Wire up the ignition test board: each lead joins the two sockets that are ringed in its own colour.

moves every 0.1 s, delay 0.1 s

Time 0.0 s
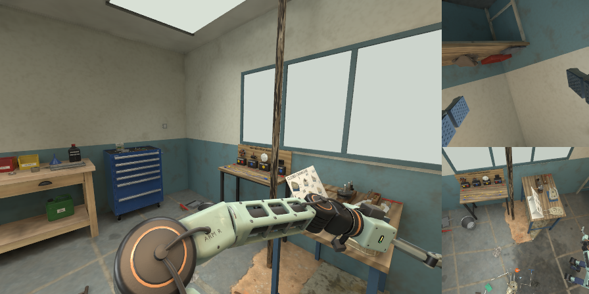C509 R620572351596529506495497600138e478545302 E494509

hold
E502510
E506535
E511568
E516595
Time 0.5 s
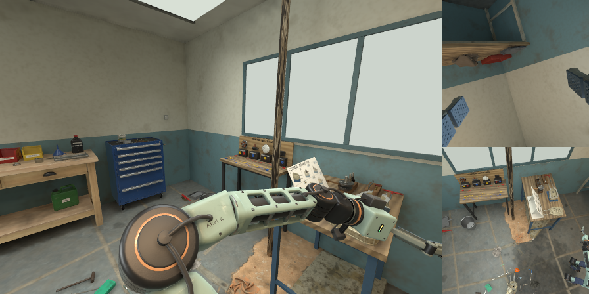C513 R622570349596529505496497600138e479543302 E495514

E518606
E516596
E511568
hold
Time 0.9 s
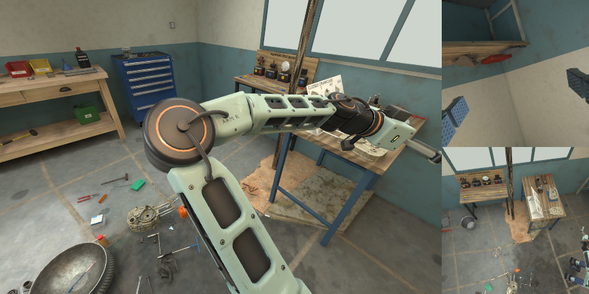C538 R630561342596529498503497600138e484534305 E499538

hold
hold
hold
hold
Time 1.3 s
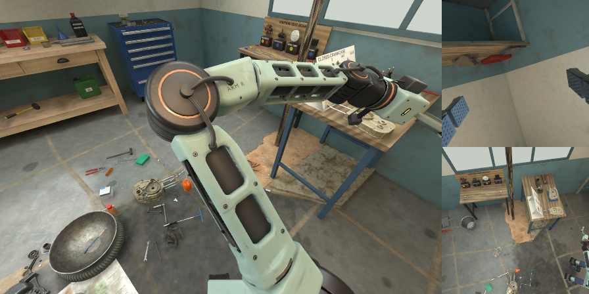C543 R632559341596529496505497600138e485532307 E500543

hold
hold
R500501501
R498503505499499501500
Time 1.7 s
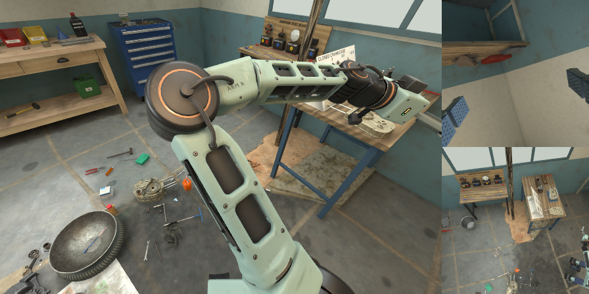C543 R632559341596529496505497600138e485532307 E500543

R494508511498498503500
R490513517498496504500
R485519525497495506500
R479523532495493508500
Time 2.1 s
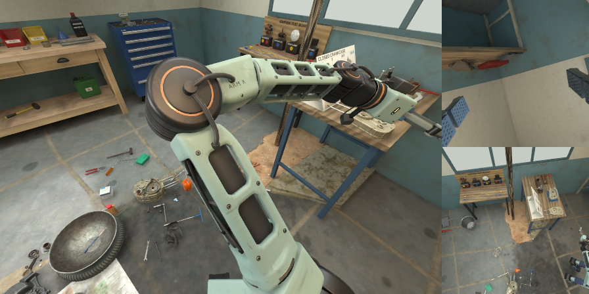C543 R629564347594533500500500600138e486531305 E500543

R471527538494491509500
R462530542494489510500
R453531546493488512500
R442530548493486513500
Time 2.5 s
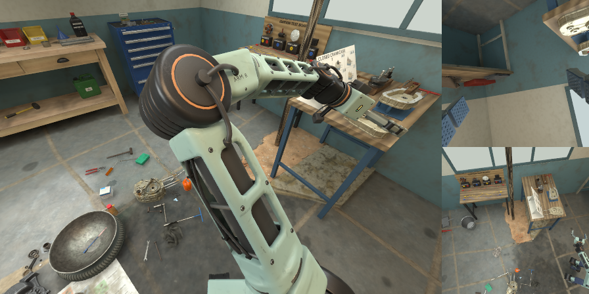C543 R614576364588546509486509599138e488526302 E500543

R430527549493483513500e514480480
R419523545493482514500e518478479
R410518539494482517500e521479480
R404513531496486521500e526479481
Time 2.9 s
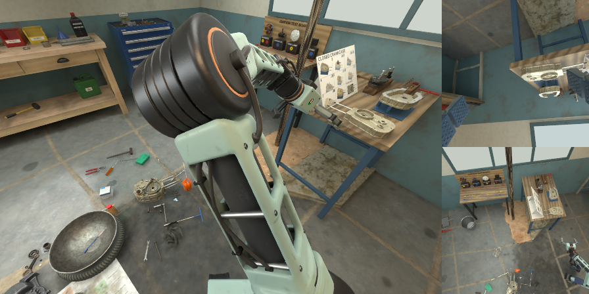C543 R582587385573564523460514591138e493519294 E500543

R413506517501497529500e534479486
R440500503506512537500e539482493
R473498495508524539500e539486499
R496498494507528535500e536491503
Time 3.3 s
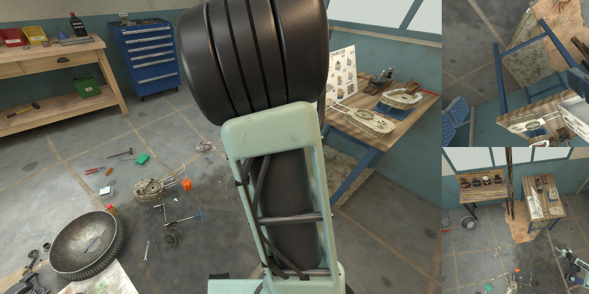C543 R549589390535591524468487594138e509510289 E500543

R504498494505527530500e532494503
R505499493502524525500e529495502
R503499492500521521500e527495500
R500499491499517518500e524496498
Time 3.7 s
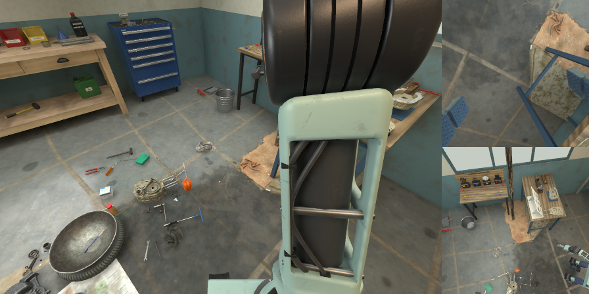C543 R550589388509597521507478597138e519508289 E500543

R498498489499514516500e522496495
R497497489498512513500e519497494
R496495489498511511500e517497493
R495493490498510510500e515497492
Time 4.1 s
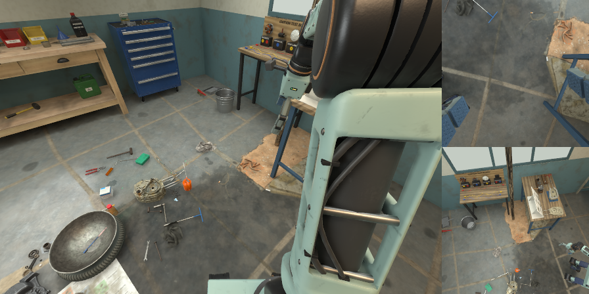C543 R549588384491598520532484593138e529506287 E500543

R496491490498509510500e513497492
R496491491498508509500e511498493
R496490492498508508500e509498492
R496490492498507506500e507498492
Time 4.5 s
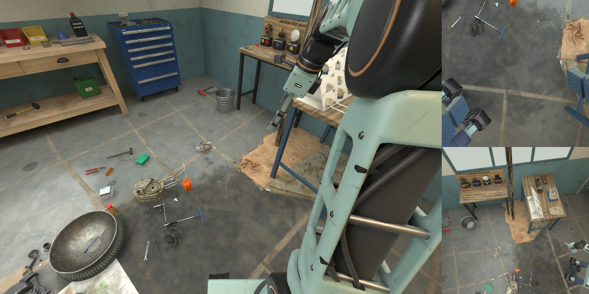C543 R547583379479596519548493587138e536504282 E500543

R497491494499506505500e506498493
R497493494499505505500e505498494
R497494495499504504500e504499495
R498494496499503503500
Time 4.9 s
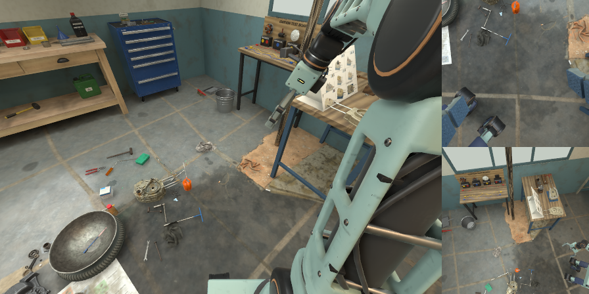C543 R546580376474594519555498583138e538504279 E500543

R499495497500502502500
R499498498500501501500
hold
R500500500
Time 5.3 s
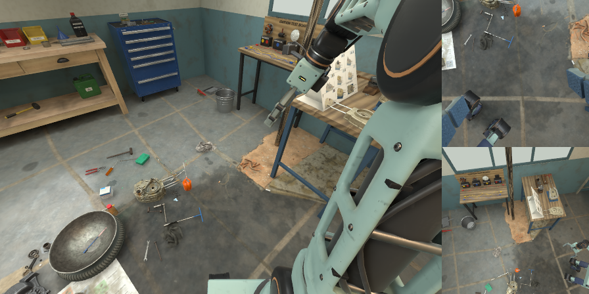C543 R545578375472594520557500582138e538503278 E500543

hold
hold
hold
B501500500
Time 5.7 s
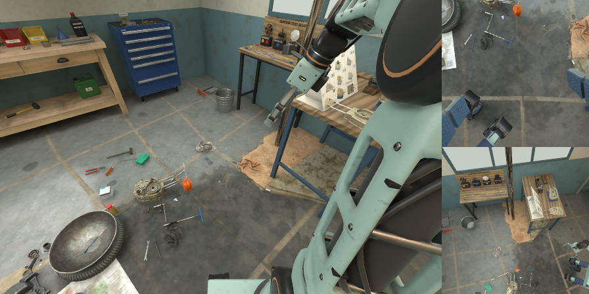C543 R545578375472594520557500582138e538503278 E500543

B506498501
B512496502
B519494503
B525492504
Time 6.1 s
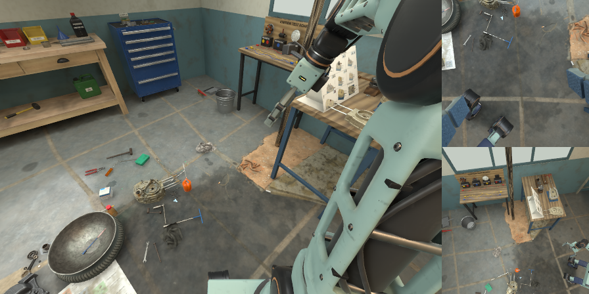C543 R545578375472594520557499582138e537503277 E500543

B531489504
B536488505
B541486506
B546485507
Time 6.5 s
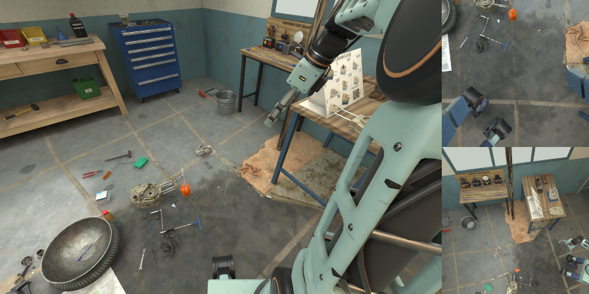C543 R545578375472594520557499582138e538503278 E500543

B551484508
B555482508
B558481509
B561480509
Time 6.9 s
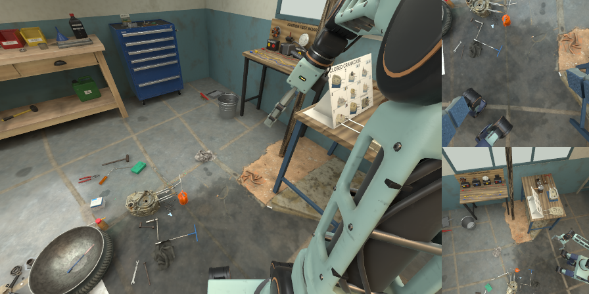C543 R545578375472594520557499582138e537503275 E500543

B564479510
B566478510
B567478510
B568478510
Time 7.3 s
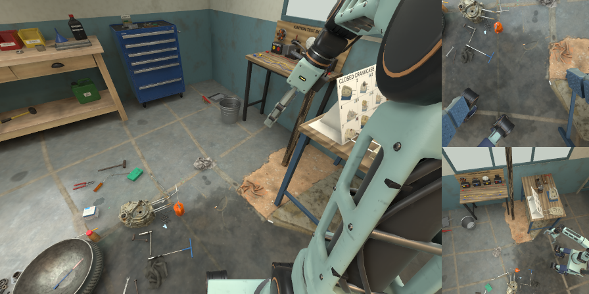C543 R545578375472594520557500582138e537503274 E500543

B567478510
B567478510
B567479510
B565479510
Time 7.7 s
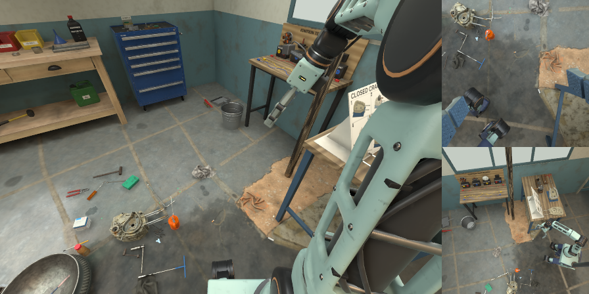C543 R545578375472594520557500582138e538503278 E500543

B562480509
R500500500 B560480509
B556482508
B552483508
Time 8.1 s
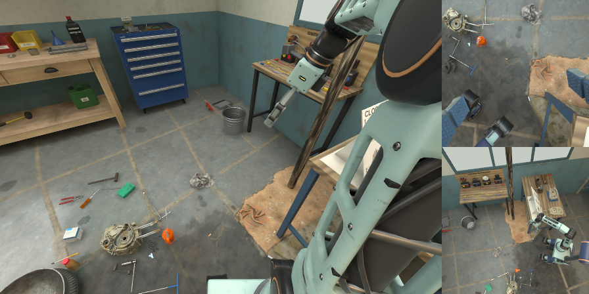C543 R545578375472594520557500582138e537503275 E500543

B549484507
B544485507
B538487506
B532489505
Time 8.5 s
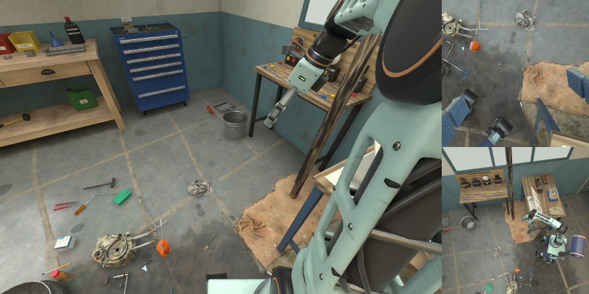C543 R545579375472594519557500582138e537503276 E500543

B527491504
B522493503
B515496502
B509498501
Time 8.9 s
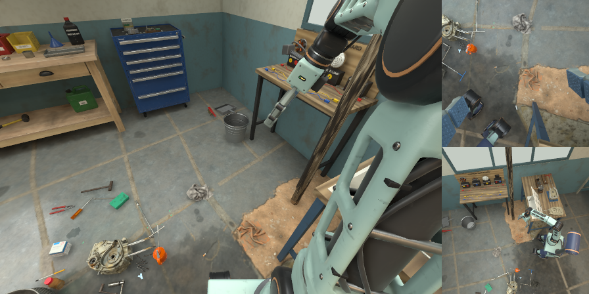C543 R545578375472594520557500582138e537503277 E500543

hold
B506502498
B514505495
B524509492
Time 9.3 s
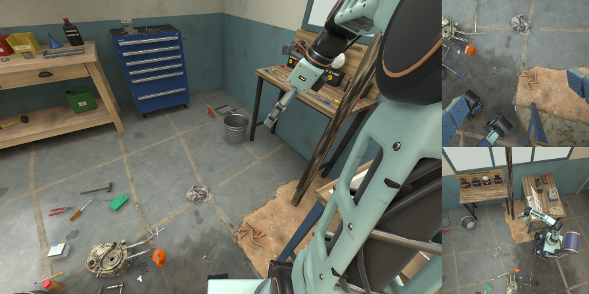C543 R545578375472594520557499582138e538503279 E500543

B533512489
B540514486
B547516484
B553519481
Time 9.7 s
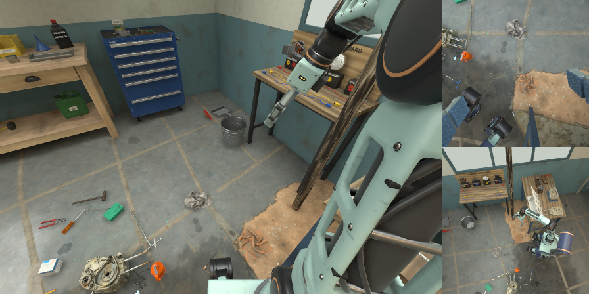C543 R545578375472594520557500582138e538503276 E500543

B558521480
B560522479
B563523478
B564523477
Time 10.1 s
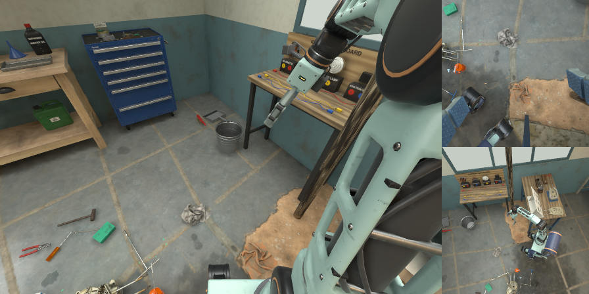C543 R545578375472594520557500582138e538503278 E500543

B563522478
B560521479
B557521480
B554520480
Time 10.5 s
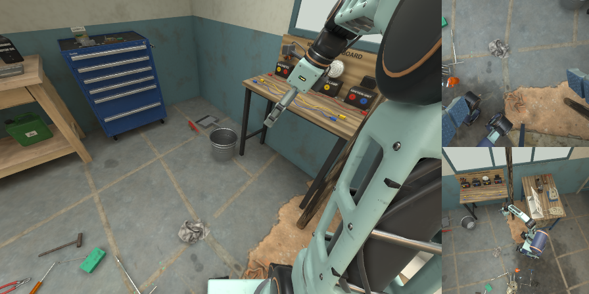C543 R545578375472594520557500582138e539503275 E500543

B548517483
B542515485
B535512488
B526510491
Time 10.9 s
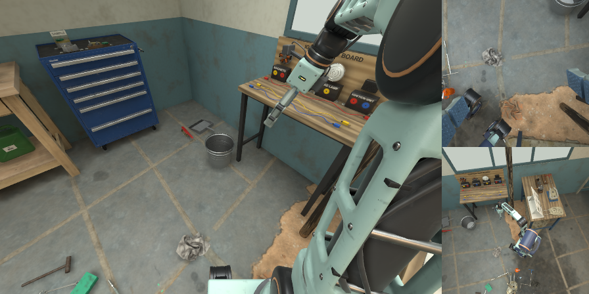C543 R545578375472594520557500582138e538503278 E500543

B517507494
B508503497
hold
hold
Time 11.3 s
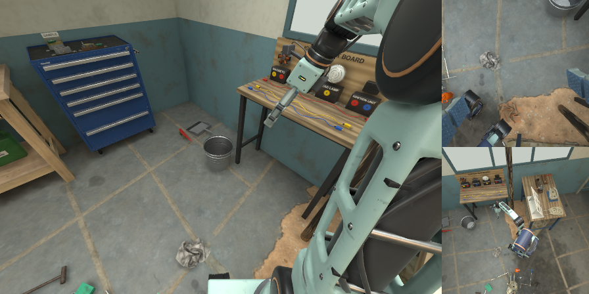C543 R545578375472594519557500582138e538503278 E500543

hold
hold
hold
B505499497
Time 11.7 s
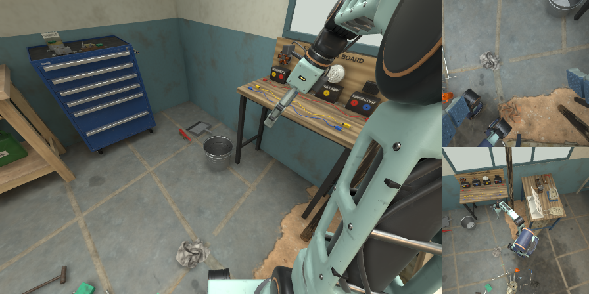C543 R545578375472594520557500582138e538503278 E500543

B517496490
B533493482
B545491476
B550490473
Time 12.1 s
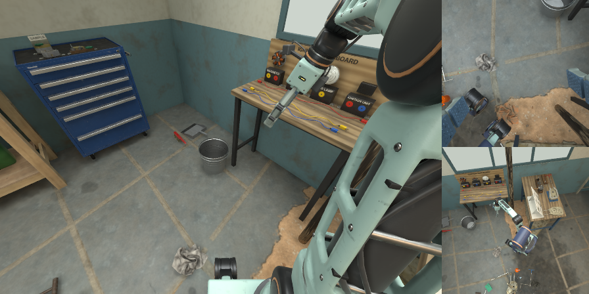C543 R545578375472594520557499582138e537503276 E500543

B546490474
B537492479
B523495487
B509498495
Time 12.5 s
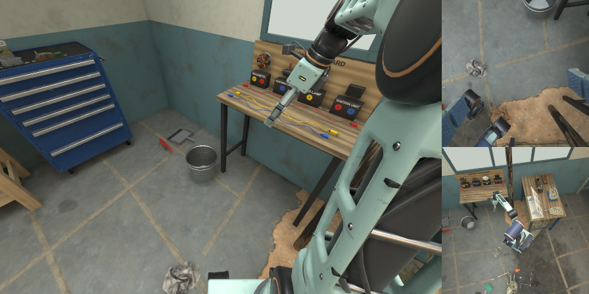C543 R545579375472594519557500582138e538503278 E500543

B508497496
B518493492
B531487487
B543483483
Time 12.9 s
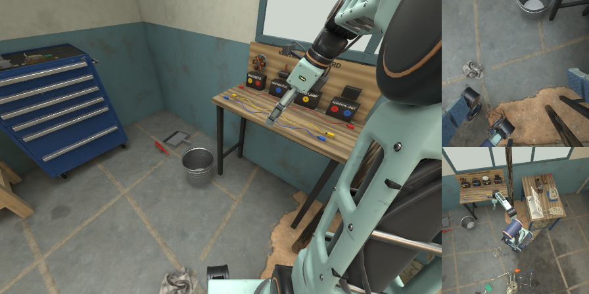C543 R545578375472594520557499582138e537503277 E500543

B551480479
B556478476
B558476475
B557476476
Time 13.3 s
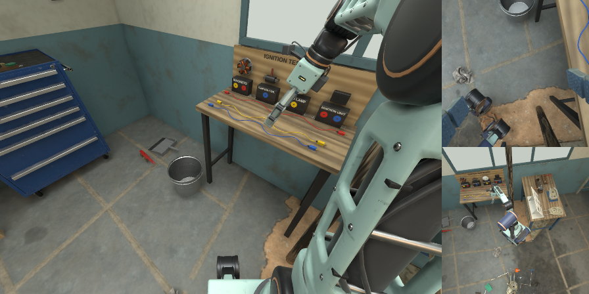C543 R545578375472594520557499582138e536503275 E500543

B554478478
B548481480
B541484482
B531488486
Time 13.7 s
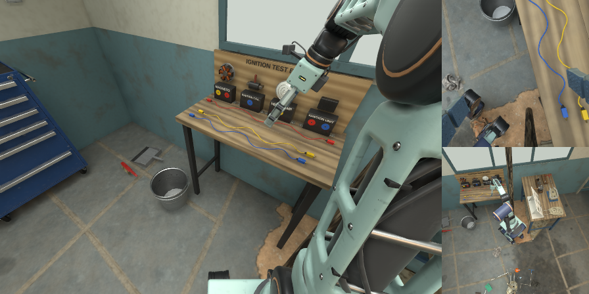C543 R545579375472594519557500582138e538503278 E500543

B521492491
B509497496
B506503496
B514510491
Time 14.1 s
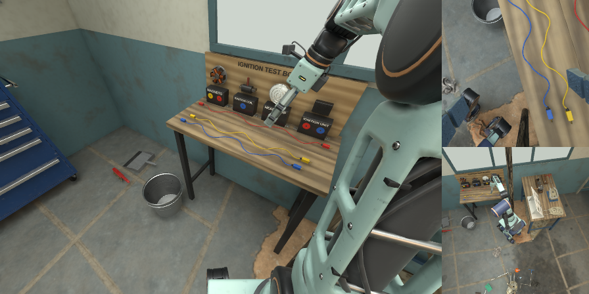C543 R545578375472594519557500582138e538503278 E500543

B527517483
B538522477
B547526472
B551529469
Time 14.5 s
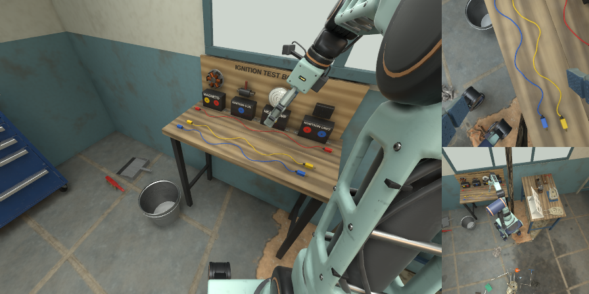C543 R545578375472594520557499582138e539503276 E500543

B552530468
B551529469
B546526472
B538522476
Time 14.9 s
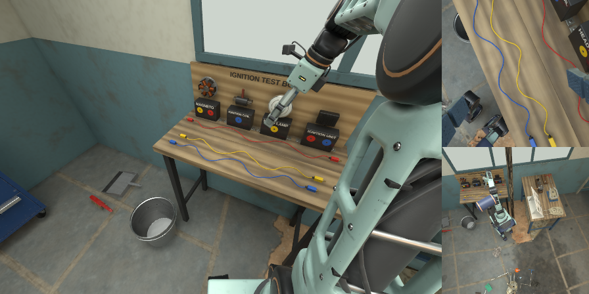C543 R545578375472594520557500582138e538503278 E500543

B528517482
B516510490
B506504496
B501503496
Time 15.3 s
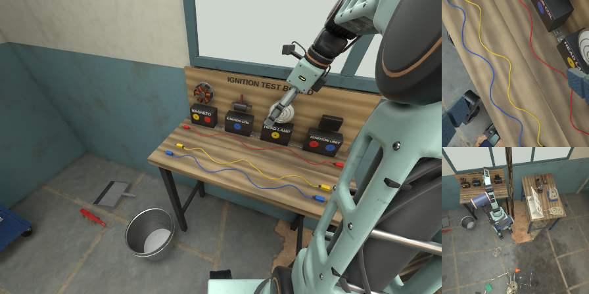C543 R545578375472594519557500582138e538503278 E500543

B501508491
B503515485
B505521479
B506525474
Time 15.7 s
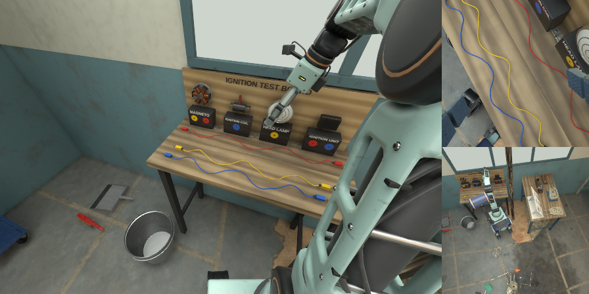C543 R545578375472594520557500582138e538503278 E500543

B508529470
B509531468
B509534465
B509535464
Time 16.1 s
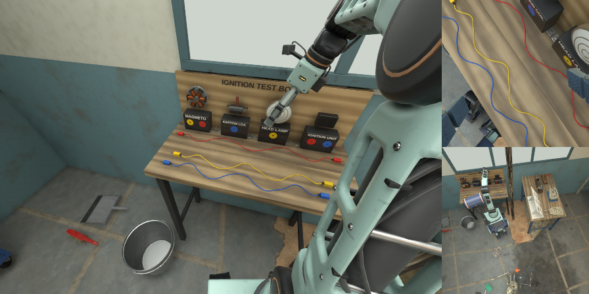C543 R545578375472594520557500582138e539503278 E500543

B509535463
B509534464
B508532466
B508530469
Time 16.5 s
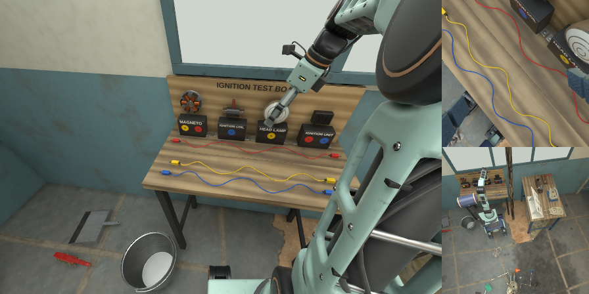C543 R545578375472594520557500582138e539503278 E500543

B507527473
B506523477
B504518481
B503512486
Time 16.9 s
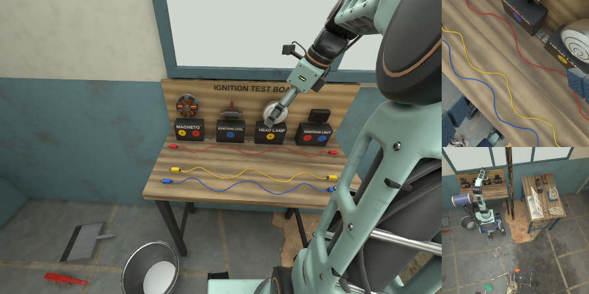C543 R545578375472594520557500582138e538503278 E500543

B502507492
hold
hold
hold
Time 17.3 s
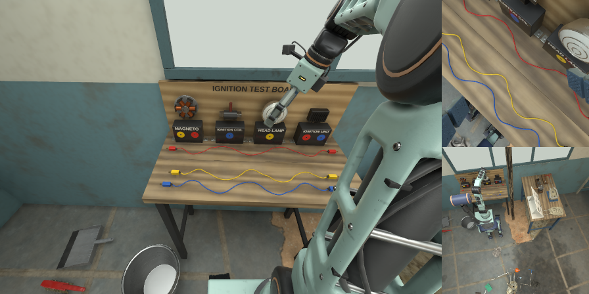C543 R545578375472594520557500582138e538503278 E500543

hold
R482506504500498500460
R465512509500496500460
R454516512500494500460
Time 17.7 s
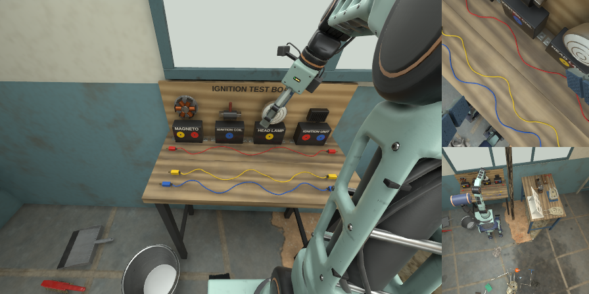C543 R540580377472594519555500583133e537503279 E500543

R452516512500493500460
R451516512500492500460
R450516513500491500460
R450517513501490500460
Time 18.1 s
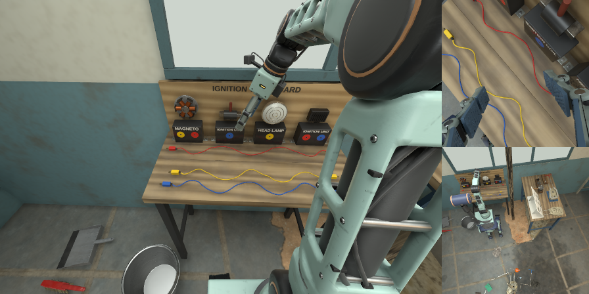C543 R516588383470594514544500590071e534505286 E500543

R450517513501490501460
R451516512500490501472
R451516512500489501500
R450516512501489500500
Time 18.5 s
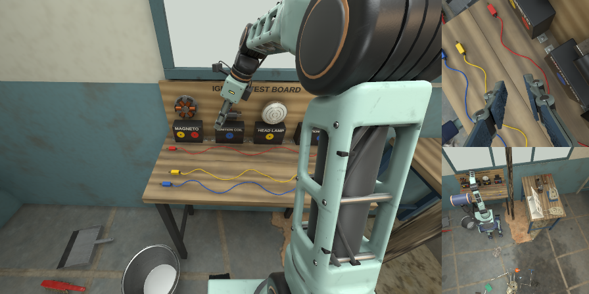C543 R497595388468594510531500595029e530509294 E500543

R451517513501490500500
R451518512500490501500
R453520512500491501500
R453522511501492501500
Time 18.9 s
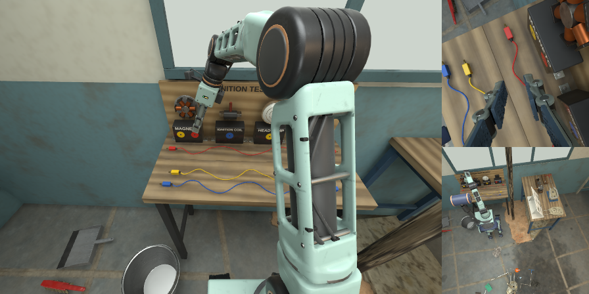C543 R475603393467594505515501599029e524516306 E500543

R455524510501492501500
R461527509500494500500
R469529507500496500500
R478528504501497501500
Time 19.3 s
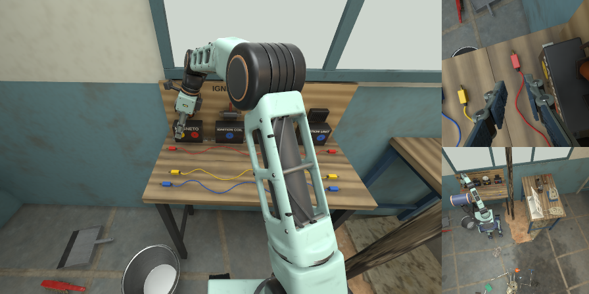C543 R455616398467594500504501600029e513529320 E500543

R488524502
R495514500
hold
hold
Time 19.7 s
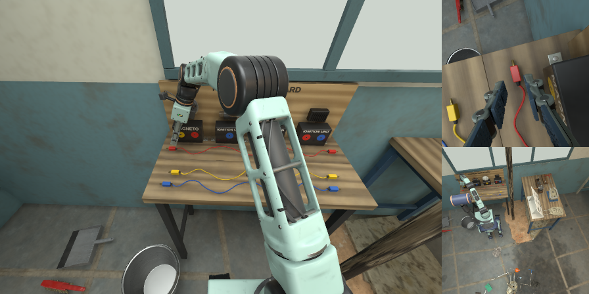C543 R451622398466594501502500600029e512531322 E500543

hold
R496511501500500500496
R492521501
R491523501e491509505
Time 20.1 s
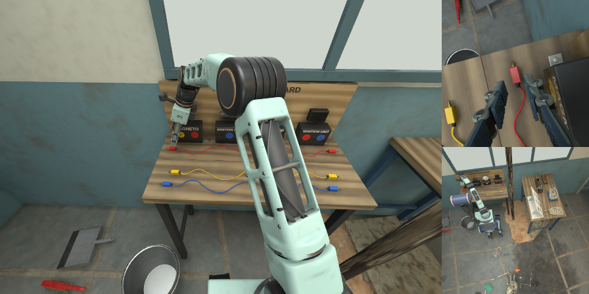C543 R450627399466594501503500600025e511533323 E500543

R493518501
R495515500
R496511500
R497505500
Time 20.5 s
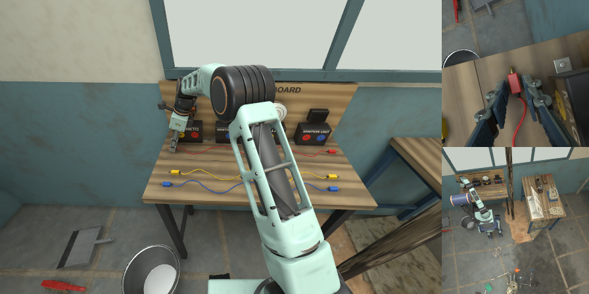C543 R447634399466594501503500600025e508536325 E500543

R499502500
hold
hold
R500500500500500500475
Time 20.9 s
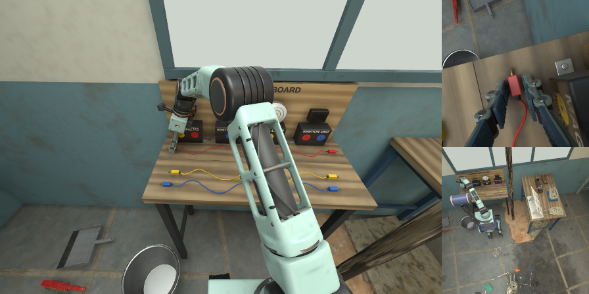C543 R447634399466594501503500600025e508537325 E500543

hold
hold
hold
R500498499
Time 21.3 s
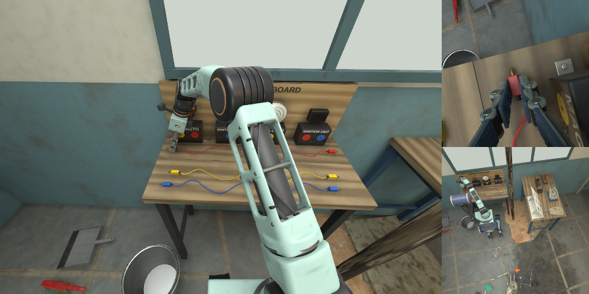C543 R447634399466594501503500600014e508537325 E500543

R502490497500502500500
R504481495500506500500
R505479494500511500500
R505483494500515500500
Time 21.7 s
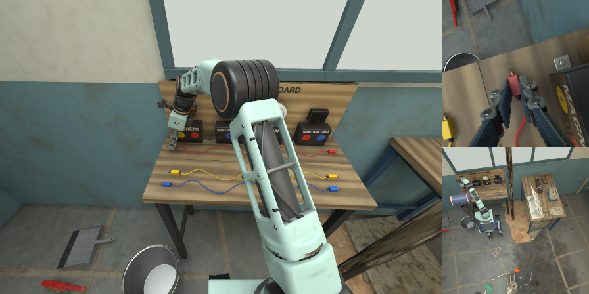C543 R448629397466594503509500600014e509533323 E500543

R505487495500517500500
R505488495500518499500
R506490495500518499500
R507491495500518500500
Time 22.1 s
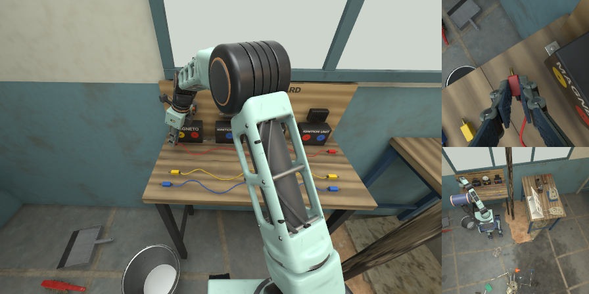C543 R450623395468594512535500594014e509525314 E500543

R507492496500517500500
R507493496499517500500
R508495496499518499500
R509496497500518499500
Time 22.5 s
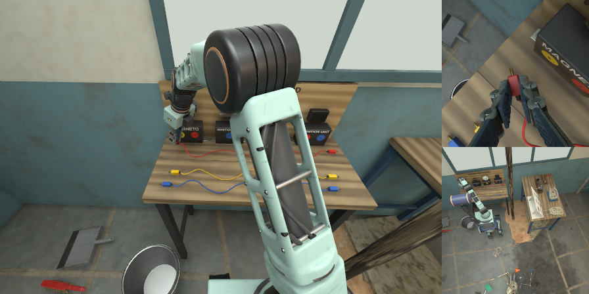C543 R454620393473594521562500579014e507519305 E500543

R509497497501518500500
R509498497500517500500
R510498497500517499500
R510499498500518499500
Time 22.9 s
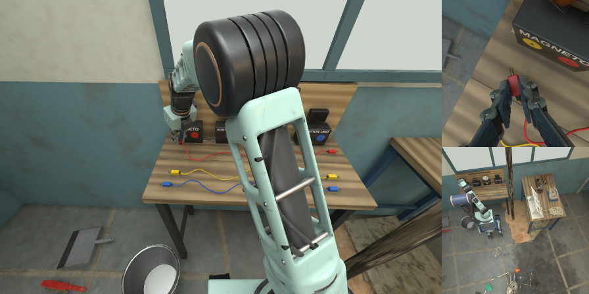C543 R458618392480594528580500560014e505516299 E500543

R510500498500518500500
R510502499500518500500
R510502499500518499500
R510502499500517499500
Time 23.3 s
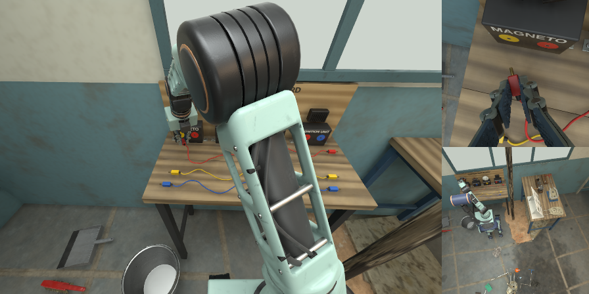C543 R462619391488594532594500535014e502515295 E500543

R511502500500518500500
R513503502500518500500
R512505505500517500500e486506498
R511507509500516500500
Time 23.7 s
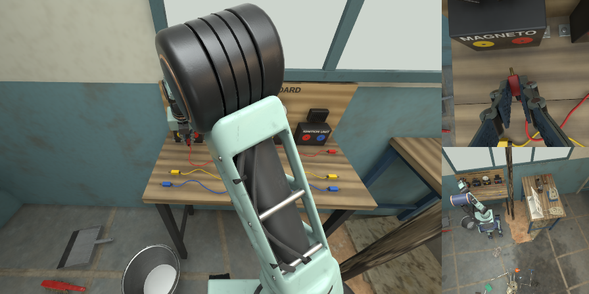C543 R467620391496594534599500512014e499516294 E500543

R507508513500512499500
R504507516500506499500
R502505511
R501502504501500501500
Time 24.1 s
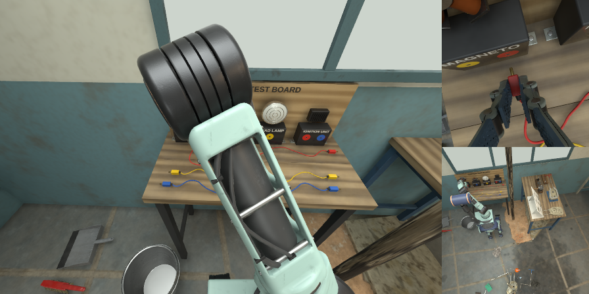C543 R470623397502594534600499497014e493521297 E500543

hold
hold
R499501504
R499501508500501500500
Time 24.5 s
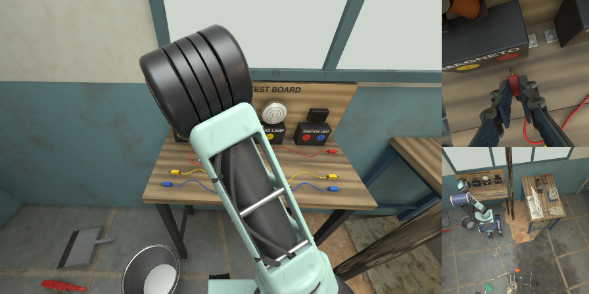C543 R470623398501594535600500497014e493520297 E500543

R500501510
R500500510
R500500512
R501500513
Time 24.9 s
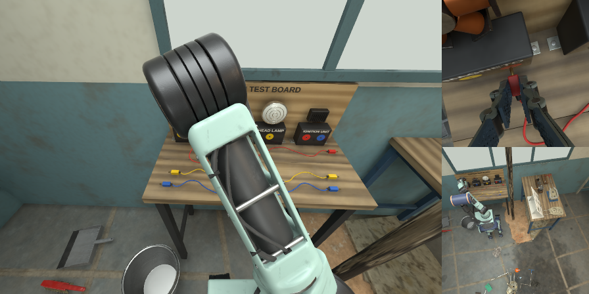C543 R470624402501594534600500496014e492523301 E500543

R501499515
R500499515
R500500514
hold
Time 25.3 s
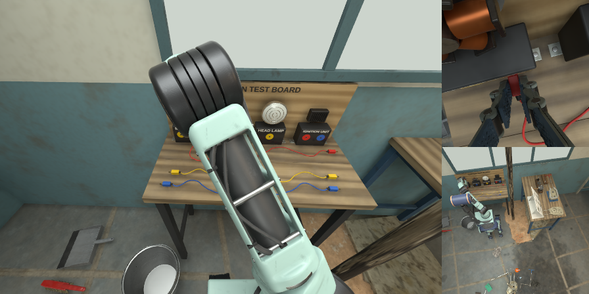C543 R470623405501595533600500496014e492525305 E500543

hold
R500500507
R500499504
R500499501
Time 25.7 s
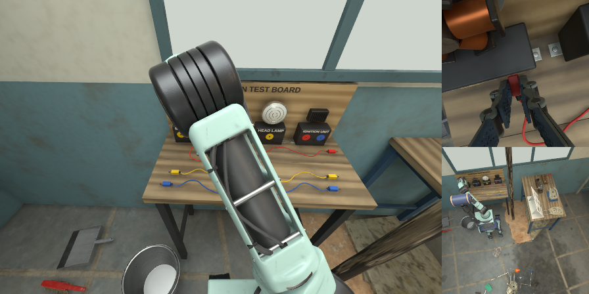C543 R470624405501594533600500496014e492525304 E500543

R500499498
hold
hold
R500499498500500500526
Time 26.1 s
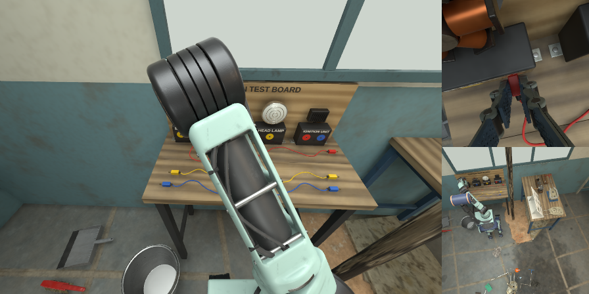C543 R470624404501594535600500496014e493524302 E500543

hold
hold
R500500500
hold
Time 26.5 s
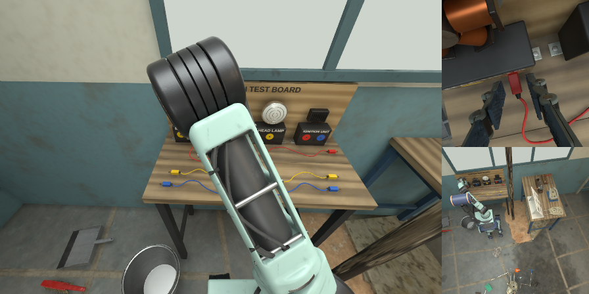C543 R470623404501594535600500497040e493524302 E500543

hold
R500498499
R500489494500498500500
R500480488500496500500
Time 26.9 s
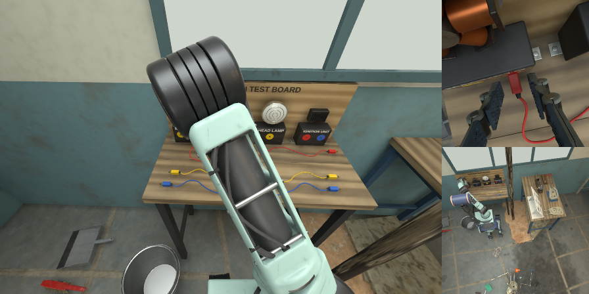C543 R470621403501594535600500498040e493522301 E500543

R499478483500490500500
R498483482500485500500
R499488483500483500500
R499491483500482500500
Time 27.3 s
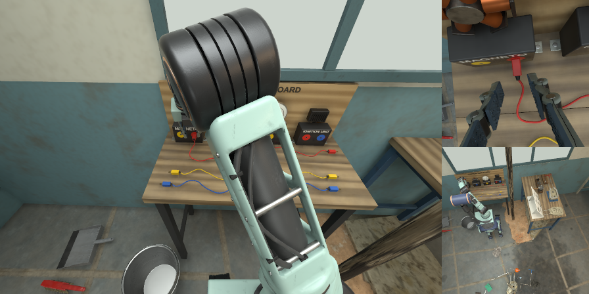C543 R469614396494594535598500517040e501515294 E500543

R499493484499482500500
R499495484499482500500
R498497485500482500500
R498498485500483500500
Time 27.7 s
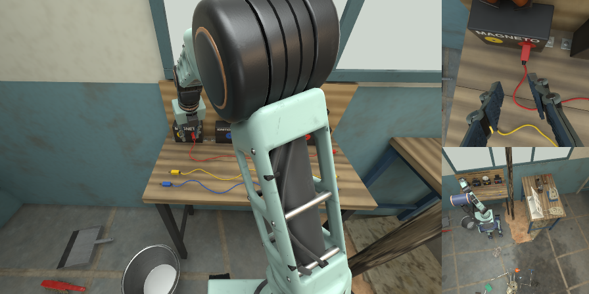C543 R469611389486594532591500541040e507512292 E500543

R499499486499483500500
R499499486499482500500
R498499486500482500500
R498499486500482500500
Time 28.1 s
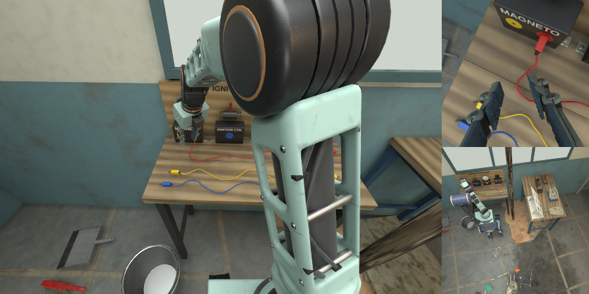C543 R468611383478594527577500564040e513509290 E500543

R499501486499482500500
R498501487499482500500
R497501486500482500500
R498501486500483500500
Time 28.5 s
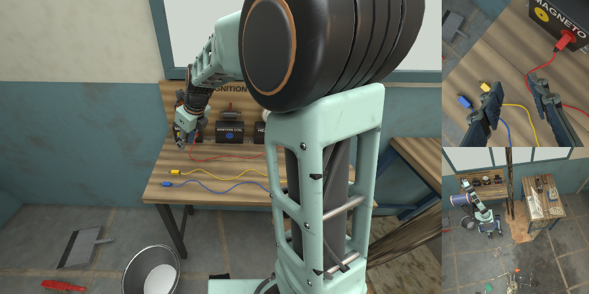C543 R467611377471594520556500583040e517508289 E500543

R498502486500483501500
R497504486500482501500
R496505485499482500500
R495507485499482500500
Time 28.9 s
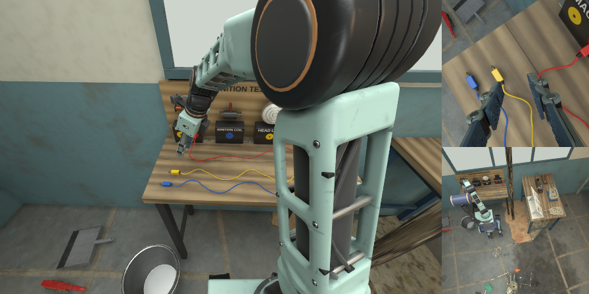C543 R466612371466593512532500595040e519508289 E500543

R493512485500482500500
R492516487500484500500
R491519491500488500500
R492520496500493500500e492506511
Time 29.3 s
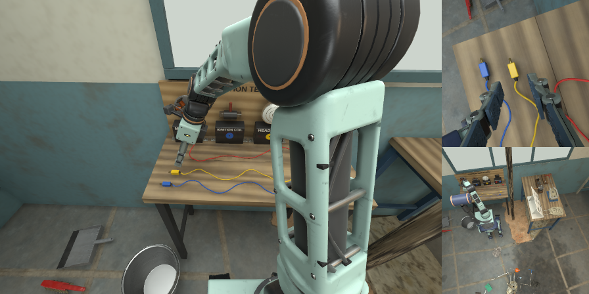C543 R463618364465594503507500600040e519509292 E500543

R495513499e493505507
hold
R500500500
hold
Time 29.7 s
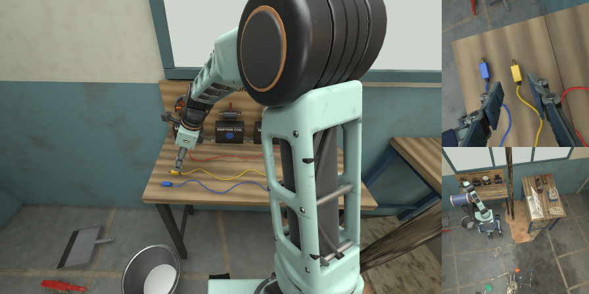C543 R461622364465594501503500600040e517511295 E500543

R499502500
R496510501
R492519502
R491522502
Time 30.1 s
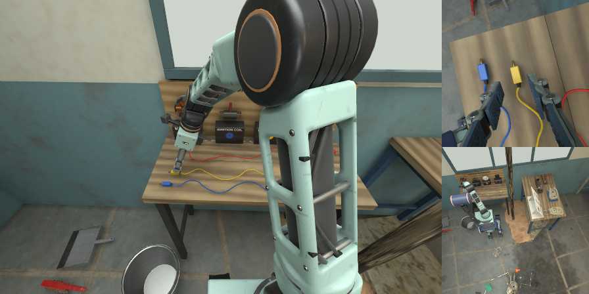C543 R459627364465594501503500600040e516512298 E500543

R493519502
R494515501
R495511500
R498506499
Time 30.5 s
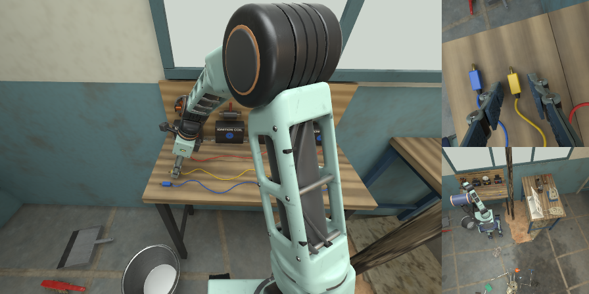C543 R457633365465594501503500600040e514515301 E500543

hold
R500500500
hold
R500500500500500500460
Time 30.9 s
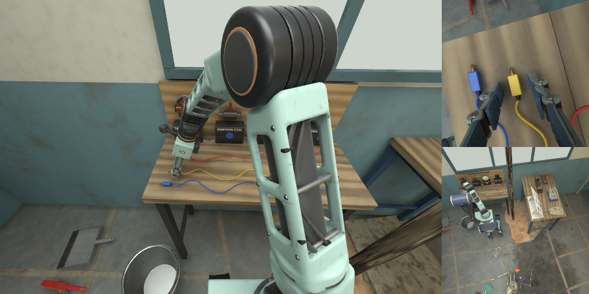C543 R456634365465594501503500600040e513515302 E500543

hold
hold
hold
hold
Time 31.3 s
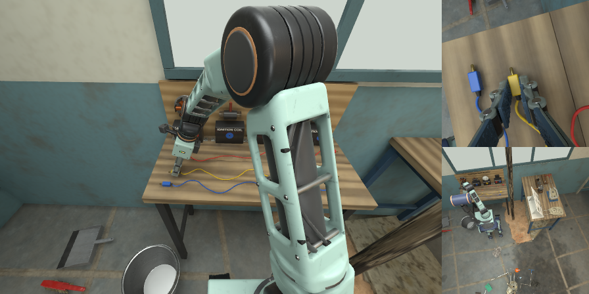C543 R456634365465594501503500600014e513515302 E500543

hold
R500498501
R500489503500502500500
R500480506500506500500
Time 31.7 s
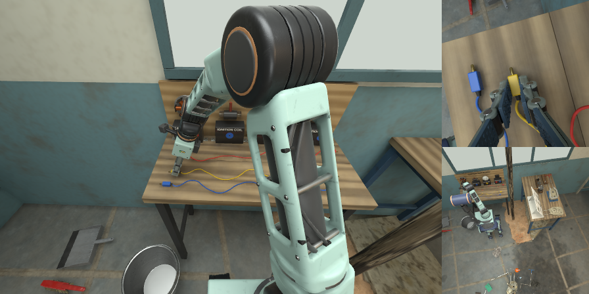C543 R457634365465594501504500600014e513515302 E500543

R500478507500511500500
R499481507499515500500
R499484507500517500500
R500487508500518500500
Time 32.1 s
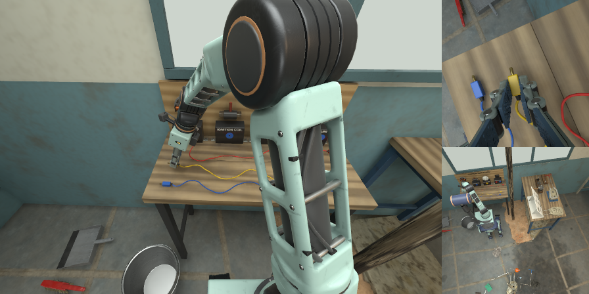C543 R456624368466594509525500597014e514511296 E500543

R499489508500518500500
R499491510500518500500
R499493510500518499500
R499494510500518500500
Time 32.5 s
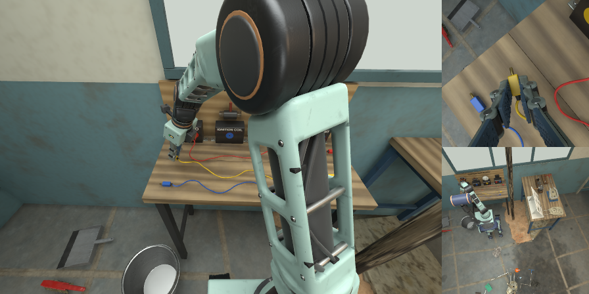C543 R456619372470594517551501586014e511510292 E500543

R499495511501517500500
R499496512501517500500
R498498511500518500500
R498499511500518500500
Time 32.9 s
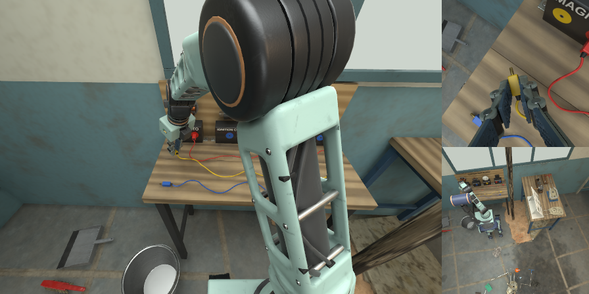C543 R455618377475594525572500569014e508511290 E500543

R499500512500518500500
R499501512500518499500
R499501512500518499500e480507498
R498501512500518500500
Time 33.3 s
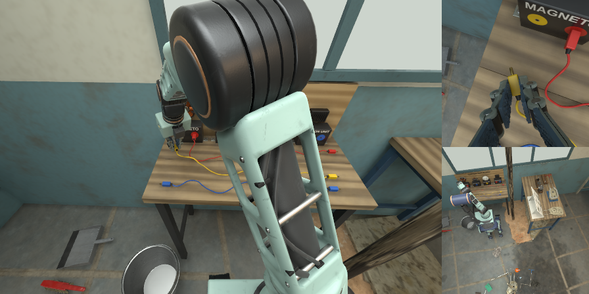C543 R455618382482594530587500550014e503512290 E500543

R498501513501517500500
R499502514501517500500
R498503514500518500500
R498504515500518500500
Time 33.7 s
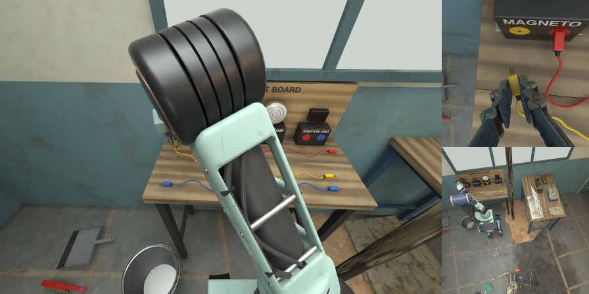C543 R454618388491594534597500525014e495516291 E500543

R499506517500518500500
R499507519501517500500
R499509519501511500500
R500510517500505500500
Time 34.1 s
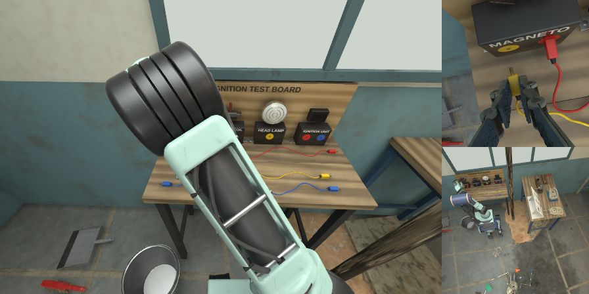C543 R454621395500594535600500500014e486523294 E500543

R501507511
hold
hold
hold
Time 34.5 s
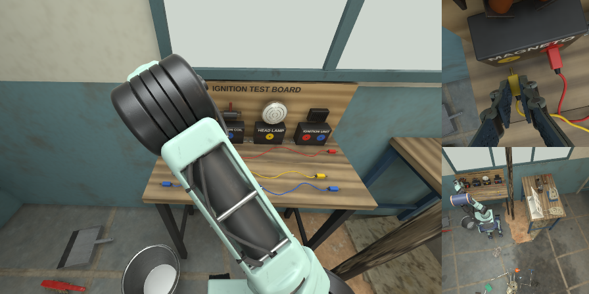C543 R454624399501594535600500497014e484527298 E500543

hold
R500499503501501500500
R500499506
R500499507
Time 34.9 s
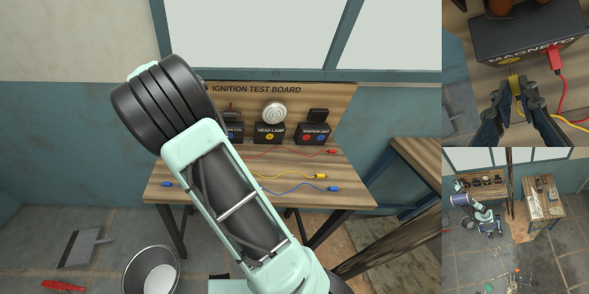C543 R454623400501593536600500496014e483528299 E500543

R501500508
R500500510
R500500512
R501499514
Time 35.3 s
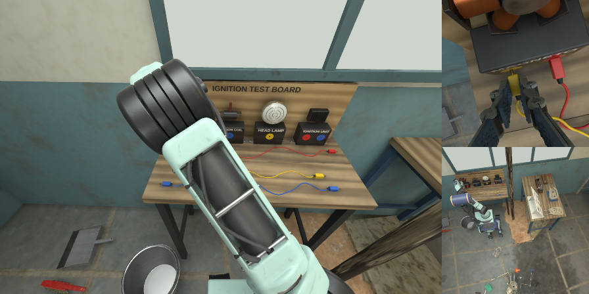C543 R454623404501594535600500496014e483530302 E500543

R501499515
R501499514
hold
hold
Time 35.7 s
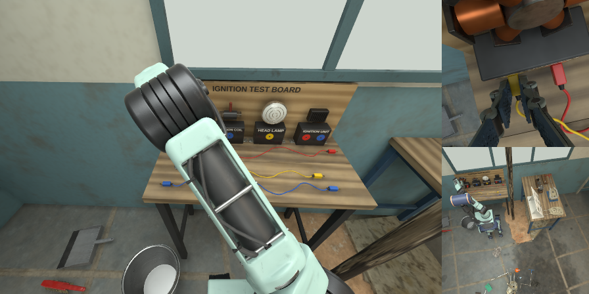C543 R454623406501594533600500496014e483532305 E500543

R500499508
R500499505
R500499502
R500499500
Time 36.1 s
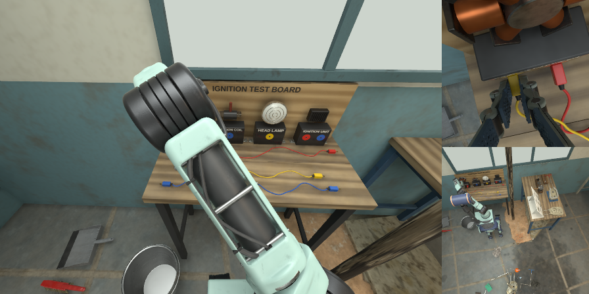C543 R454623405501594535600500497014e483531303 E500543

R500499500
hold
hold
R500499500501500500526
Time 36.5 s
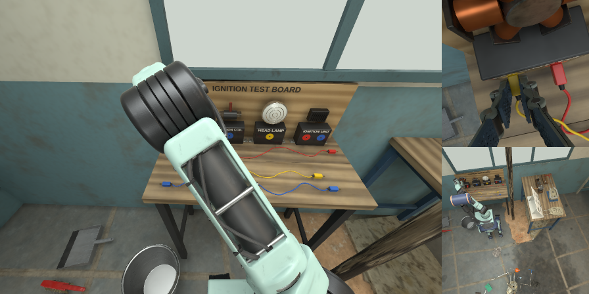C543 R454624405501594535600500497014e483530302 E500543

hold
hold
hold
hold
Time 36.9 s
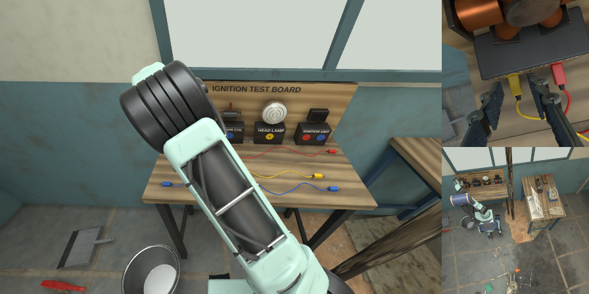C543 R454623405501593536600500497040e483530302 E500543

hold
R500494496
R500483489500498500500
R501477482500493500500
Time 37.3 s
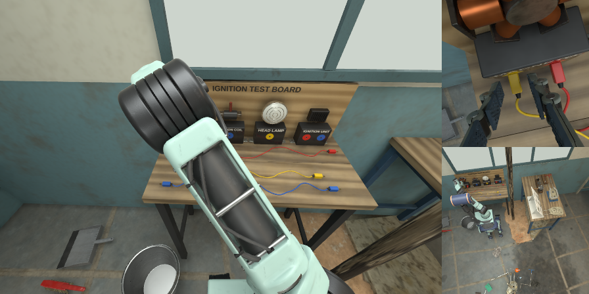C543 R454620403500593536600500498040e484528299 E500543

R502479477499487500500
R502485475499483500500
R502490475499482500500
R503494477499482499500
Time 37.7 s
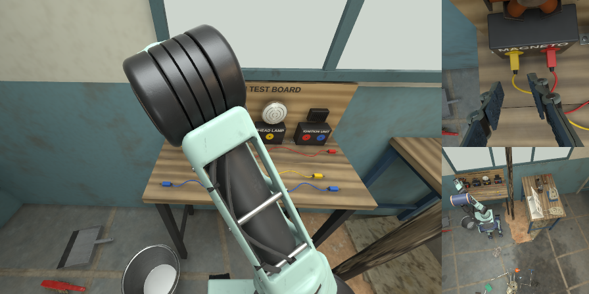C543 R455613392492593535598500521040e494518292 E500543

R503496479499482499500
R502497480499482500500
R502497481499483500500
R502498481499482500500
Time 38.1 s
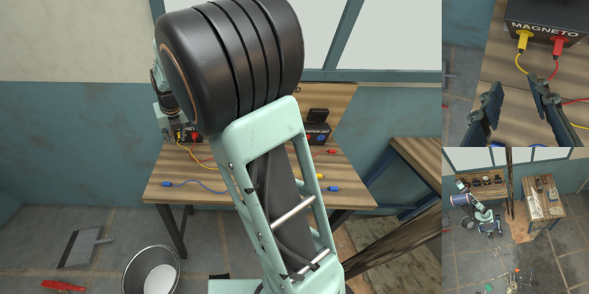C543 R456611383484594531588500547040e502512288 E500543

R502499481499482500500
R502500482499482500500
R502500482500482499500
R502500482500482499500
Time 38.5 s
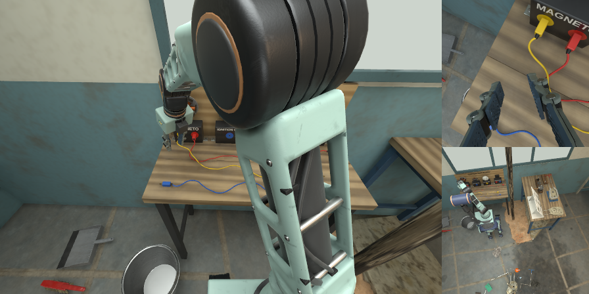C543 R456611376477594526574500567040e508509287 E500543

R502500482499482500500
R502501482499483500500
R502501482499483499500
R501502481499482499500
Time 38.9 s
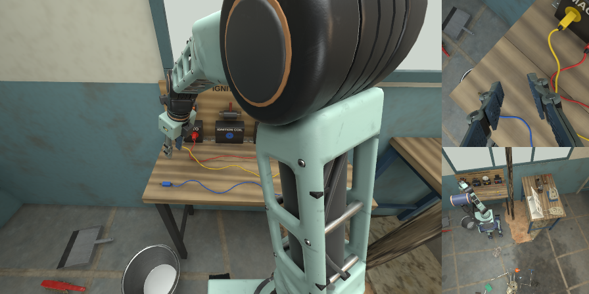C543 R457611368472594519554499584040e513507285 E500543

R501502481500482500500
R501504479500482500500
R501505478499482499500
R499509478499483499500e499499498
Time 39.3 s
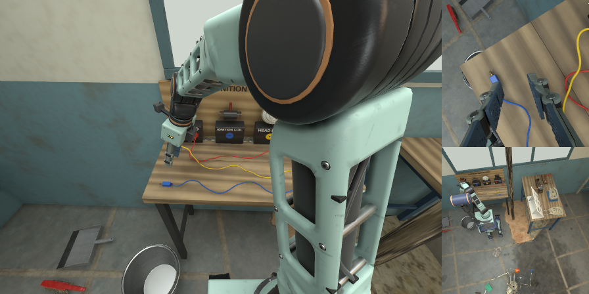C543 R458613358468594509526499597040e517506283 E500543

R497514477500482500500
R495519481500485500500
R494522491499491500500
R494518497499496500500
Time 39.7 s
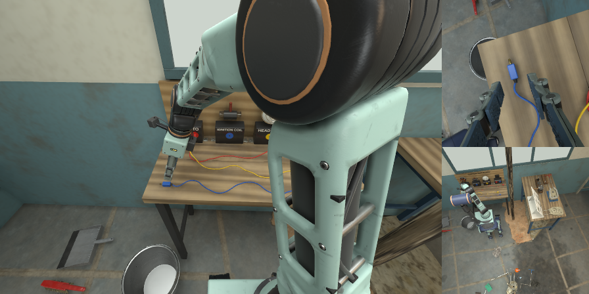C543 R456621351467594502504499600040e515507285 E500543

R497508499
hold
R500500500
hold
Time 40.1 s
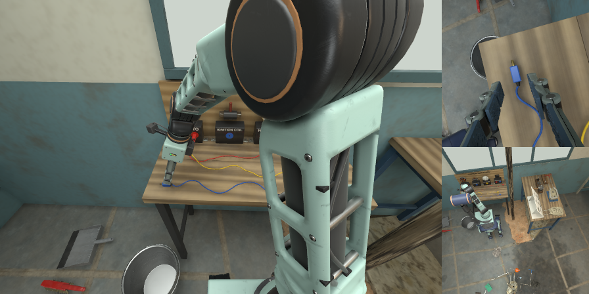C543 R455623350467594502503499600040e514507286 E500543

R498506500
R494515500
R492521501500500499500
R492521501
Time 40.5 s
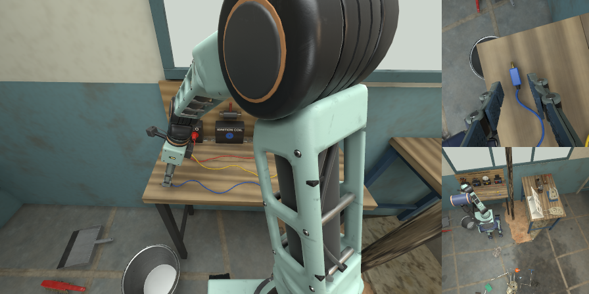C543 R453627350468595501503500600040e513508288 E500543

R494517501
R496513500
R497508500
hold
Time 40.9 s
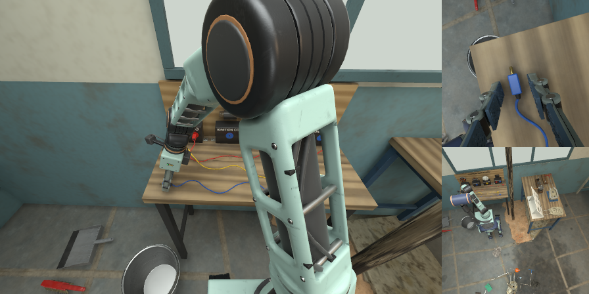C543 R451635351468595502503500600040e509511293 E500543

hold
hold
R500500500500500500460
hold
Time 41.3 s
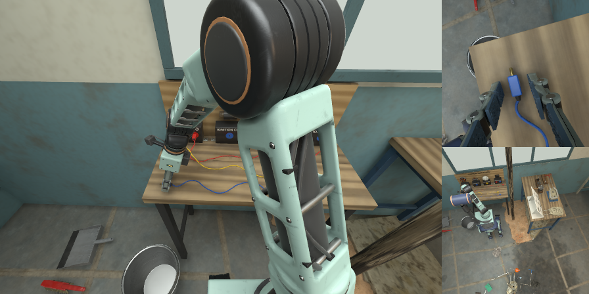C543 R451635351468595502503499600040e509511293 E500543

hold
hold
hold
hold
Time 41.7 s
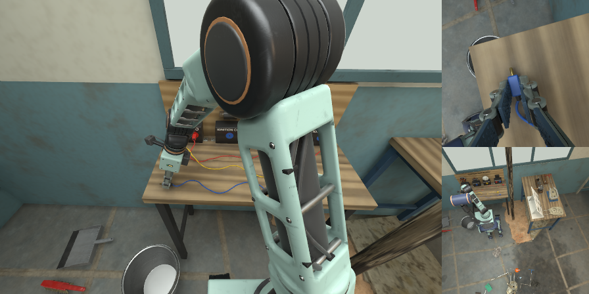C543 R451635351468595502504499600014e509511293 E500543

R501498500
R506489504500502500500
R511479509500505500500
R518474513499510500500
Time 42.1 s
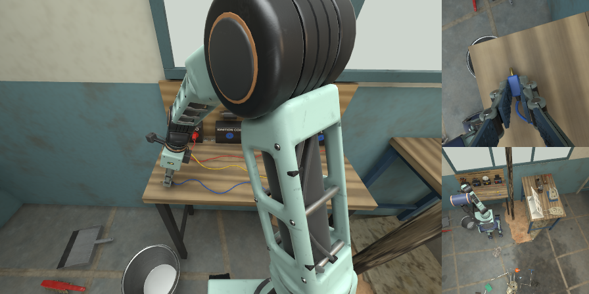C543 R452631352468595503506499600014e510511292 E500543

R523475516499515500500
R525480517500518500500
R525487517500519500500
R524491516500518499500
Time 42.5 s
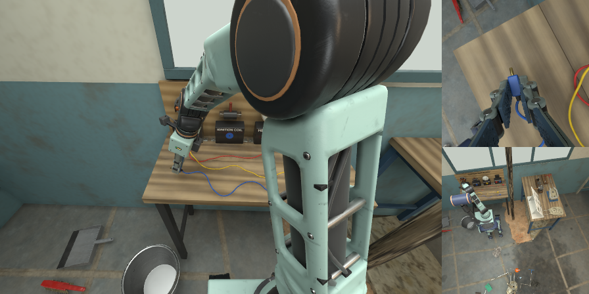C543 R462621359469595509529500596014e515507286 E500543

R523493515500518499500
R522495514500518500500
R521497514500518500500
R521498513500518499500
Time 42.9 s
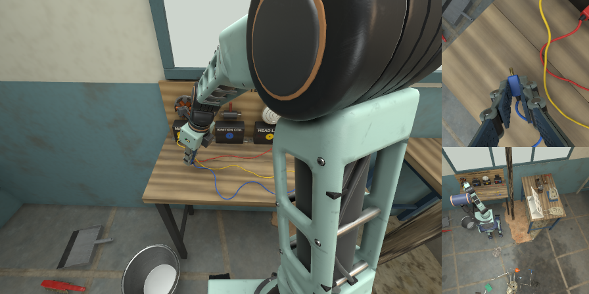C543 R473619365473595517554501584014e518506284 E500543

R520498513500518499500
R520499514500519500500
R520500514500519500500
R521501513500518499500
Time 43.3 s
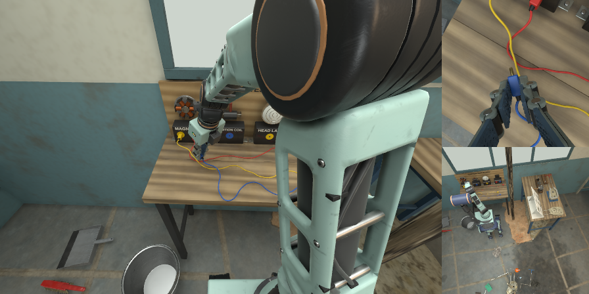C543 R483618372479595524578501563014e518506283 E500543

R521500514501518499500
R521500514501518500500e494502501
R522500514500518500500
R522501515500518499500
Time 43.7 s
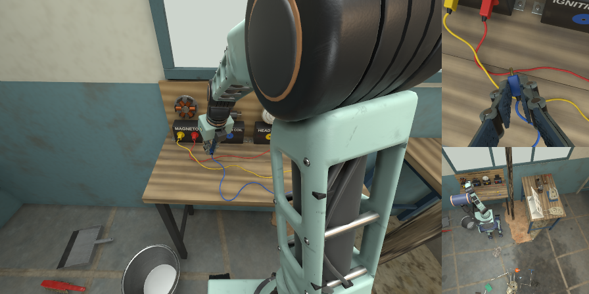C543 R492618378487595529592501539014e516506284 E500543

R523501516500518499500
R524502519500518500500
R525503521500518500500
R523507525501517500500
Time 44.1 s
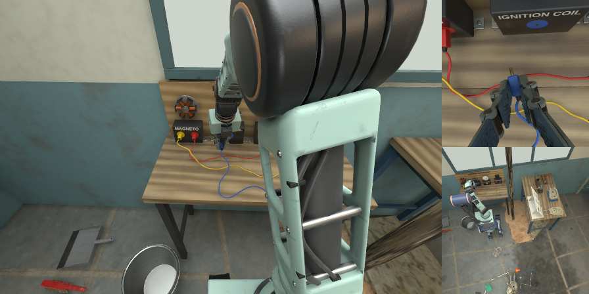C543 R503619386496595531599501512014e513509289 E500543

R520509526501515499500
R514511524500509499500
R507511519500504500500
R502507510
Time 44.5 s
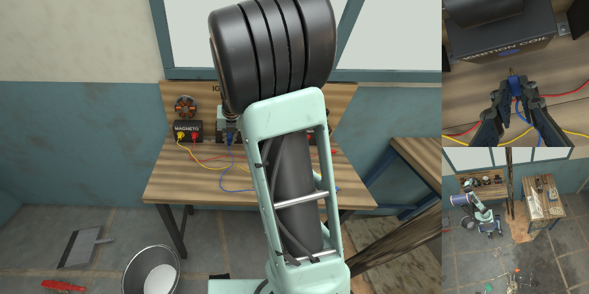C543 R509623395501595531600500497014e509513296 E500543

R500502503
hold
hold
R500499503501500500500
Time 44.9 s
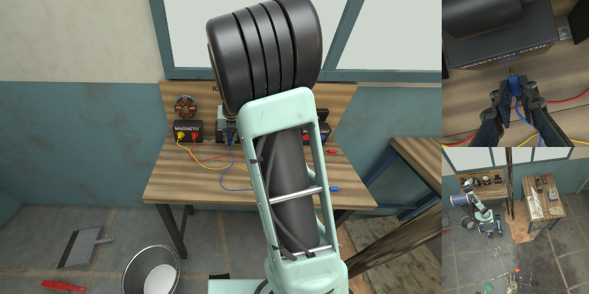C543 R509624397501595532600500497014e509514299 E500543

R500498506
R500499508
R500500509
R500500510
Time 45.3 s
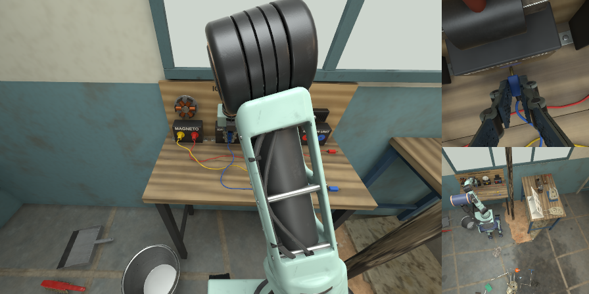C543 R509624400501595532600500497014e508516300 E500543

R500500512
R500499515
R500499515
R500500515
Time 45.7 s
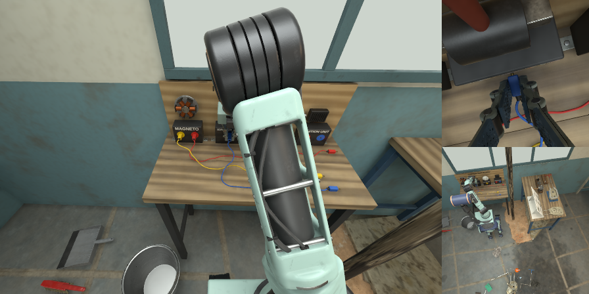C543 R510624403501595530600500496014e508517304 E500543

hold
hold
R499500508
R499499505
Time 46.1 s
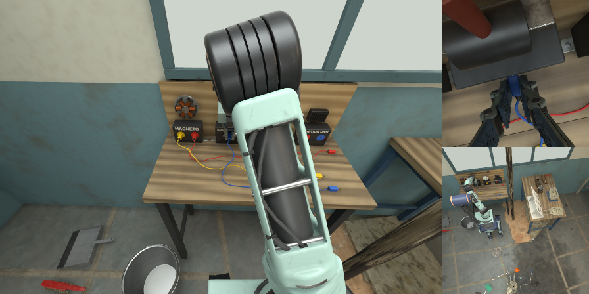C543 R510624404501595530600500496014e508518305 E500543

R499499502
R499499499
hold
hold
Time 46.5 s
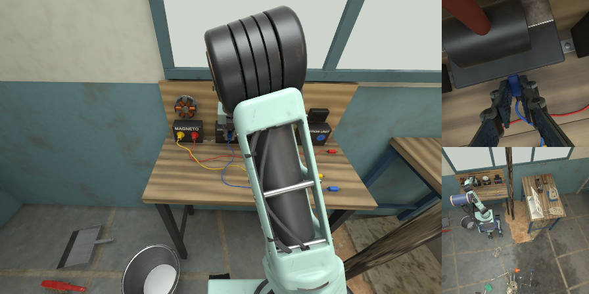C543 R510624403501595532600500496014e508517303 E500543

R499499499501500500526
hold
hold
R501500500
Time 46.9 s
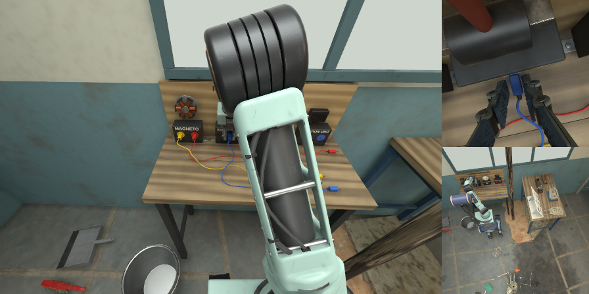C543 R509623403501594533600500496035e508517302 E500543

hold
hold
R500498499
R502488494500501500500
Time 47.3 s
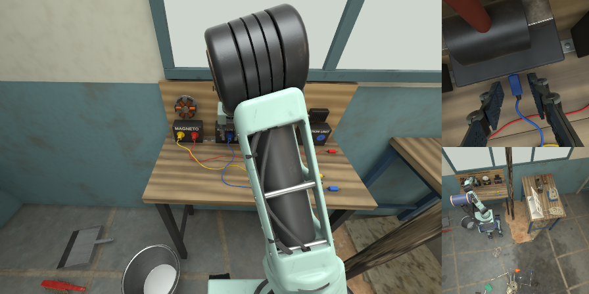C543 R510623403501594533600500496040e508516302 E500543

R506477487500503500500
R517474480500509500500
R528479475499515500500
R533485477499518500500
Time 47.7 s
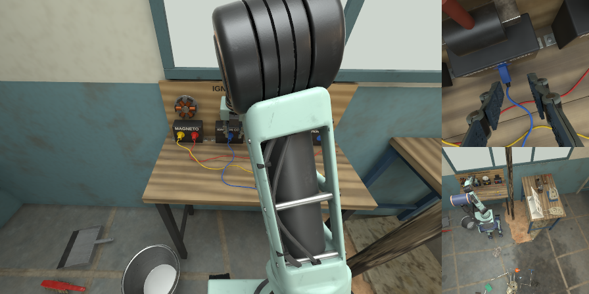C543 R517613395505594532599500483040e511510292 E500543

R534492480500518500500e503493484
R533496482500519500500
R530498484499519500500
R529500485499519499500
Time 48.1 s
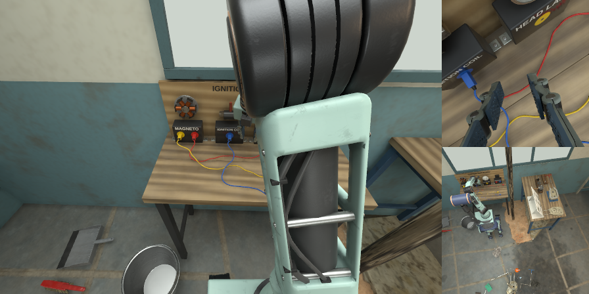C543 R531611386513595530590501456040e513508286 E500543

R529500486499519499500
R528500486500519500500
R528500487500518500500
R527500487500518499500
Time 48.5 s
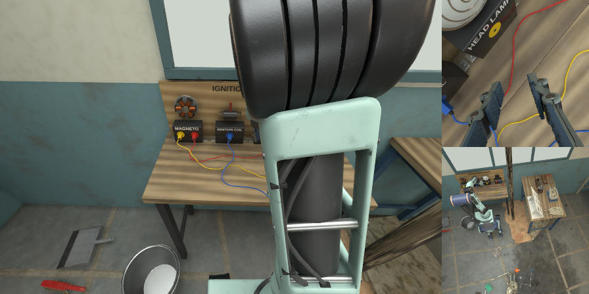C543 R542611381520595525576501435040e513507285 E500543

R528501487499519499500
R527501488499519500500
R527500488500519500500
R528500487500518500500
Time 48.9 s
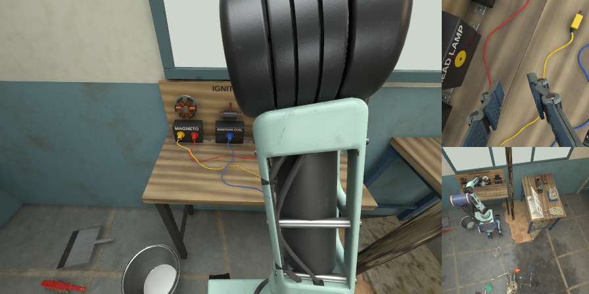C543 R554611375526595518555501416040e512508286 E500543

R529500486500518499500
R531501486500519499500
R531502486500519500500e495506513
R534504485499518500500
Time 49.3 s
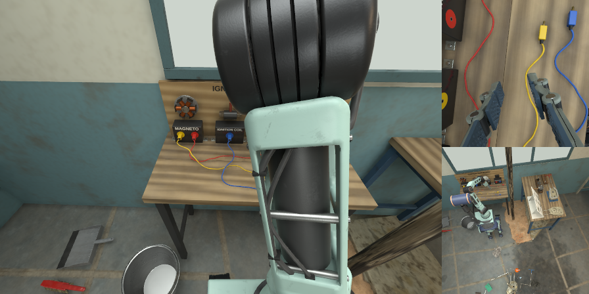C543 R567611369530595510529501404040e512509289 E500543

R535507484499518500500
R535512485500517500500
R533517487500514499500
R525522492500509499500
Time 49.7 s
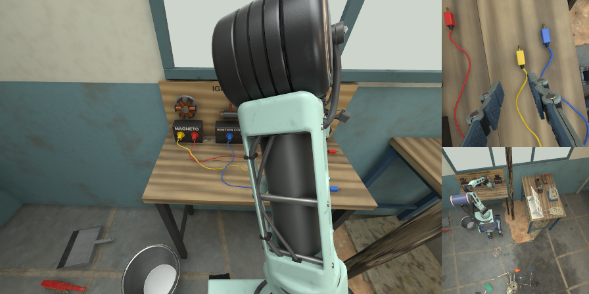C543 R584617362532595500500500400040e512513299 E500543

R515522496500505500500
R507513499
R502504500
hold
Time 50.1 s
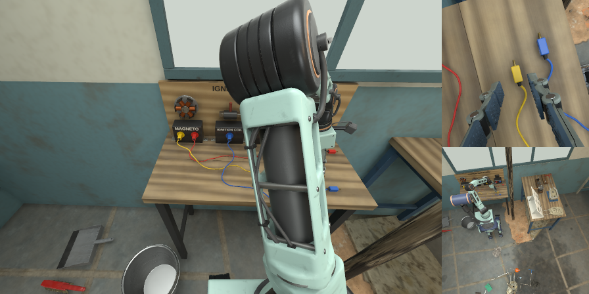C543 R589623361532595499496500400040e514516304 E500543

hold
R503510499
R506520498500501499500
R508522498
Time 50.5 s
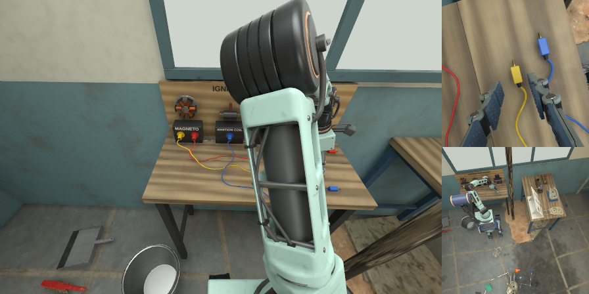C543 R589626360532595499495500400040e514516305 E500543

R506518498
R505514499
R503511500
R502506499
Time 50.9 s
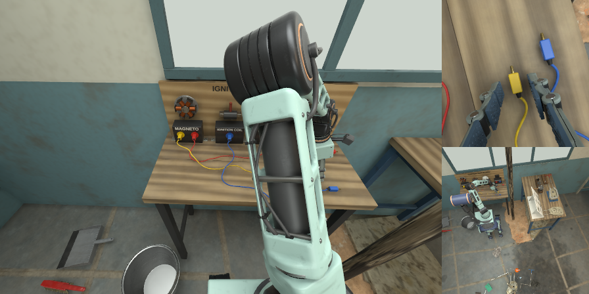C543 R592634360532595498495500400040e515520310 E500543

hold
hold
hold
R500500500500500500460
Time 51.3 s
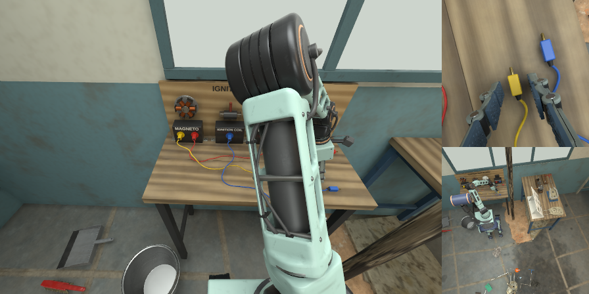C543 R592634360533595499495500400040e515520311 E500543

hold
hold
hold
hold
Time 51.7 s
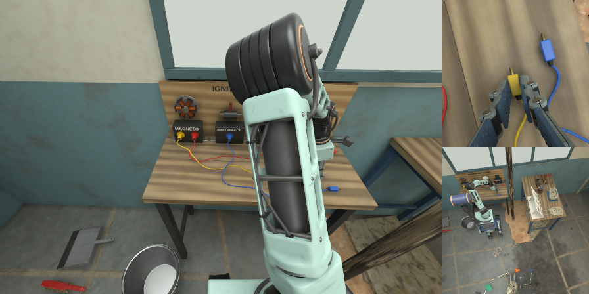C543 R592634360533595499495500400015e515520311 E500543

hold
R498493502500499500500
R494482505500496500500
R491476508500491500500
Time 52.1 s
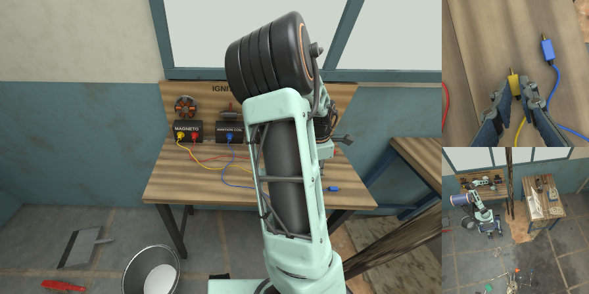C543 R591631360533595500498500400014e515518308 E500543

R488476510500486500500
R486480511500483500500
R485484511500483500500
R485489511500482500500
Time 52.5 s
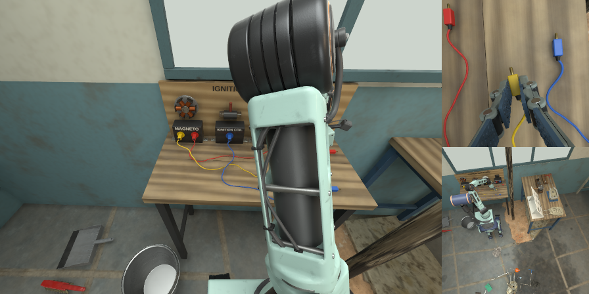C543 R585622365532595507521500402014e516513299 E500543

R485492511500482500500
R485494510500482501500
R485495510500482501500
R486496510500482500500
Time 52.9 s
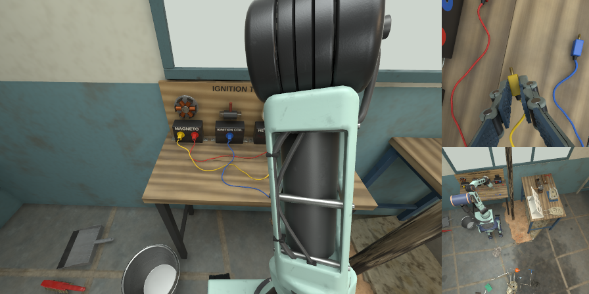C543 R579619370528595516548500412014e519509293 E500543

R486498510500482500500
R486499510500482500500
R487499510500482501500
R486499510500482501500
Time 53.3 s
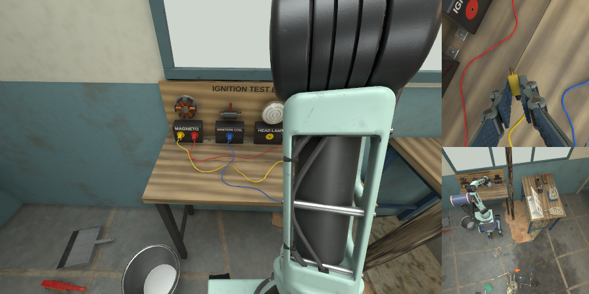C543 R572618374523595523570500429014e522508290 E500543

R486500510501482500500
R486500510501482500500
R486500510500482501500
R485501512500482501500
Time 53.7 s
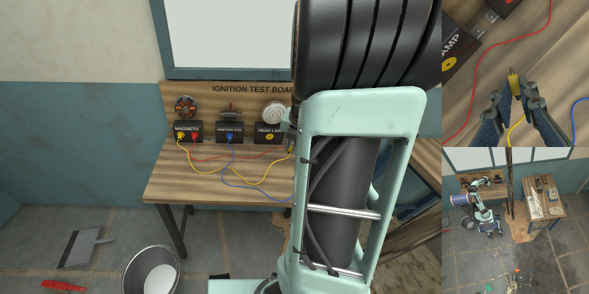C543 R566618379516595528587500451014e526507289 E500543

R485501512500482500500
R485502513500482500500
R485503515500482500500
R484505518500482500500
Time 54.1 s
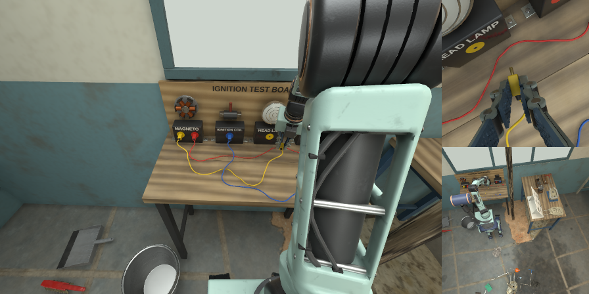C543 R559619385508595531597500476014e528508292 E500543

R484507521500483501500
R489509522501486501500
R494510521501492500500
R498508514
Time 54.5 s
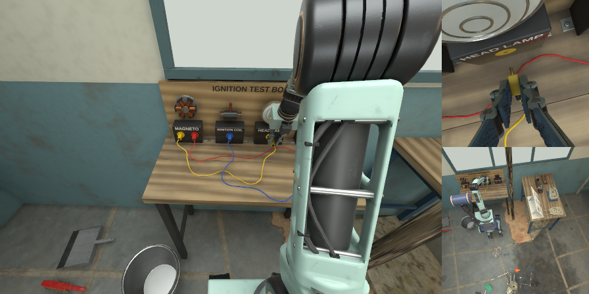C543 R555622393501595532600500496014e529510298 E500543

R499504506
hold
hold
hold
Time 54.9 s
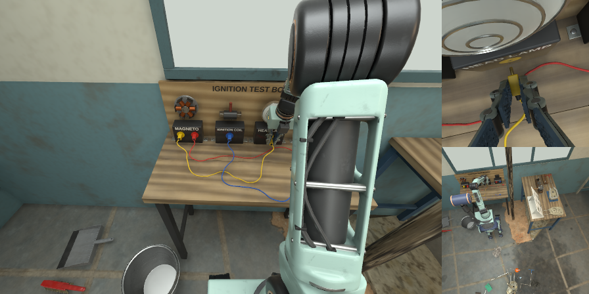C543 R554624396501594533600500497014e529512301 E500543

R501501502
R502501505
R502501507
R501500508
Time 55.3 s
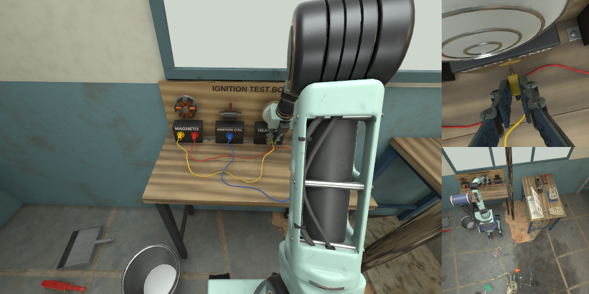C543 R555624397501595532600500496014e529513302 E500543

R500499510
R500500512
R501500514
R501500514
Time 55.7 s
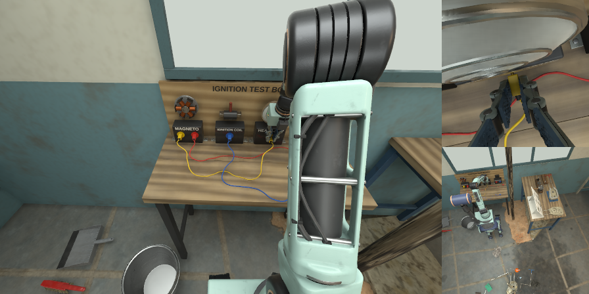C543 R555624401501595532600500497014e529515306 E500543

R501501512e497505507
Re496504504
hold
hold
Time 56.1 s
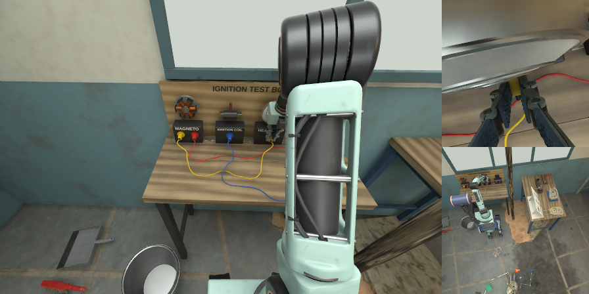C543 R555623402500595531600501497014e528516308 E500543

R500500508
R500500505
R500500502
R500500499
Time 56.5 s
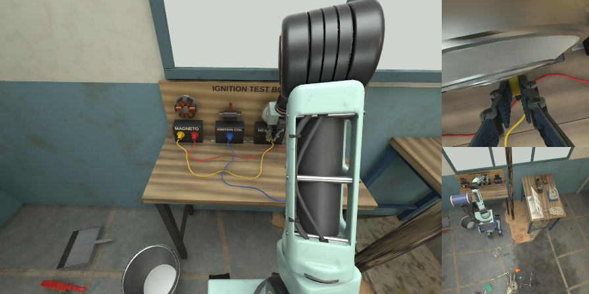C543 R555623402501595531600500497014e528515307 E500543

hold
hold
hold
hold
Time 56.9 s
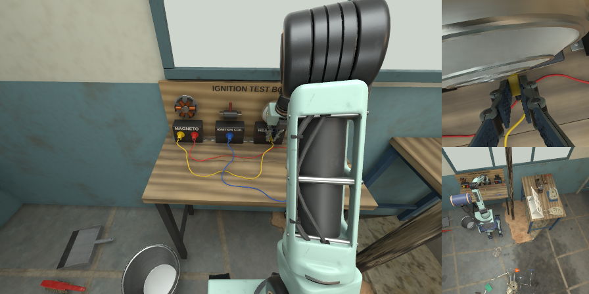C543 R555624401501595533600500497014e528515306 E500543

hold
R500499498
hold
hold
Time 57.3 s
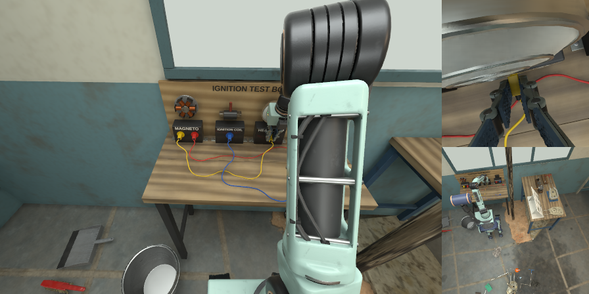C543 R555624401501594533600500497014e528515305 E500543

R500499498500500500511
hold
hold
hold
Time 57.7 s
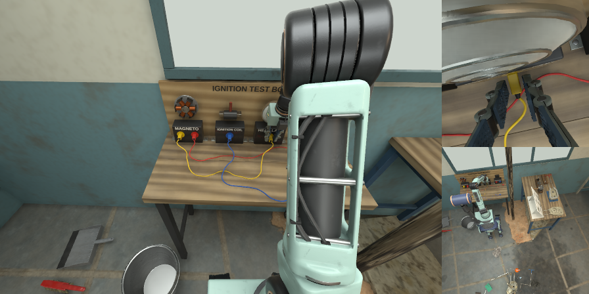C543 R555623401501594533600500497025e528515305 E500543

R501494497
R503482492500502500500
R510476488500506500500
R519478486500512501500
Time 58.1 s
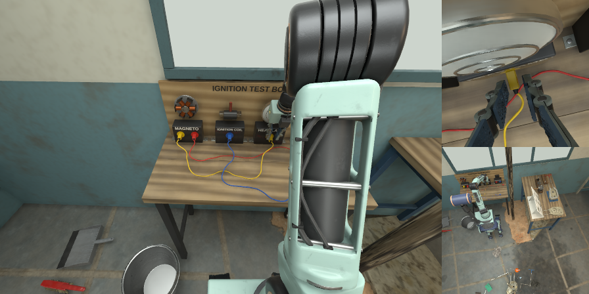C543 R556618398502594533600500494025e528513303 E500543

R525484487500517501500
R526489490500518501500
R525493493500518500500
R525496494500518500500
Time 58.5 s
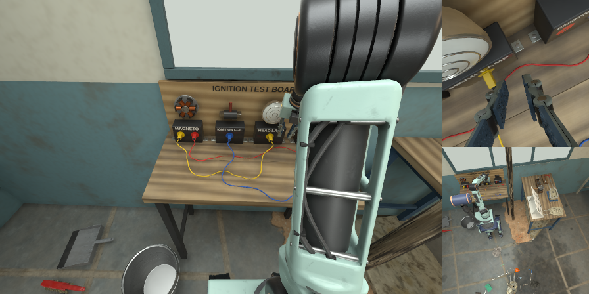C543 R568611393510594532594502466025e528510297 E500543

R524498494500518500500
R523499495500518500500
R522499496500518500500
R522500496500518501500
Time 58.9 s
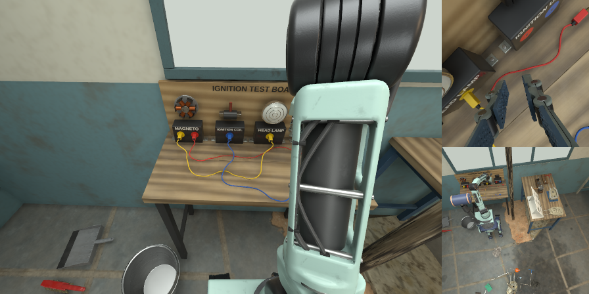C543 R577611391516594529583503445025e528511298 E500543

R521500496500518501500
R521500497501517500500
R521501497501517499500
R522501497501518500500
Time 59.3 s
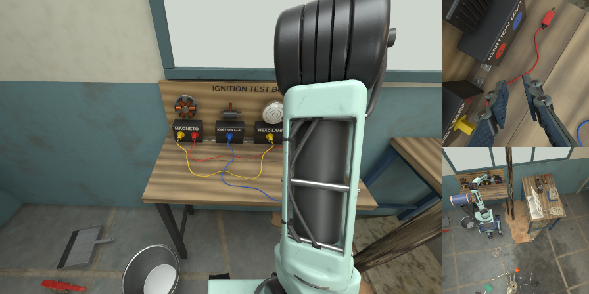C543 R587610389523594524565504424025e527513302 E500543

R521501497500518500500
R523502497500518500500e495511517
R523503498501518500500
R523503499501517500500
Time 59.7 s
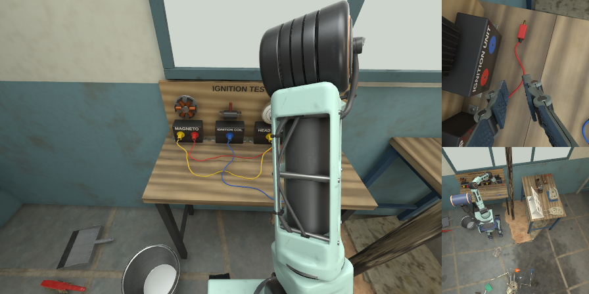C543 R597611388528594518542505409025e525517309 E500543

R526504499501518500500
R528506500501518499500
R528511503501517499500
R528515507501517500500
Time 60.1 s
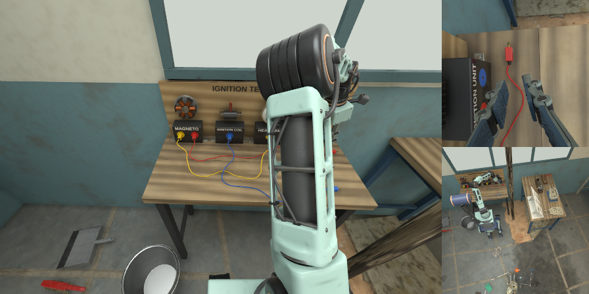C543 R610615388532594510513506401025e528526320 E500543

R524518511500514500500
R516520513500508500500
R508515510501503499500
R503507505
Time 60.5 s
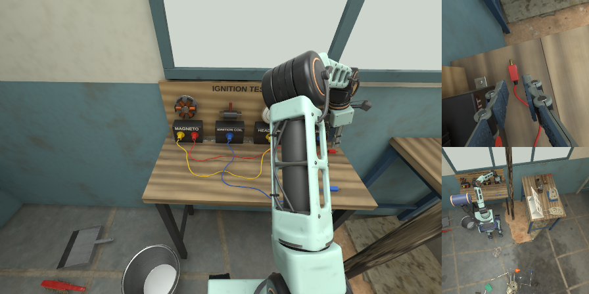C543 R617622392533594505498506400025e532534328 E500543

hold
hold
hold
hold
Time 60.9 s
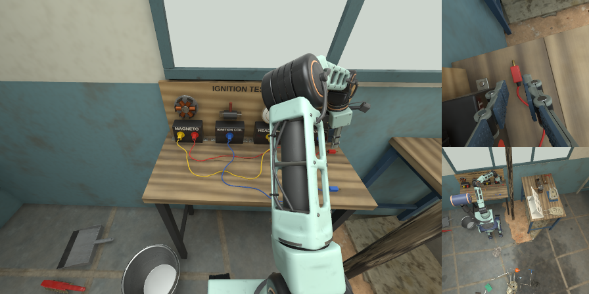C543 R617623393534594506498507400025e533536329 E500543

hold
R500499501
hold
hold
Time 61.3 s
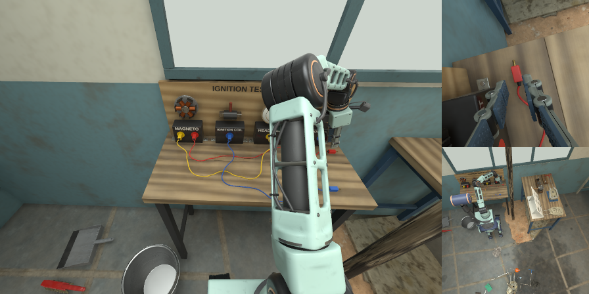C543 R617622393534594506499507400025e533536329 E500543

hold
R504510500497501500500
R508520500494501501500
R508524500495501501500
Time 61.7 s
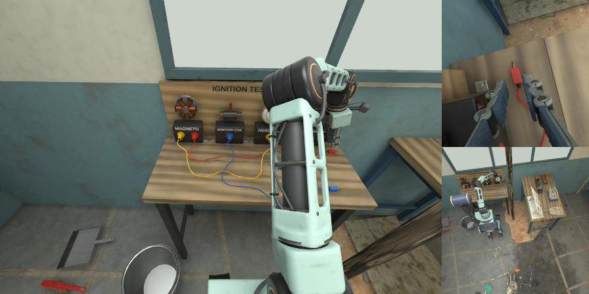C543 R619627393533594502498502400025e535540332 E500543

R507520499497501500500
R505515500
R505511500
hold
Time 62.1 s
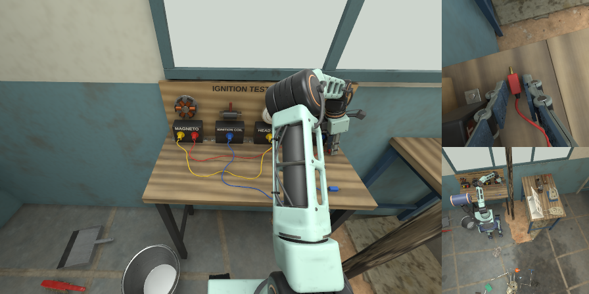C543 R621633393533594499497500400025e537544334 E500543

R500501500
hold
hold
R500500500500500500475
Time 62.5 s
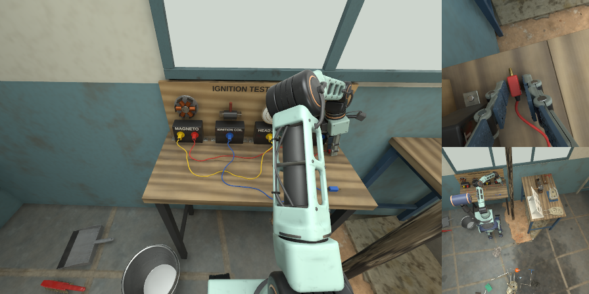C543 R622634393533594499497500400025e538545335 E500543

hold
hold
hold
hold
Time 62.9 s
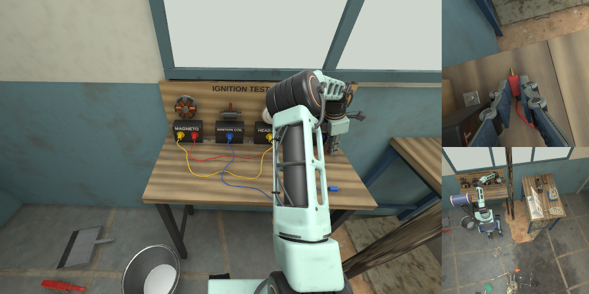C543 R622634393533594499497500400014e538545335 E500543

hold
R499498500500499500500
R497490497500497500500
R496481495500494500500
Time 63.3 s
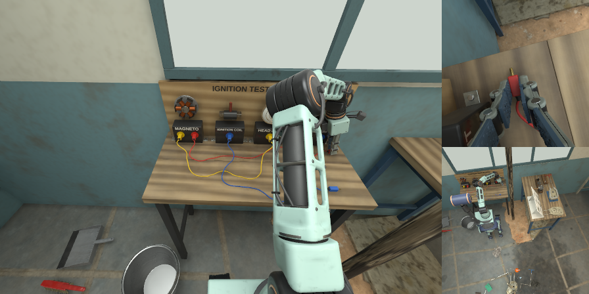C543 R621632392533594499499500400014e537543334 E500543

R495479494500489500500
R494483494500485500500
R493486495500483500500
R492487496499482501500
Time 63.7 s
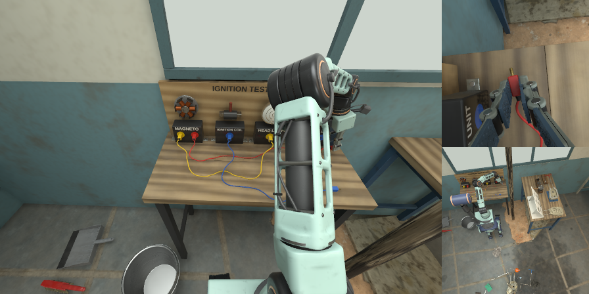C543 R619625390533594506516500401014e535535329 E500543

R492489496499482501500
R492491496500483500500e499483484
R491493497500483500500e500484484
R490494498500482500500e503485483
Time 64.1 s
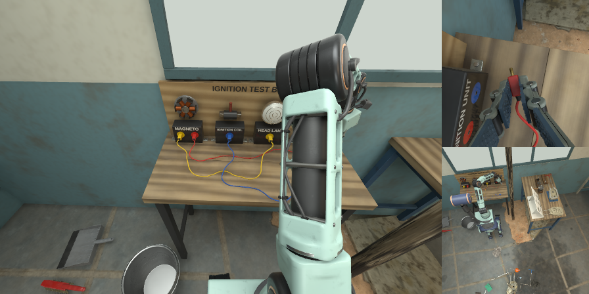C543 R615621389530594514542500409014e535527321 E500543

R491495497500482501500e505486483
R490496497500482501500
R490497498500482501500
R489498498500483500500
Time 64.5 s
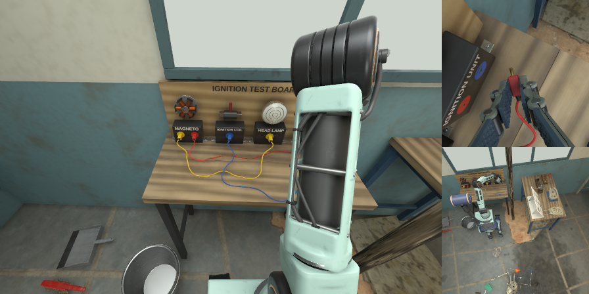C543 R611619388525594522566500425014e537520314 E500543

R489499499500483500500
R489500499500482501500
R490500499500482501500
R489501499500483500500
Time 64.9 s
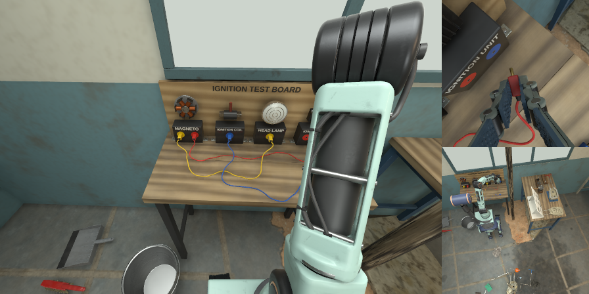C543 R606618387517594528585500448014e541516307 E500543

R488501500500483500500
R489502501500482501500
R489503502500482501500
R487503503500482500500
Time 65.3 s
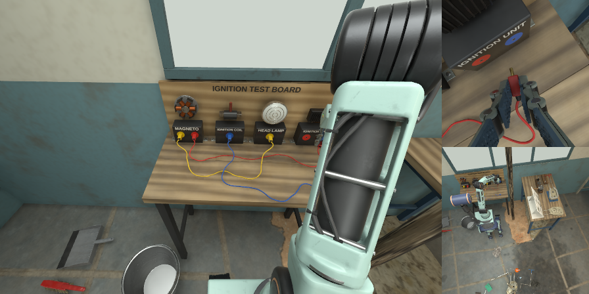C543 R601619387509594532596500473014e545514304 E500543

R487504506501483500500
R488506510501484501500
R493509514500489501500
R497509516500495500500
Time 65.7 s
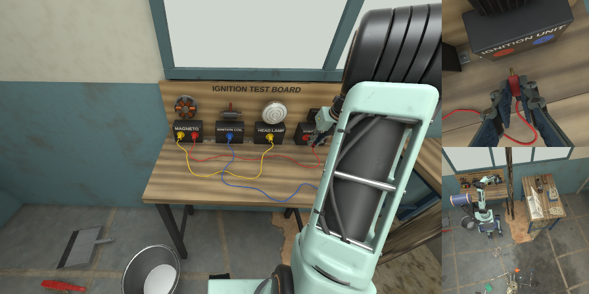C543 R596621391502594533600500494014e548515304 E500543

R498506511500498500500
hold
hold
hold
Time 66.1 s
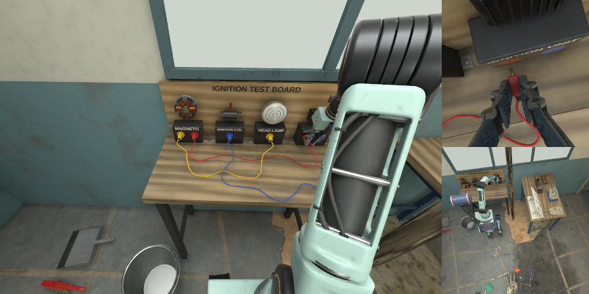C543 R595623394500594533600501497014e549518307 E500543

R501500502
R502500505
R501500507
R501500508
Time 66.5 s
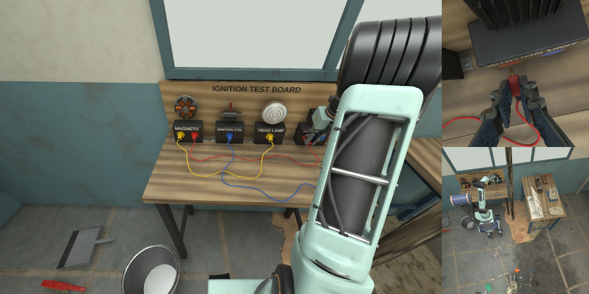C543 R596623396500594533600501497014e550519309 E500543

R500500510
R500500512
R500500515501500499500
R501500515
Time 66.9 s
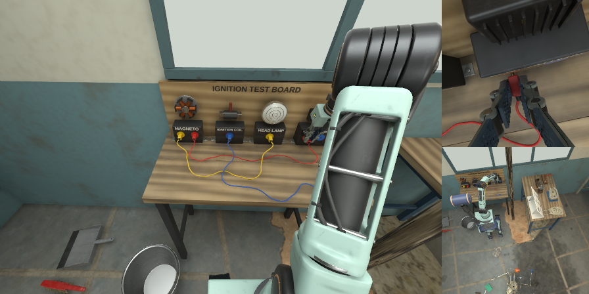C543 R596623400500595532600501497014e550521312 E500543

R501500513
hold
hold
R501500508
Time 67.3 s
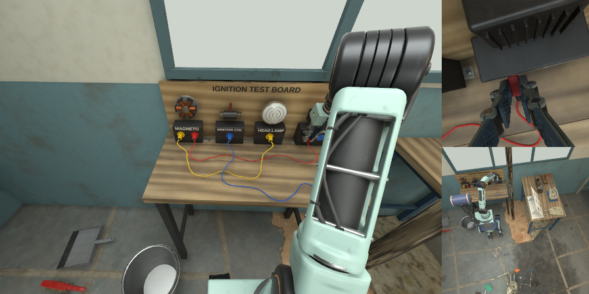C543 R596623401500595532600501497014e550521313 E500543

R501500505
R500500502
R500500499
hold
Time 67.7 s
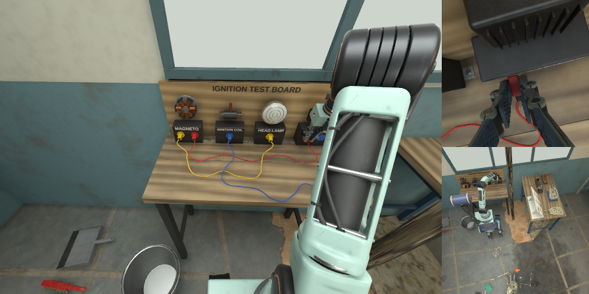C543 R596624400501594533600500497014e550520311 E500543

hold
hold
hold
R500500499
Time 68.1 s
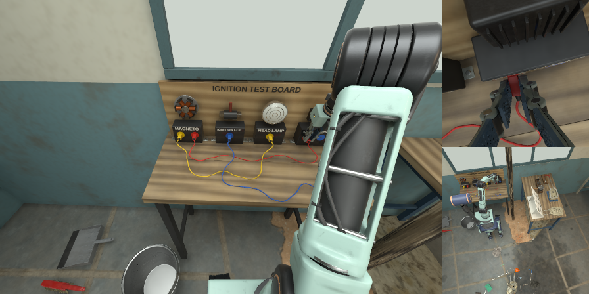C543 R596624400501594533600500497014e550520311 E500543

R500500498
hold
hold
R501500498499500500526
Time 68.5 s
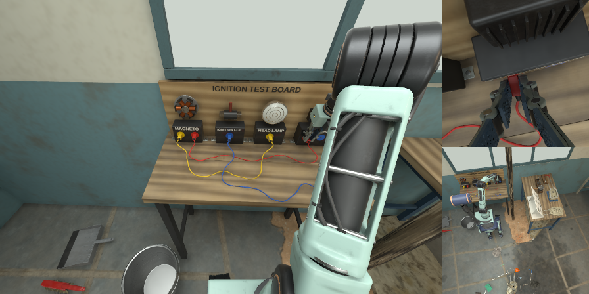C543 R596624400501594534600500497014e550520310 E500543

hold
hold
hold
hold
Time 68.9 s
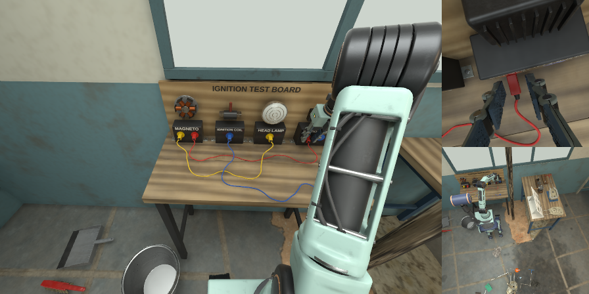C543 R596624399501594533600500497040e550520311 E500543

hold
R499493497
R499482490500502500500
R499477483500507500500
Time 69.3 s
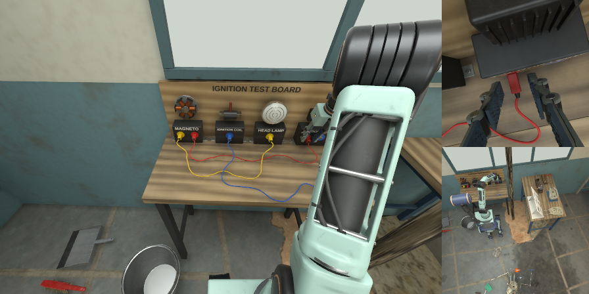C543 R596620397502594533600500496040e549518308 E500543

R499480478500513500500
R498485476500517500500
R498489476500518500500
R499493478500518500500
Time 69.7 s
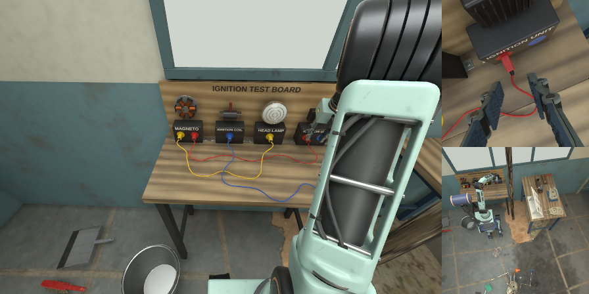C543 R595613387509594533596500473040e542511299 E500543

R499496479499517500500
R498497480499517500500
R498497481499518500500
R499498482500518500500
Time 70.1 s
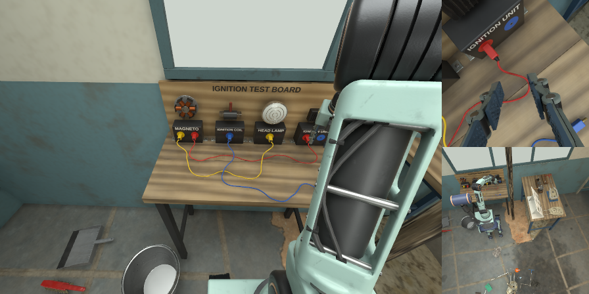C543 R594611378517594529585500448040e537508293 E500543

R499499483500518500500
R499499482499518500500e487497494
R498500482499518499500
R498500483500518499500
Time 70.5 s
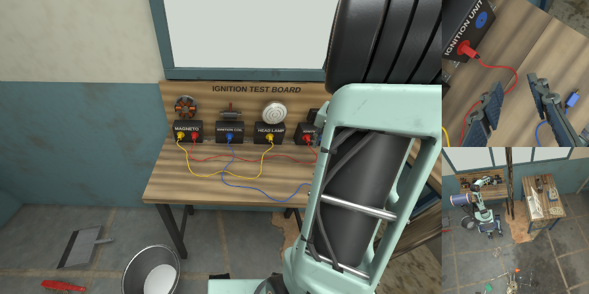C543 R594611370525594523568500426040e532506289 E500543

R499500482500518500500
R500501482499518500500
R499502482499518500500
R499502482500518500500
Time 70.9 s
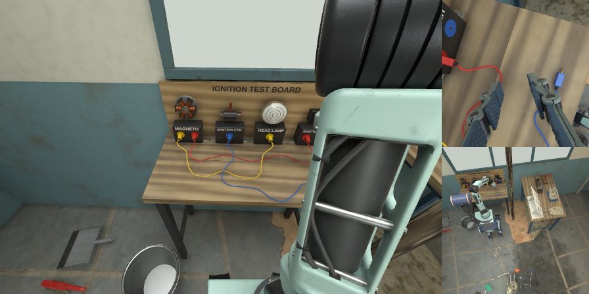C543 R593611362530594515545500411040e528506286 E500543

R500502480500518500500
R501503480499517500500
R501505480499517500500
R502509479500518500500
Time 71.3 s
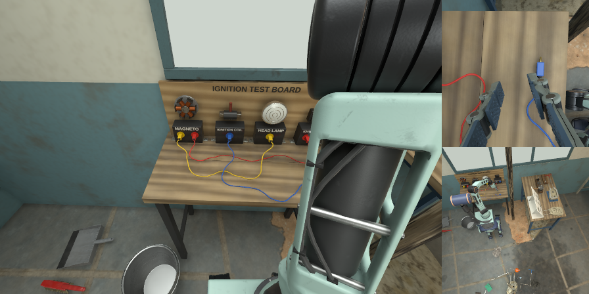C543 R593613353533594506520500402040e526505285 E500543

R504514478500518499500
R506518482499514499500
R507521490499509500500
R506518495
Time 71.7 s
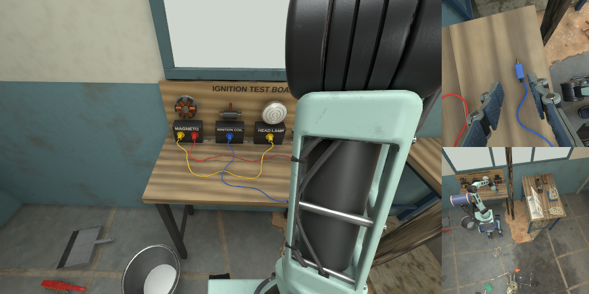C543 R596620346534594499498499400040e524507290 E500543

R503509499500501500500
hold
hold
hold
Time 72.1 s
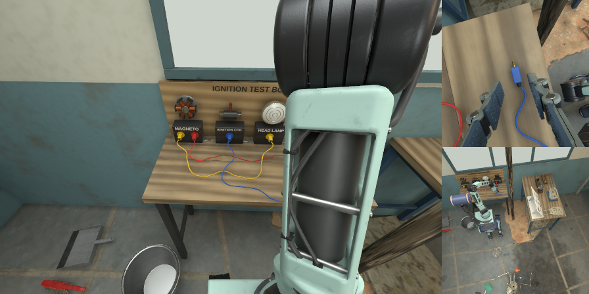C543 R597623346534594498497499400040e524508292 E500543

hold
hold
R500500501
hold
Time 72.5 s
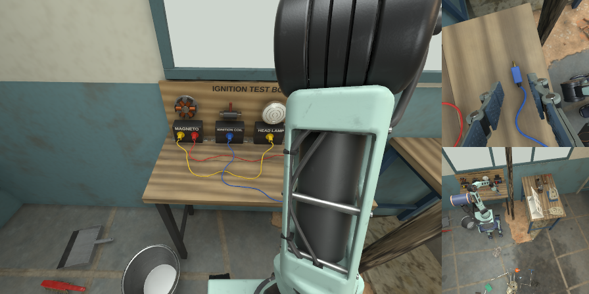C543 R597622346534594498497499400040e524508292 E500543

hold
hold
R503510499
R506521498501501500500
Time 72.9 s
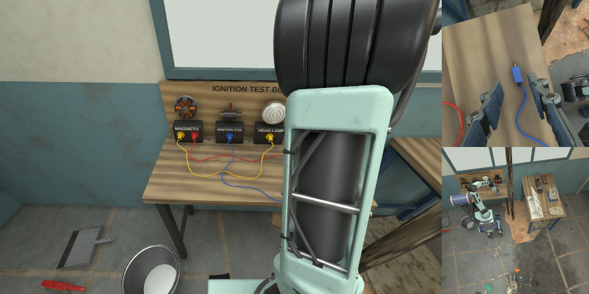C543 R597624346534594499497500400040e524509294 E500543

R507523497
R506519498
R505515499
R504512500
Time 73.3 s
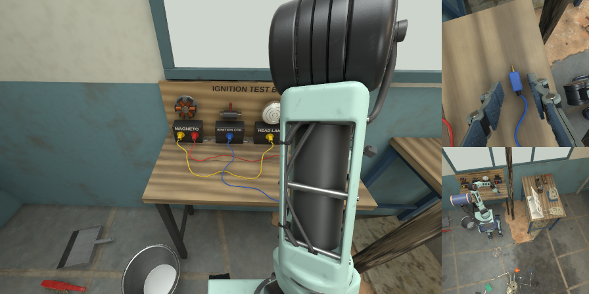C543 R600633345534594499496500400040e525512300 E500543

R502506500
hold
hold
hold
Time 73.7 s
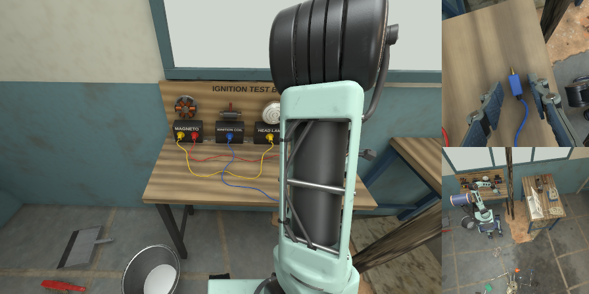C543 R601634345534594499496500400040e526512301 E500543

R500500500500500500460
hold
hold
hold
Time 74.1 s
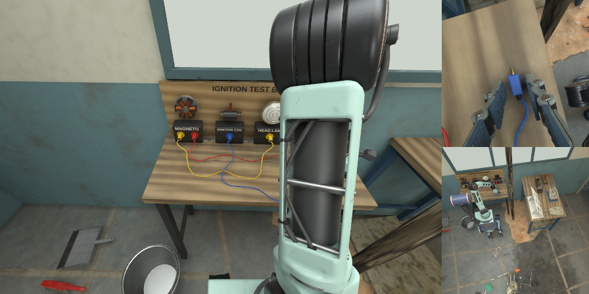C543 R601635345534594499496500400019e526512301 E500543

hold
hold
R500498500
R501488504500497500500
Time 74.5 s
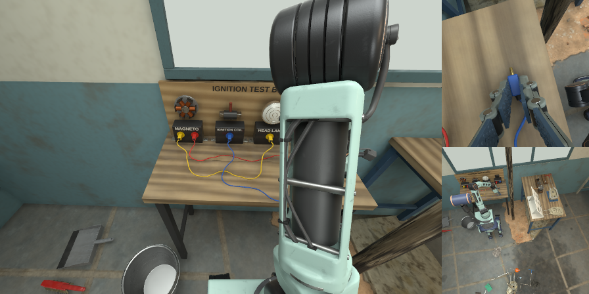C543 R601634345534594499496500400014e526512301 E500543

R502478509500494500500
R503476512500489500500
R503479513500485500500
R503482514500483500500
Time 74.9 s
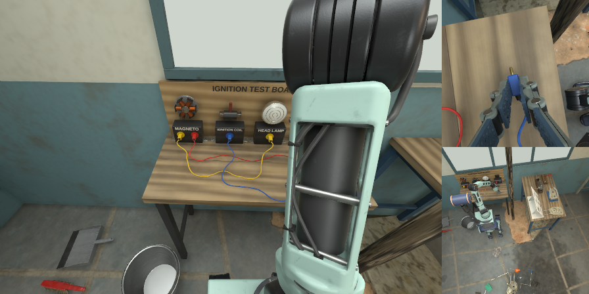C543 R601626349534594503509500400014e527510296 E500543

R503486515500482500500
R504490516500482500500
R504492516500482500500
R504494515501482500500
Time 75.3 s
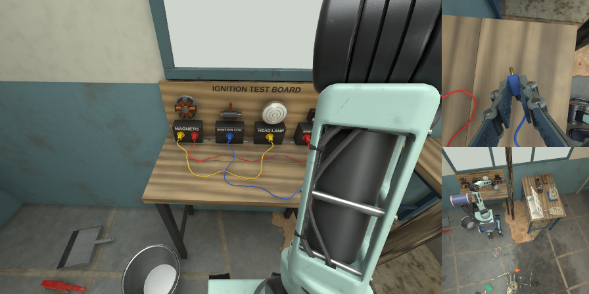C543 R603620356532594513539500408014e532507291 E500543

R504495515501482500500
R504497515500483500500
R504498516500482500500
R504499516501482501500
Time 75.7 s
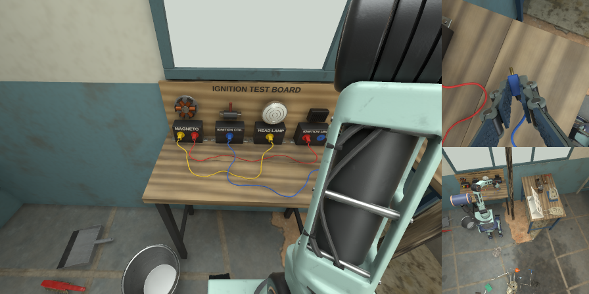C543 R605618362528594520560500420014e536507290 E500543

R504500515501482501500
R504500515500482500500
R504500515500482500500
R504500516501482500500
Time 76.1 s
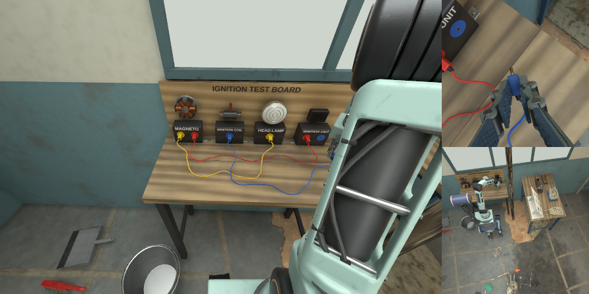C543 R607618369521594527579500439014e542508292 E500543

R505501517501482500500
R505501517500482500500
R505502517500482500500
R504503519501482500500
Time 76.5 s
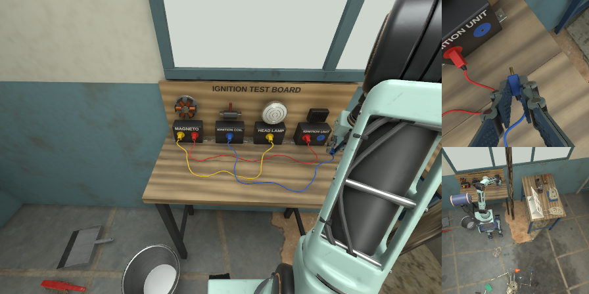C543 R609618377512594532593500463014e548511296 E500543

R504504521501482500500
R505505523500483500500
R505507525500484500500
R503510523501489500500
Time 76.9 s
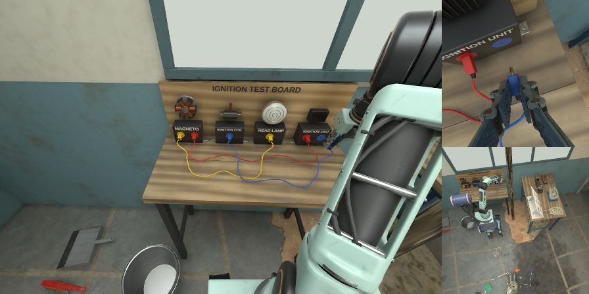C543 R611621388502594534600500493014e558518304 E500543

R502510518501495500500
R500506510
hold
hold
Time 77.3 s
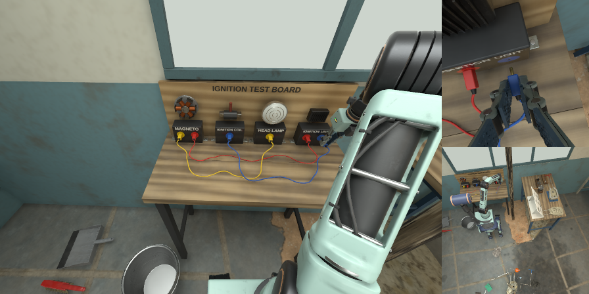C543 R612624393500594534600501497014e561521307 E500543

hold
R500500500
hold
R500500502
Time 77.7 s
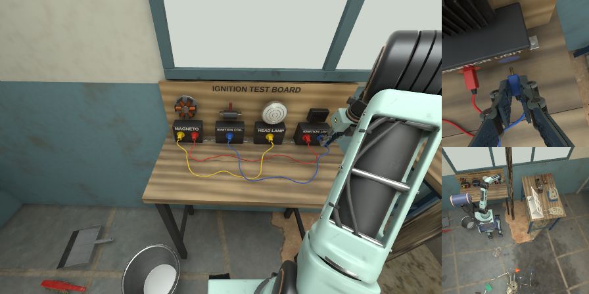C543 R612624393501594535600500497014e560521307 E500543

R501501505
R501501507
R500500508
R500499509500500499500
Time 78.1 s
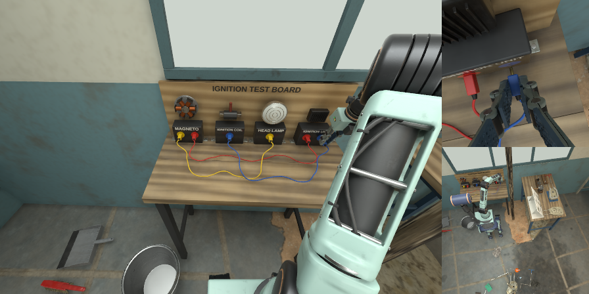C543 R612624395500594535600501497014e561522308 E500543

R501500511
R501500513
R501500514
R501500514
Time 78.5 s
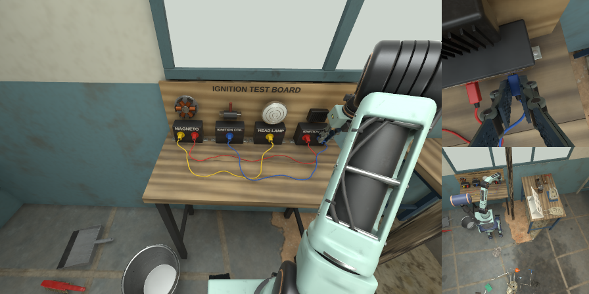C543 R612624399501594533600500497014e561524312 E500543

hold
R501500511
hold
hold
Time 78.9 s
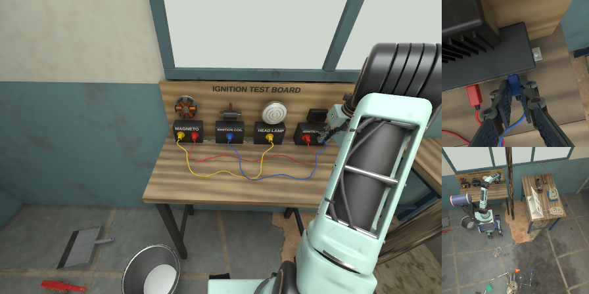C543 R612624400501595533600500497014e561525313 E500543

R501500508
R501500505
R501500502
R500500500
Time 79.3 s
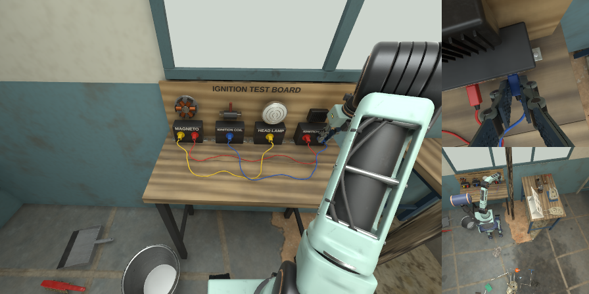C543 R612624399501594533600500497014e561525312 E500543

R500500499
hold
hold
hold
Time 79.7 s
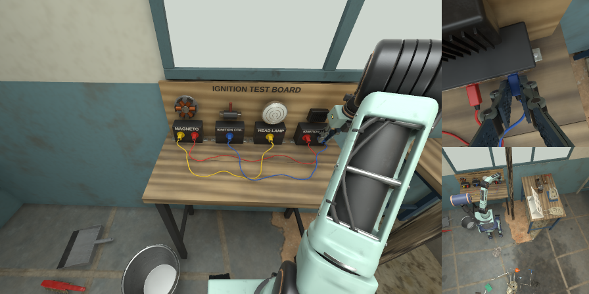C543 R612624399501594535600500497014e561524311 E500543

hold
R501500498
hold
hold
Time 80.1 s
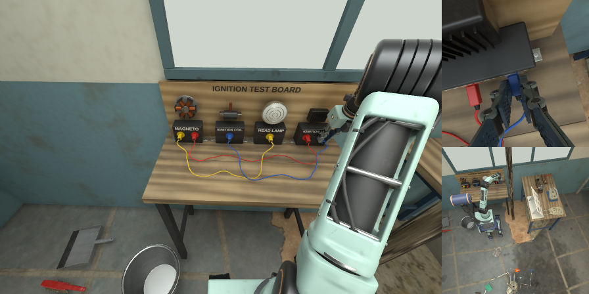C543 R612624399501594535600500497014e561524311 E500543

R501500498499500500526
hold
hold
hold
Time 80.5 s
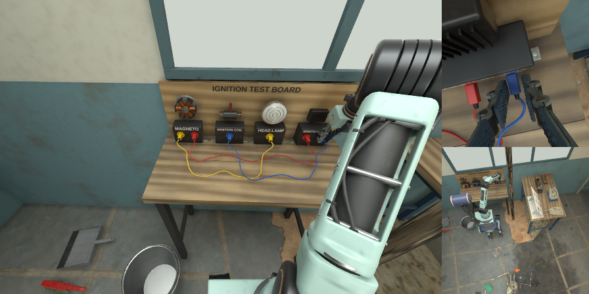C543 R612624398501594534600500497035e561524311 E500543

hold
hold
R499493497
R499480491
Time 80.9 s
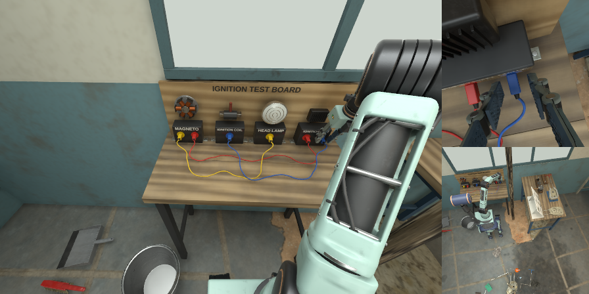C543 R612624398501594534600500497040e561524311 E500543

R496468483
R490463476
R484462470
R481463466
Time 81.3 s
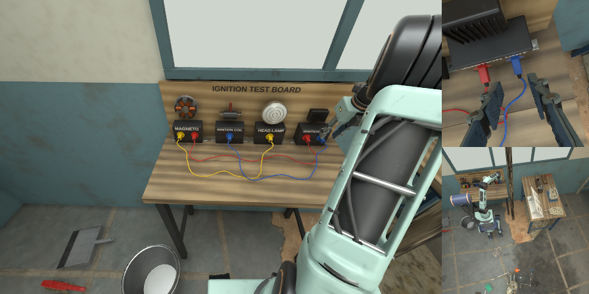C543 R609610389501594535600500497040e557517303 E500543

R480467465
R480472467
R481476470
R484481475
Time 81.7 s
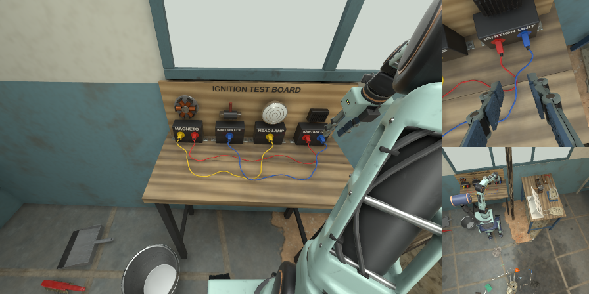C543 R600596375502594535600499497040e548507286 E500543

R488487484
R495495493
R499500499
hold
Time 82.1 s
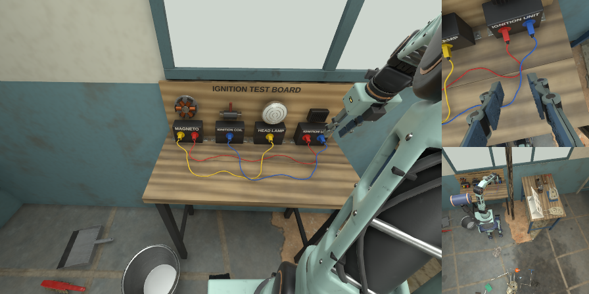C543 R596591369501594534600500497040e543503277 E500543

hold
R500500500
hold
R500500501
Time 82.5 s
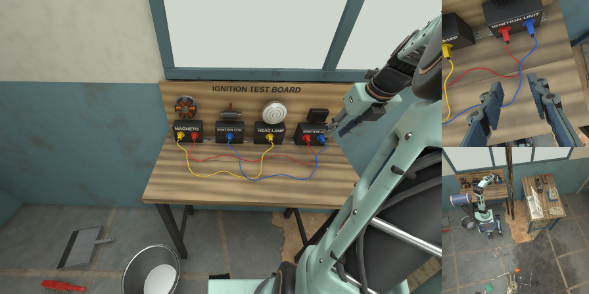C543 R596591369501594534600500497040e544504277 E500543

hold
hold
hold
hold
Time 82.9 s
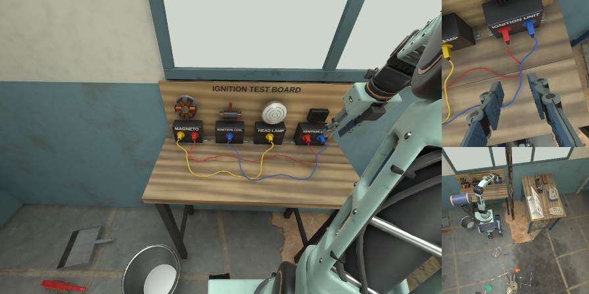C543 R596591369501594534600500497040e544504277 E500543

hold
hold
hold
hold
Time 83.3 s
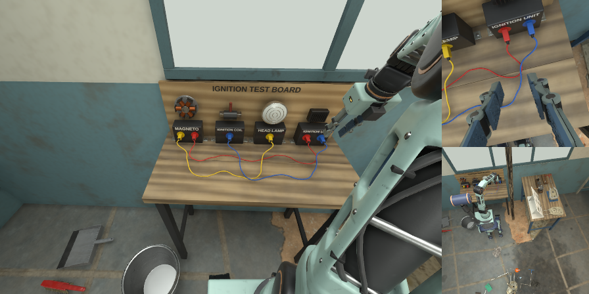C543 R596591369501594534600500497040e544504277 E500543

hold
hold
hold
hold
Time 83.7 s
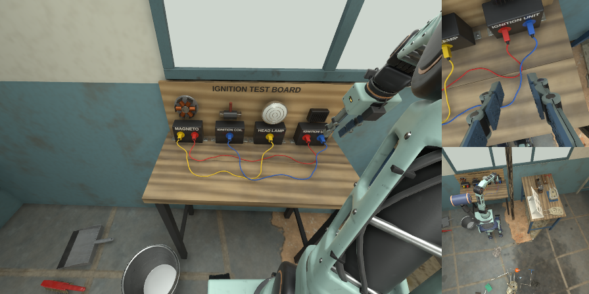C543 R596591369501594534600500497040e544504277 E500543

hold
hold
hold
hold
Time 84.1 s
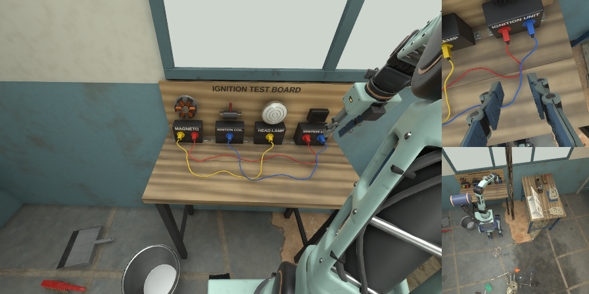C543 R596591369501594534600500497040e544504277 E500543

done
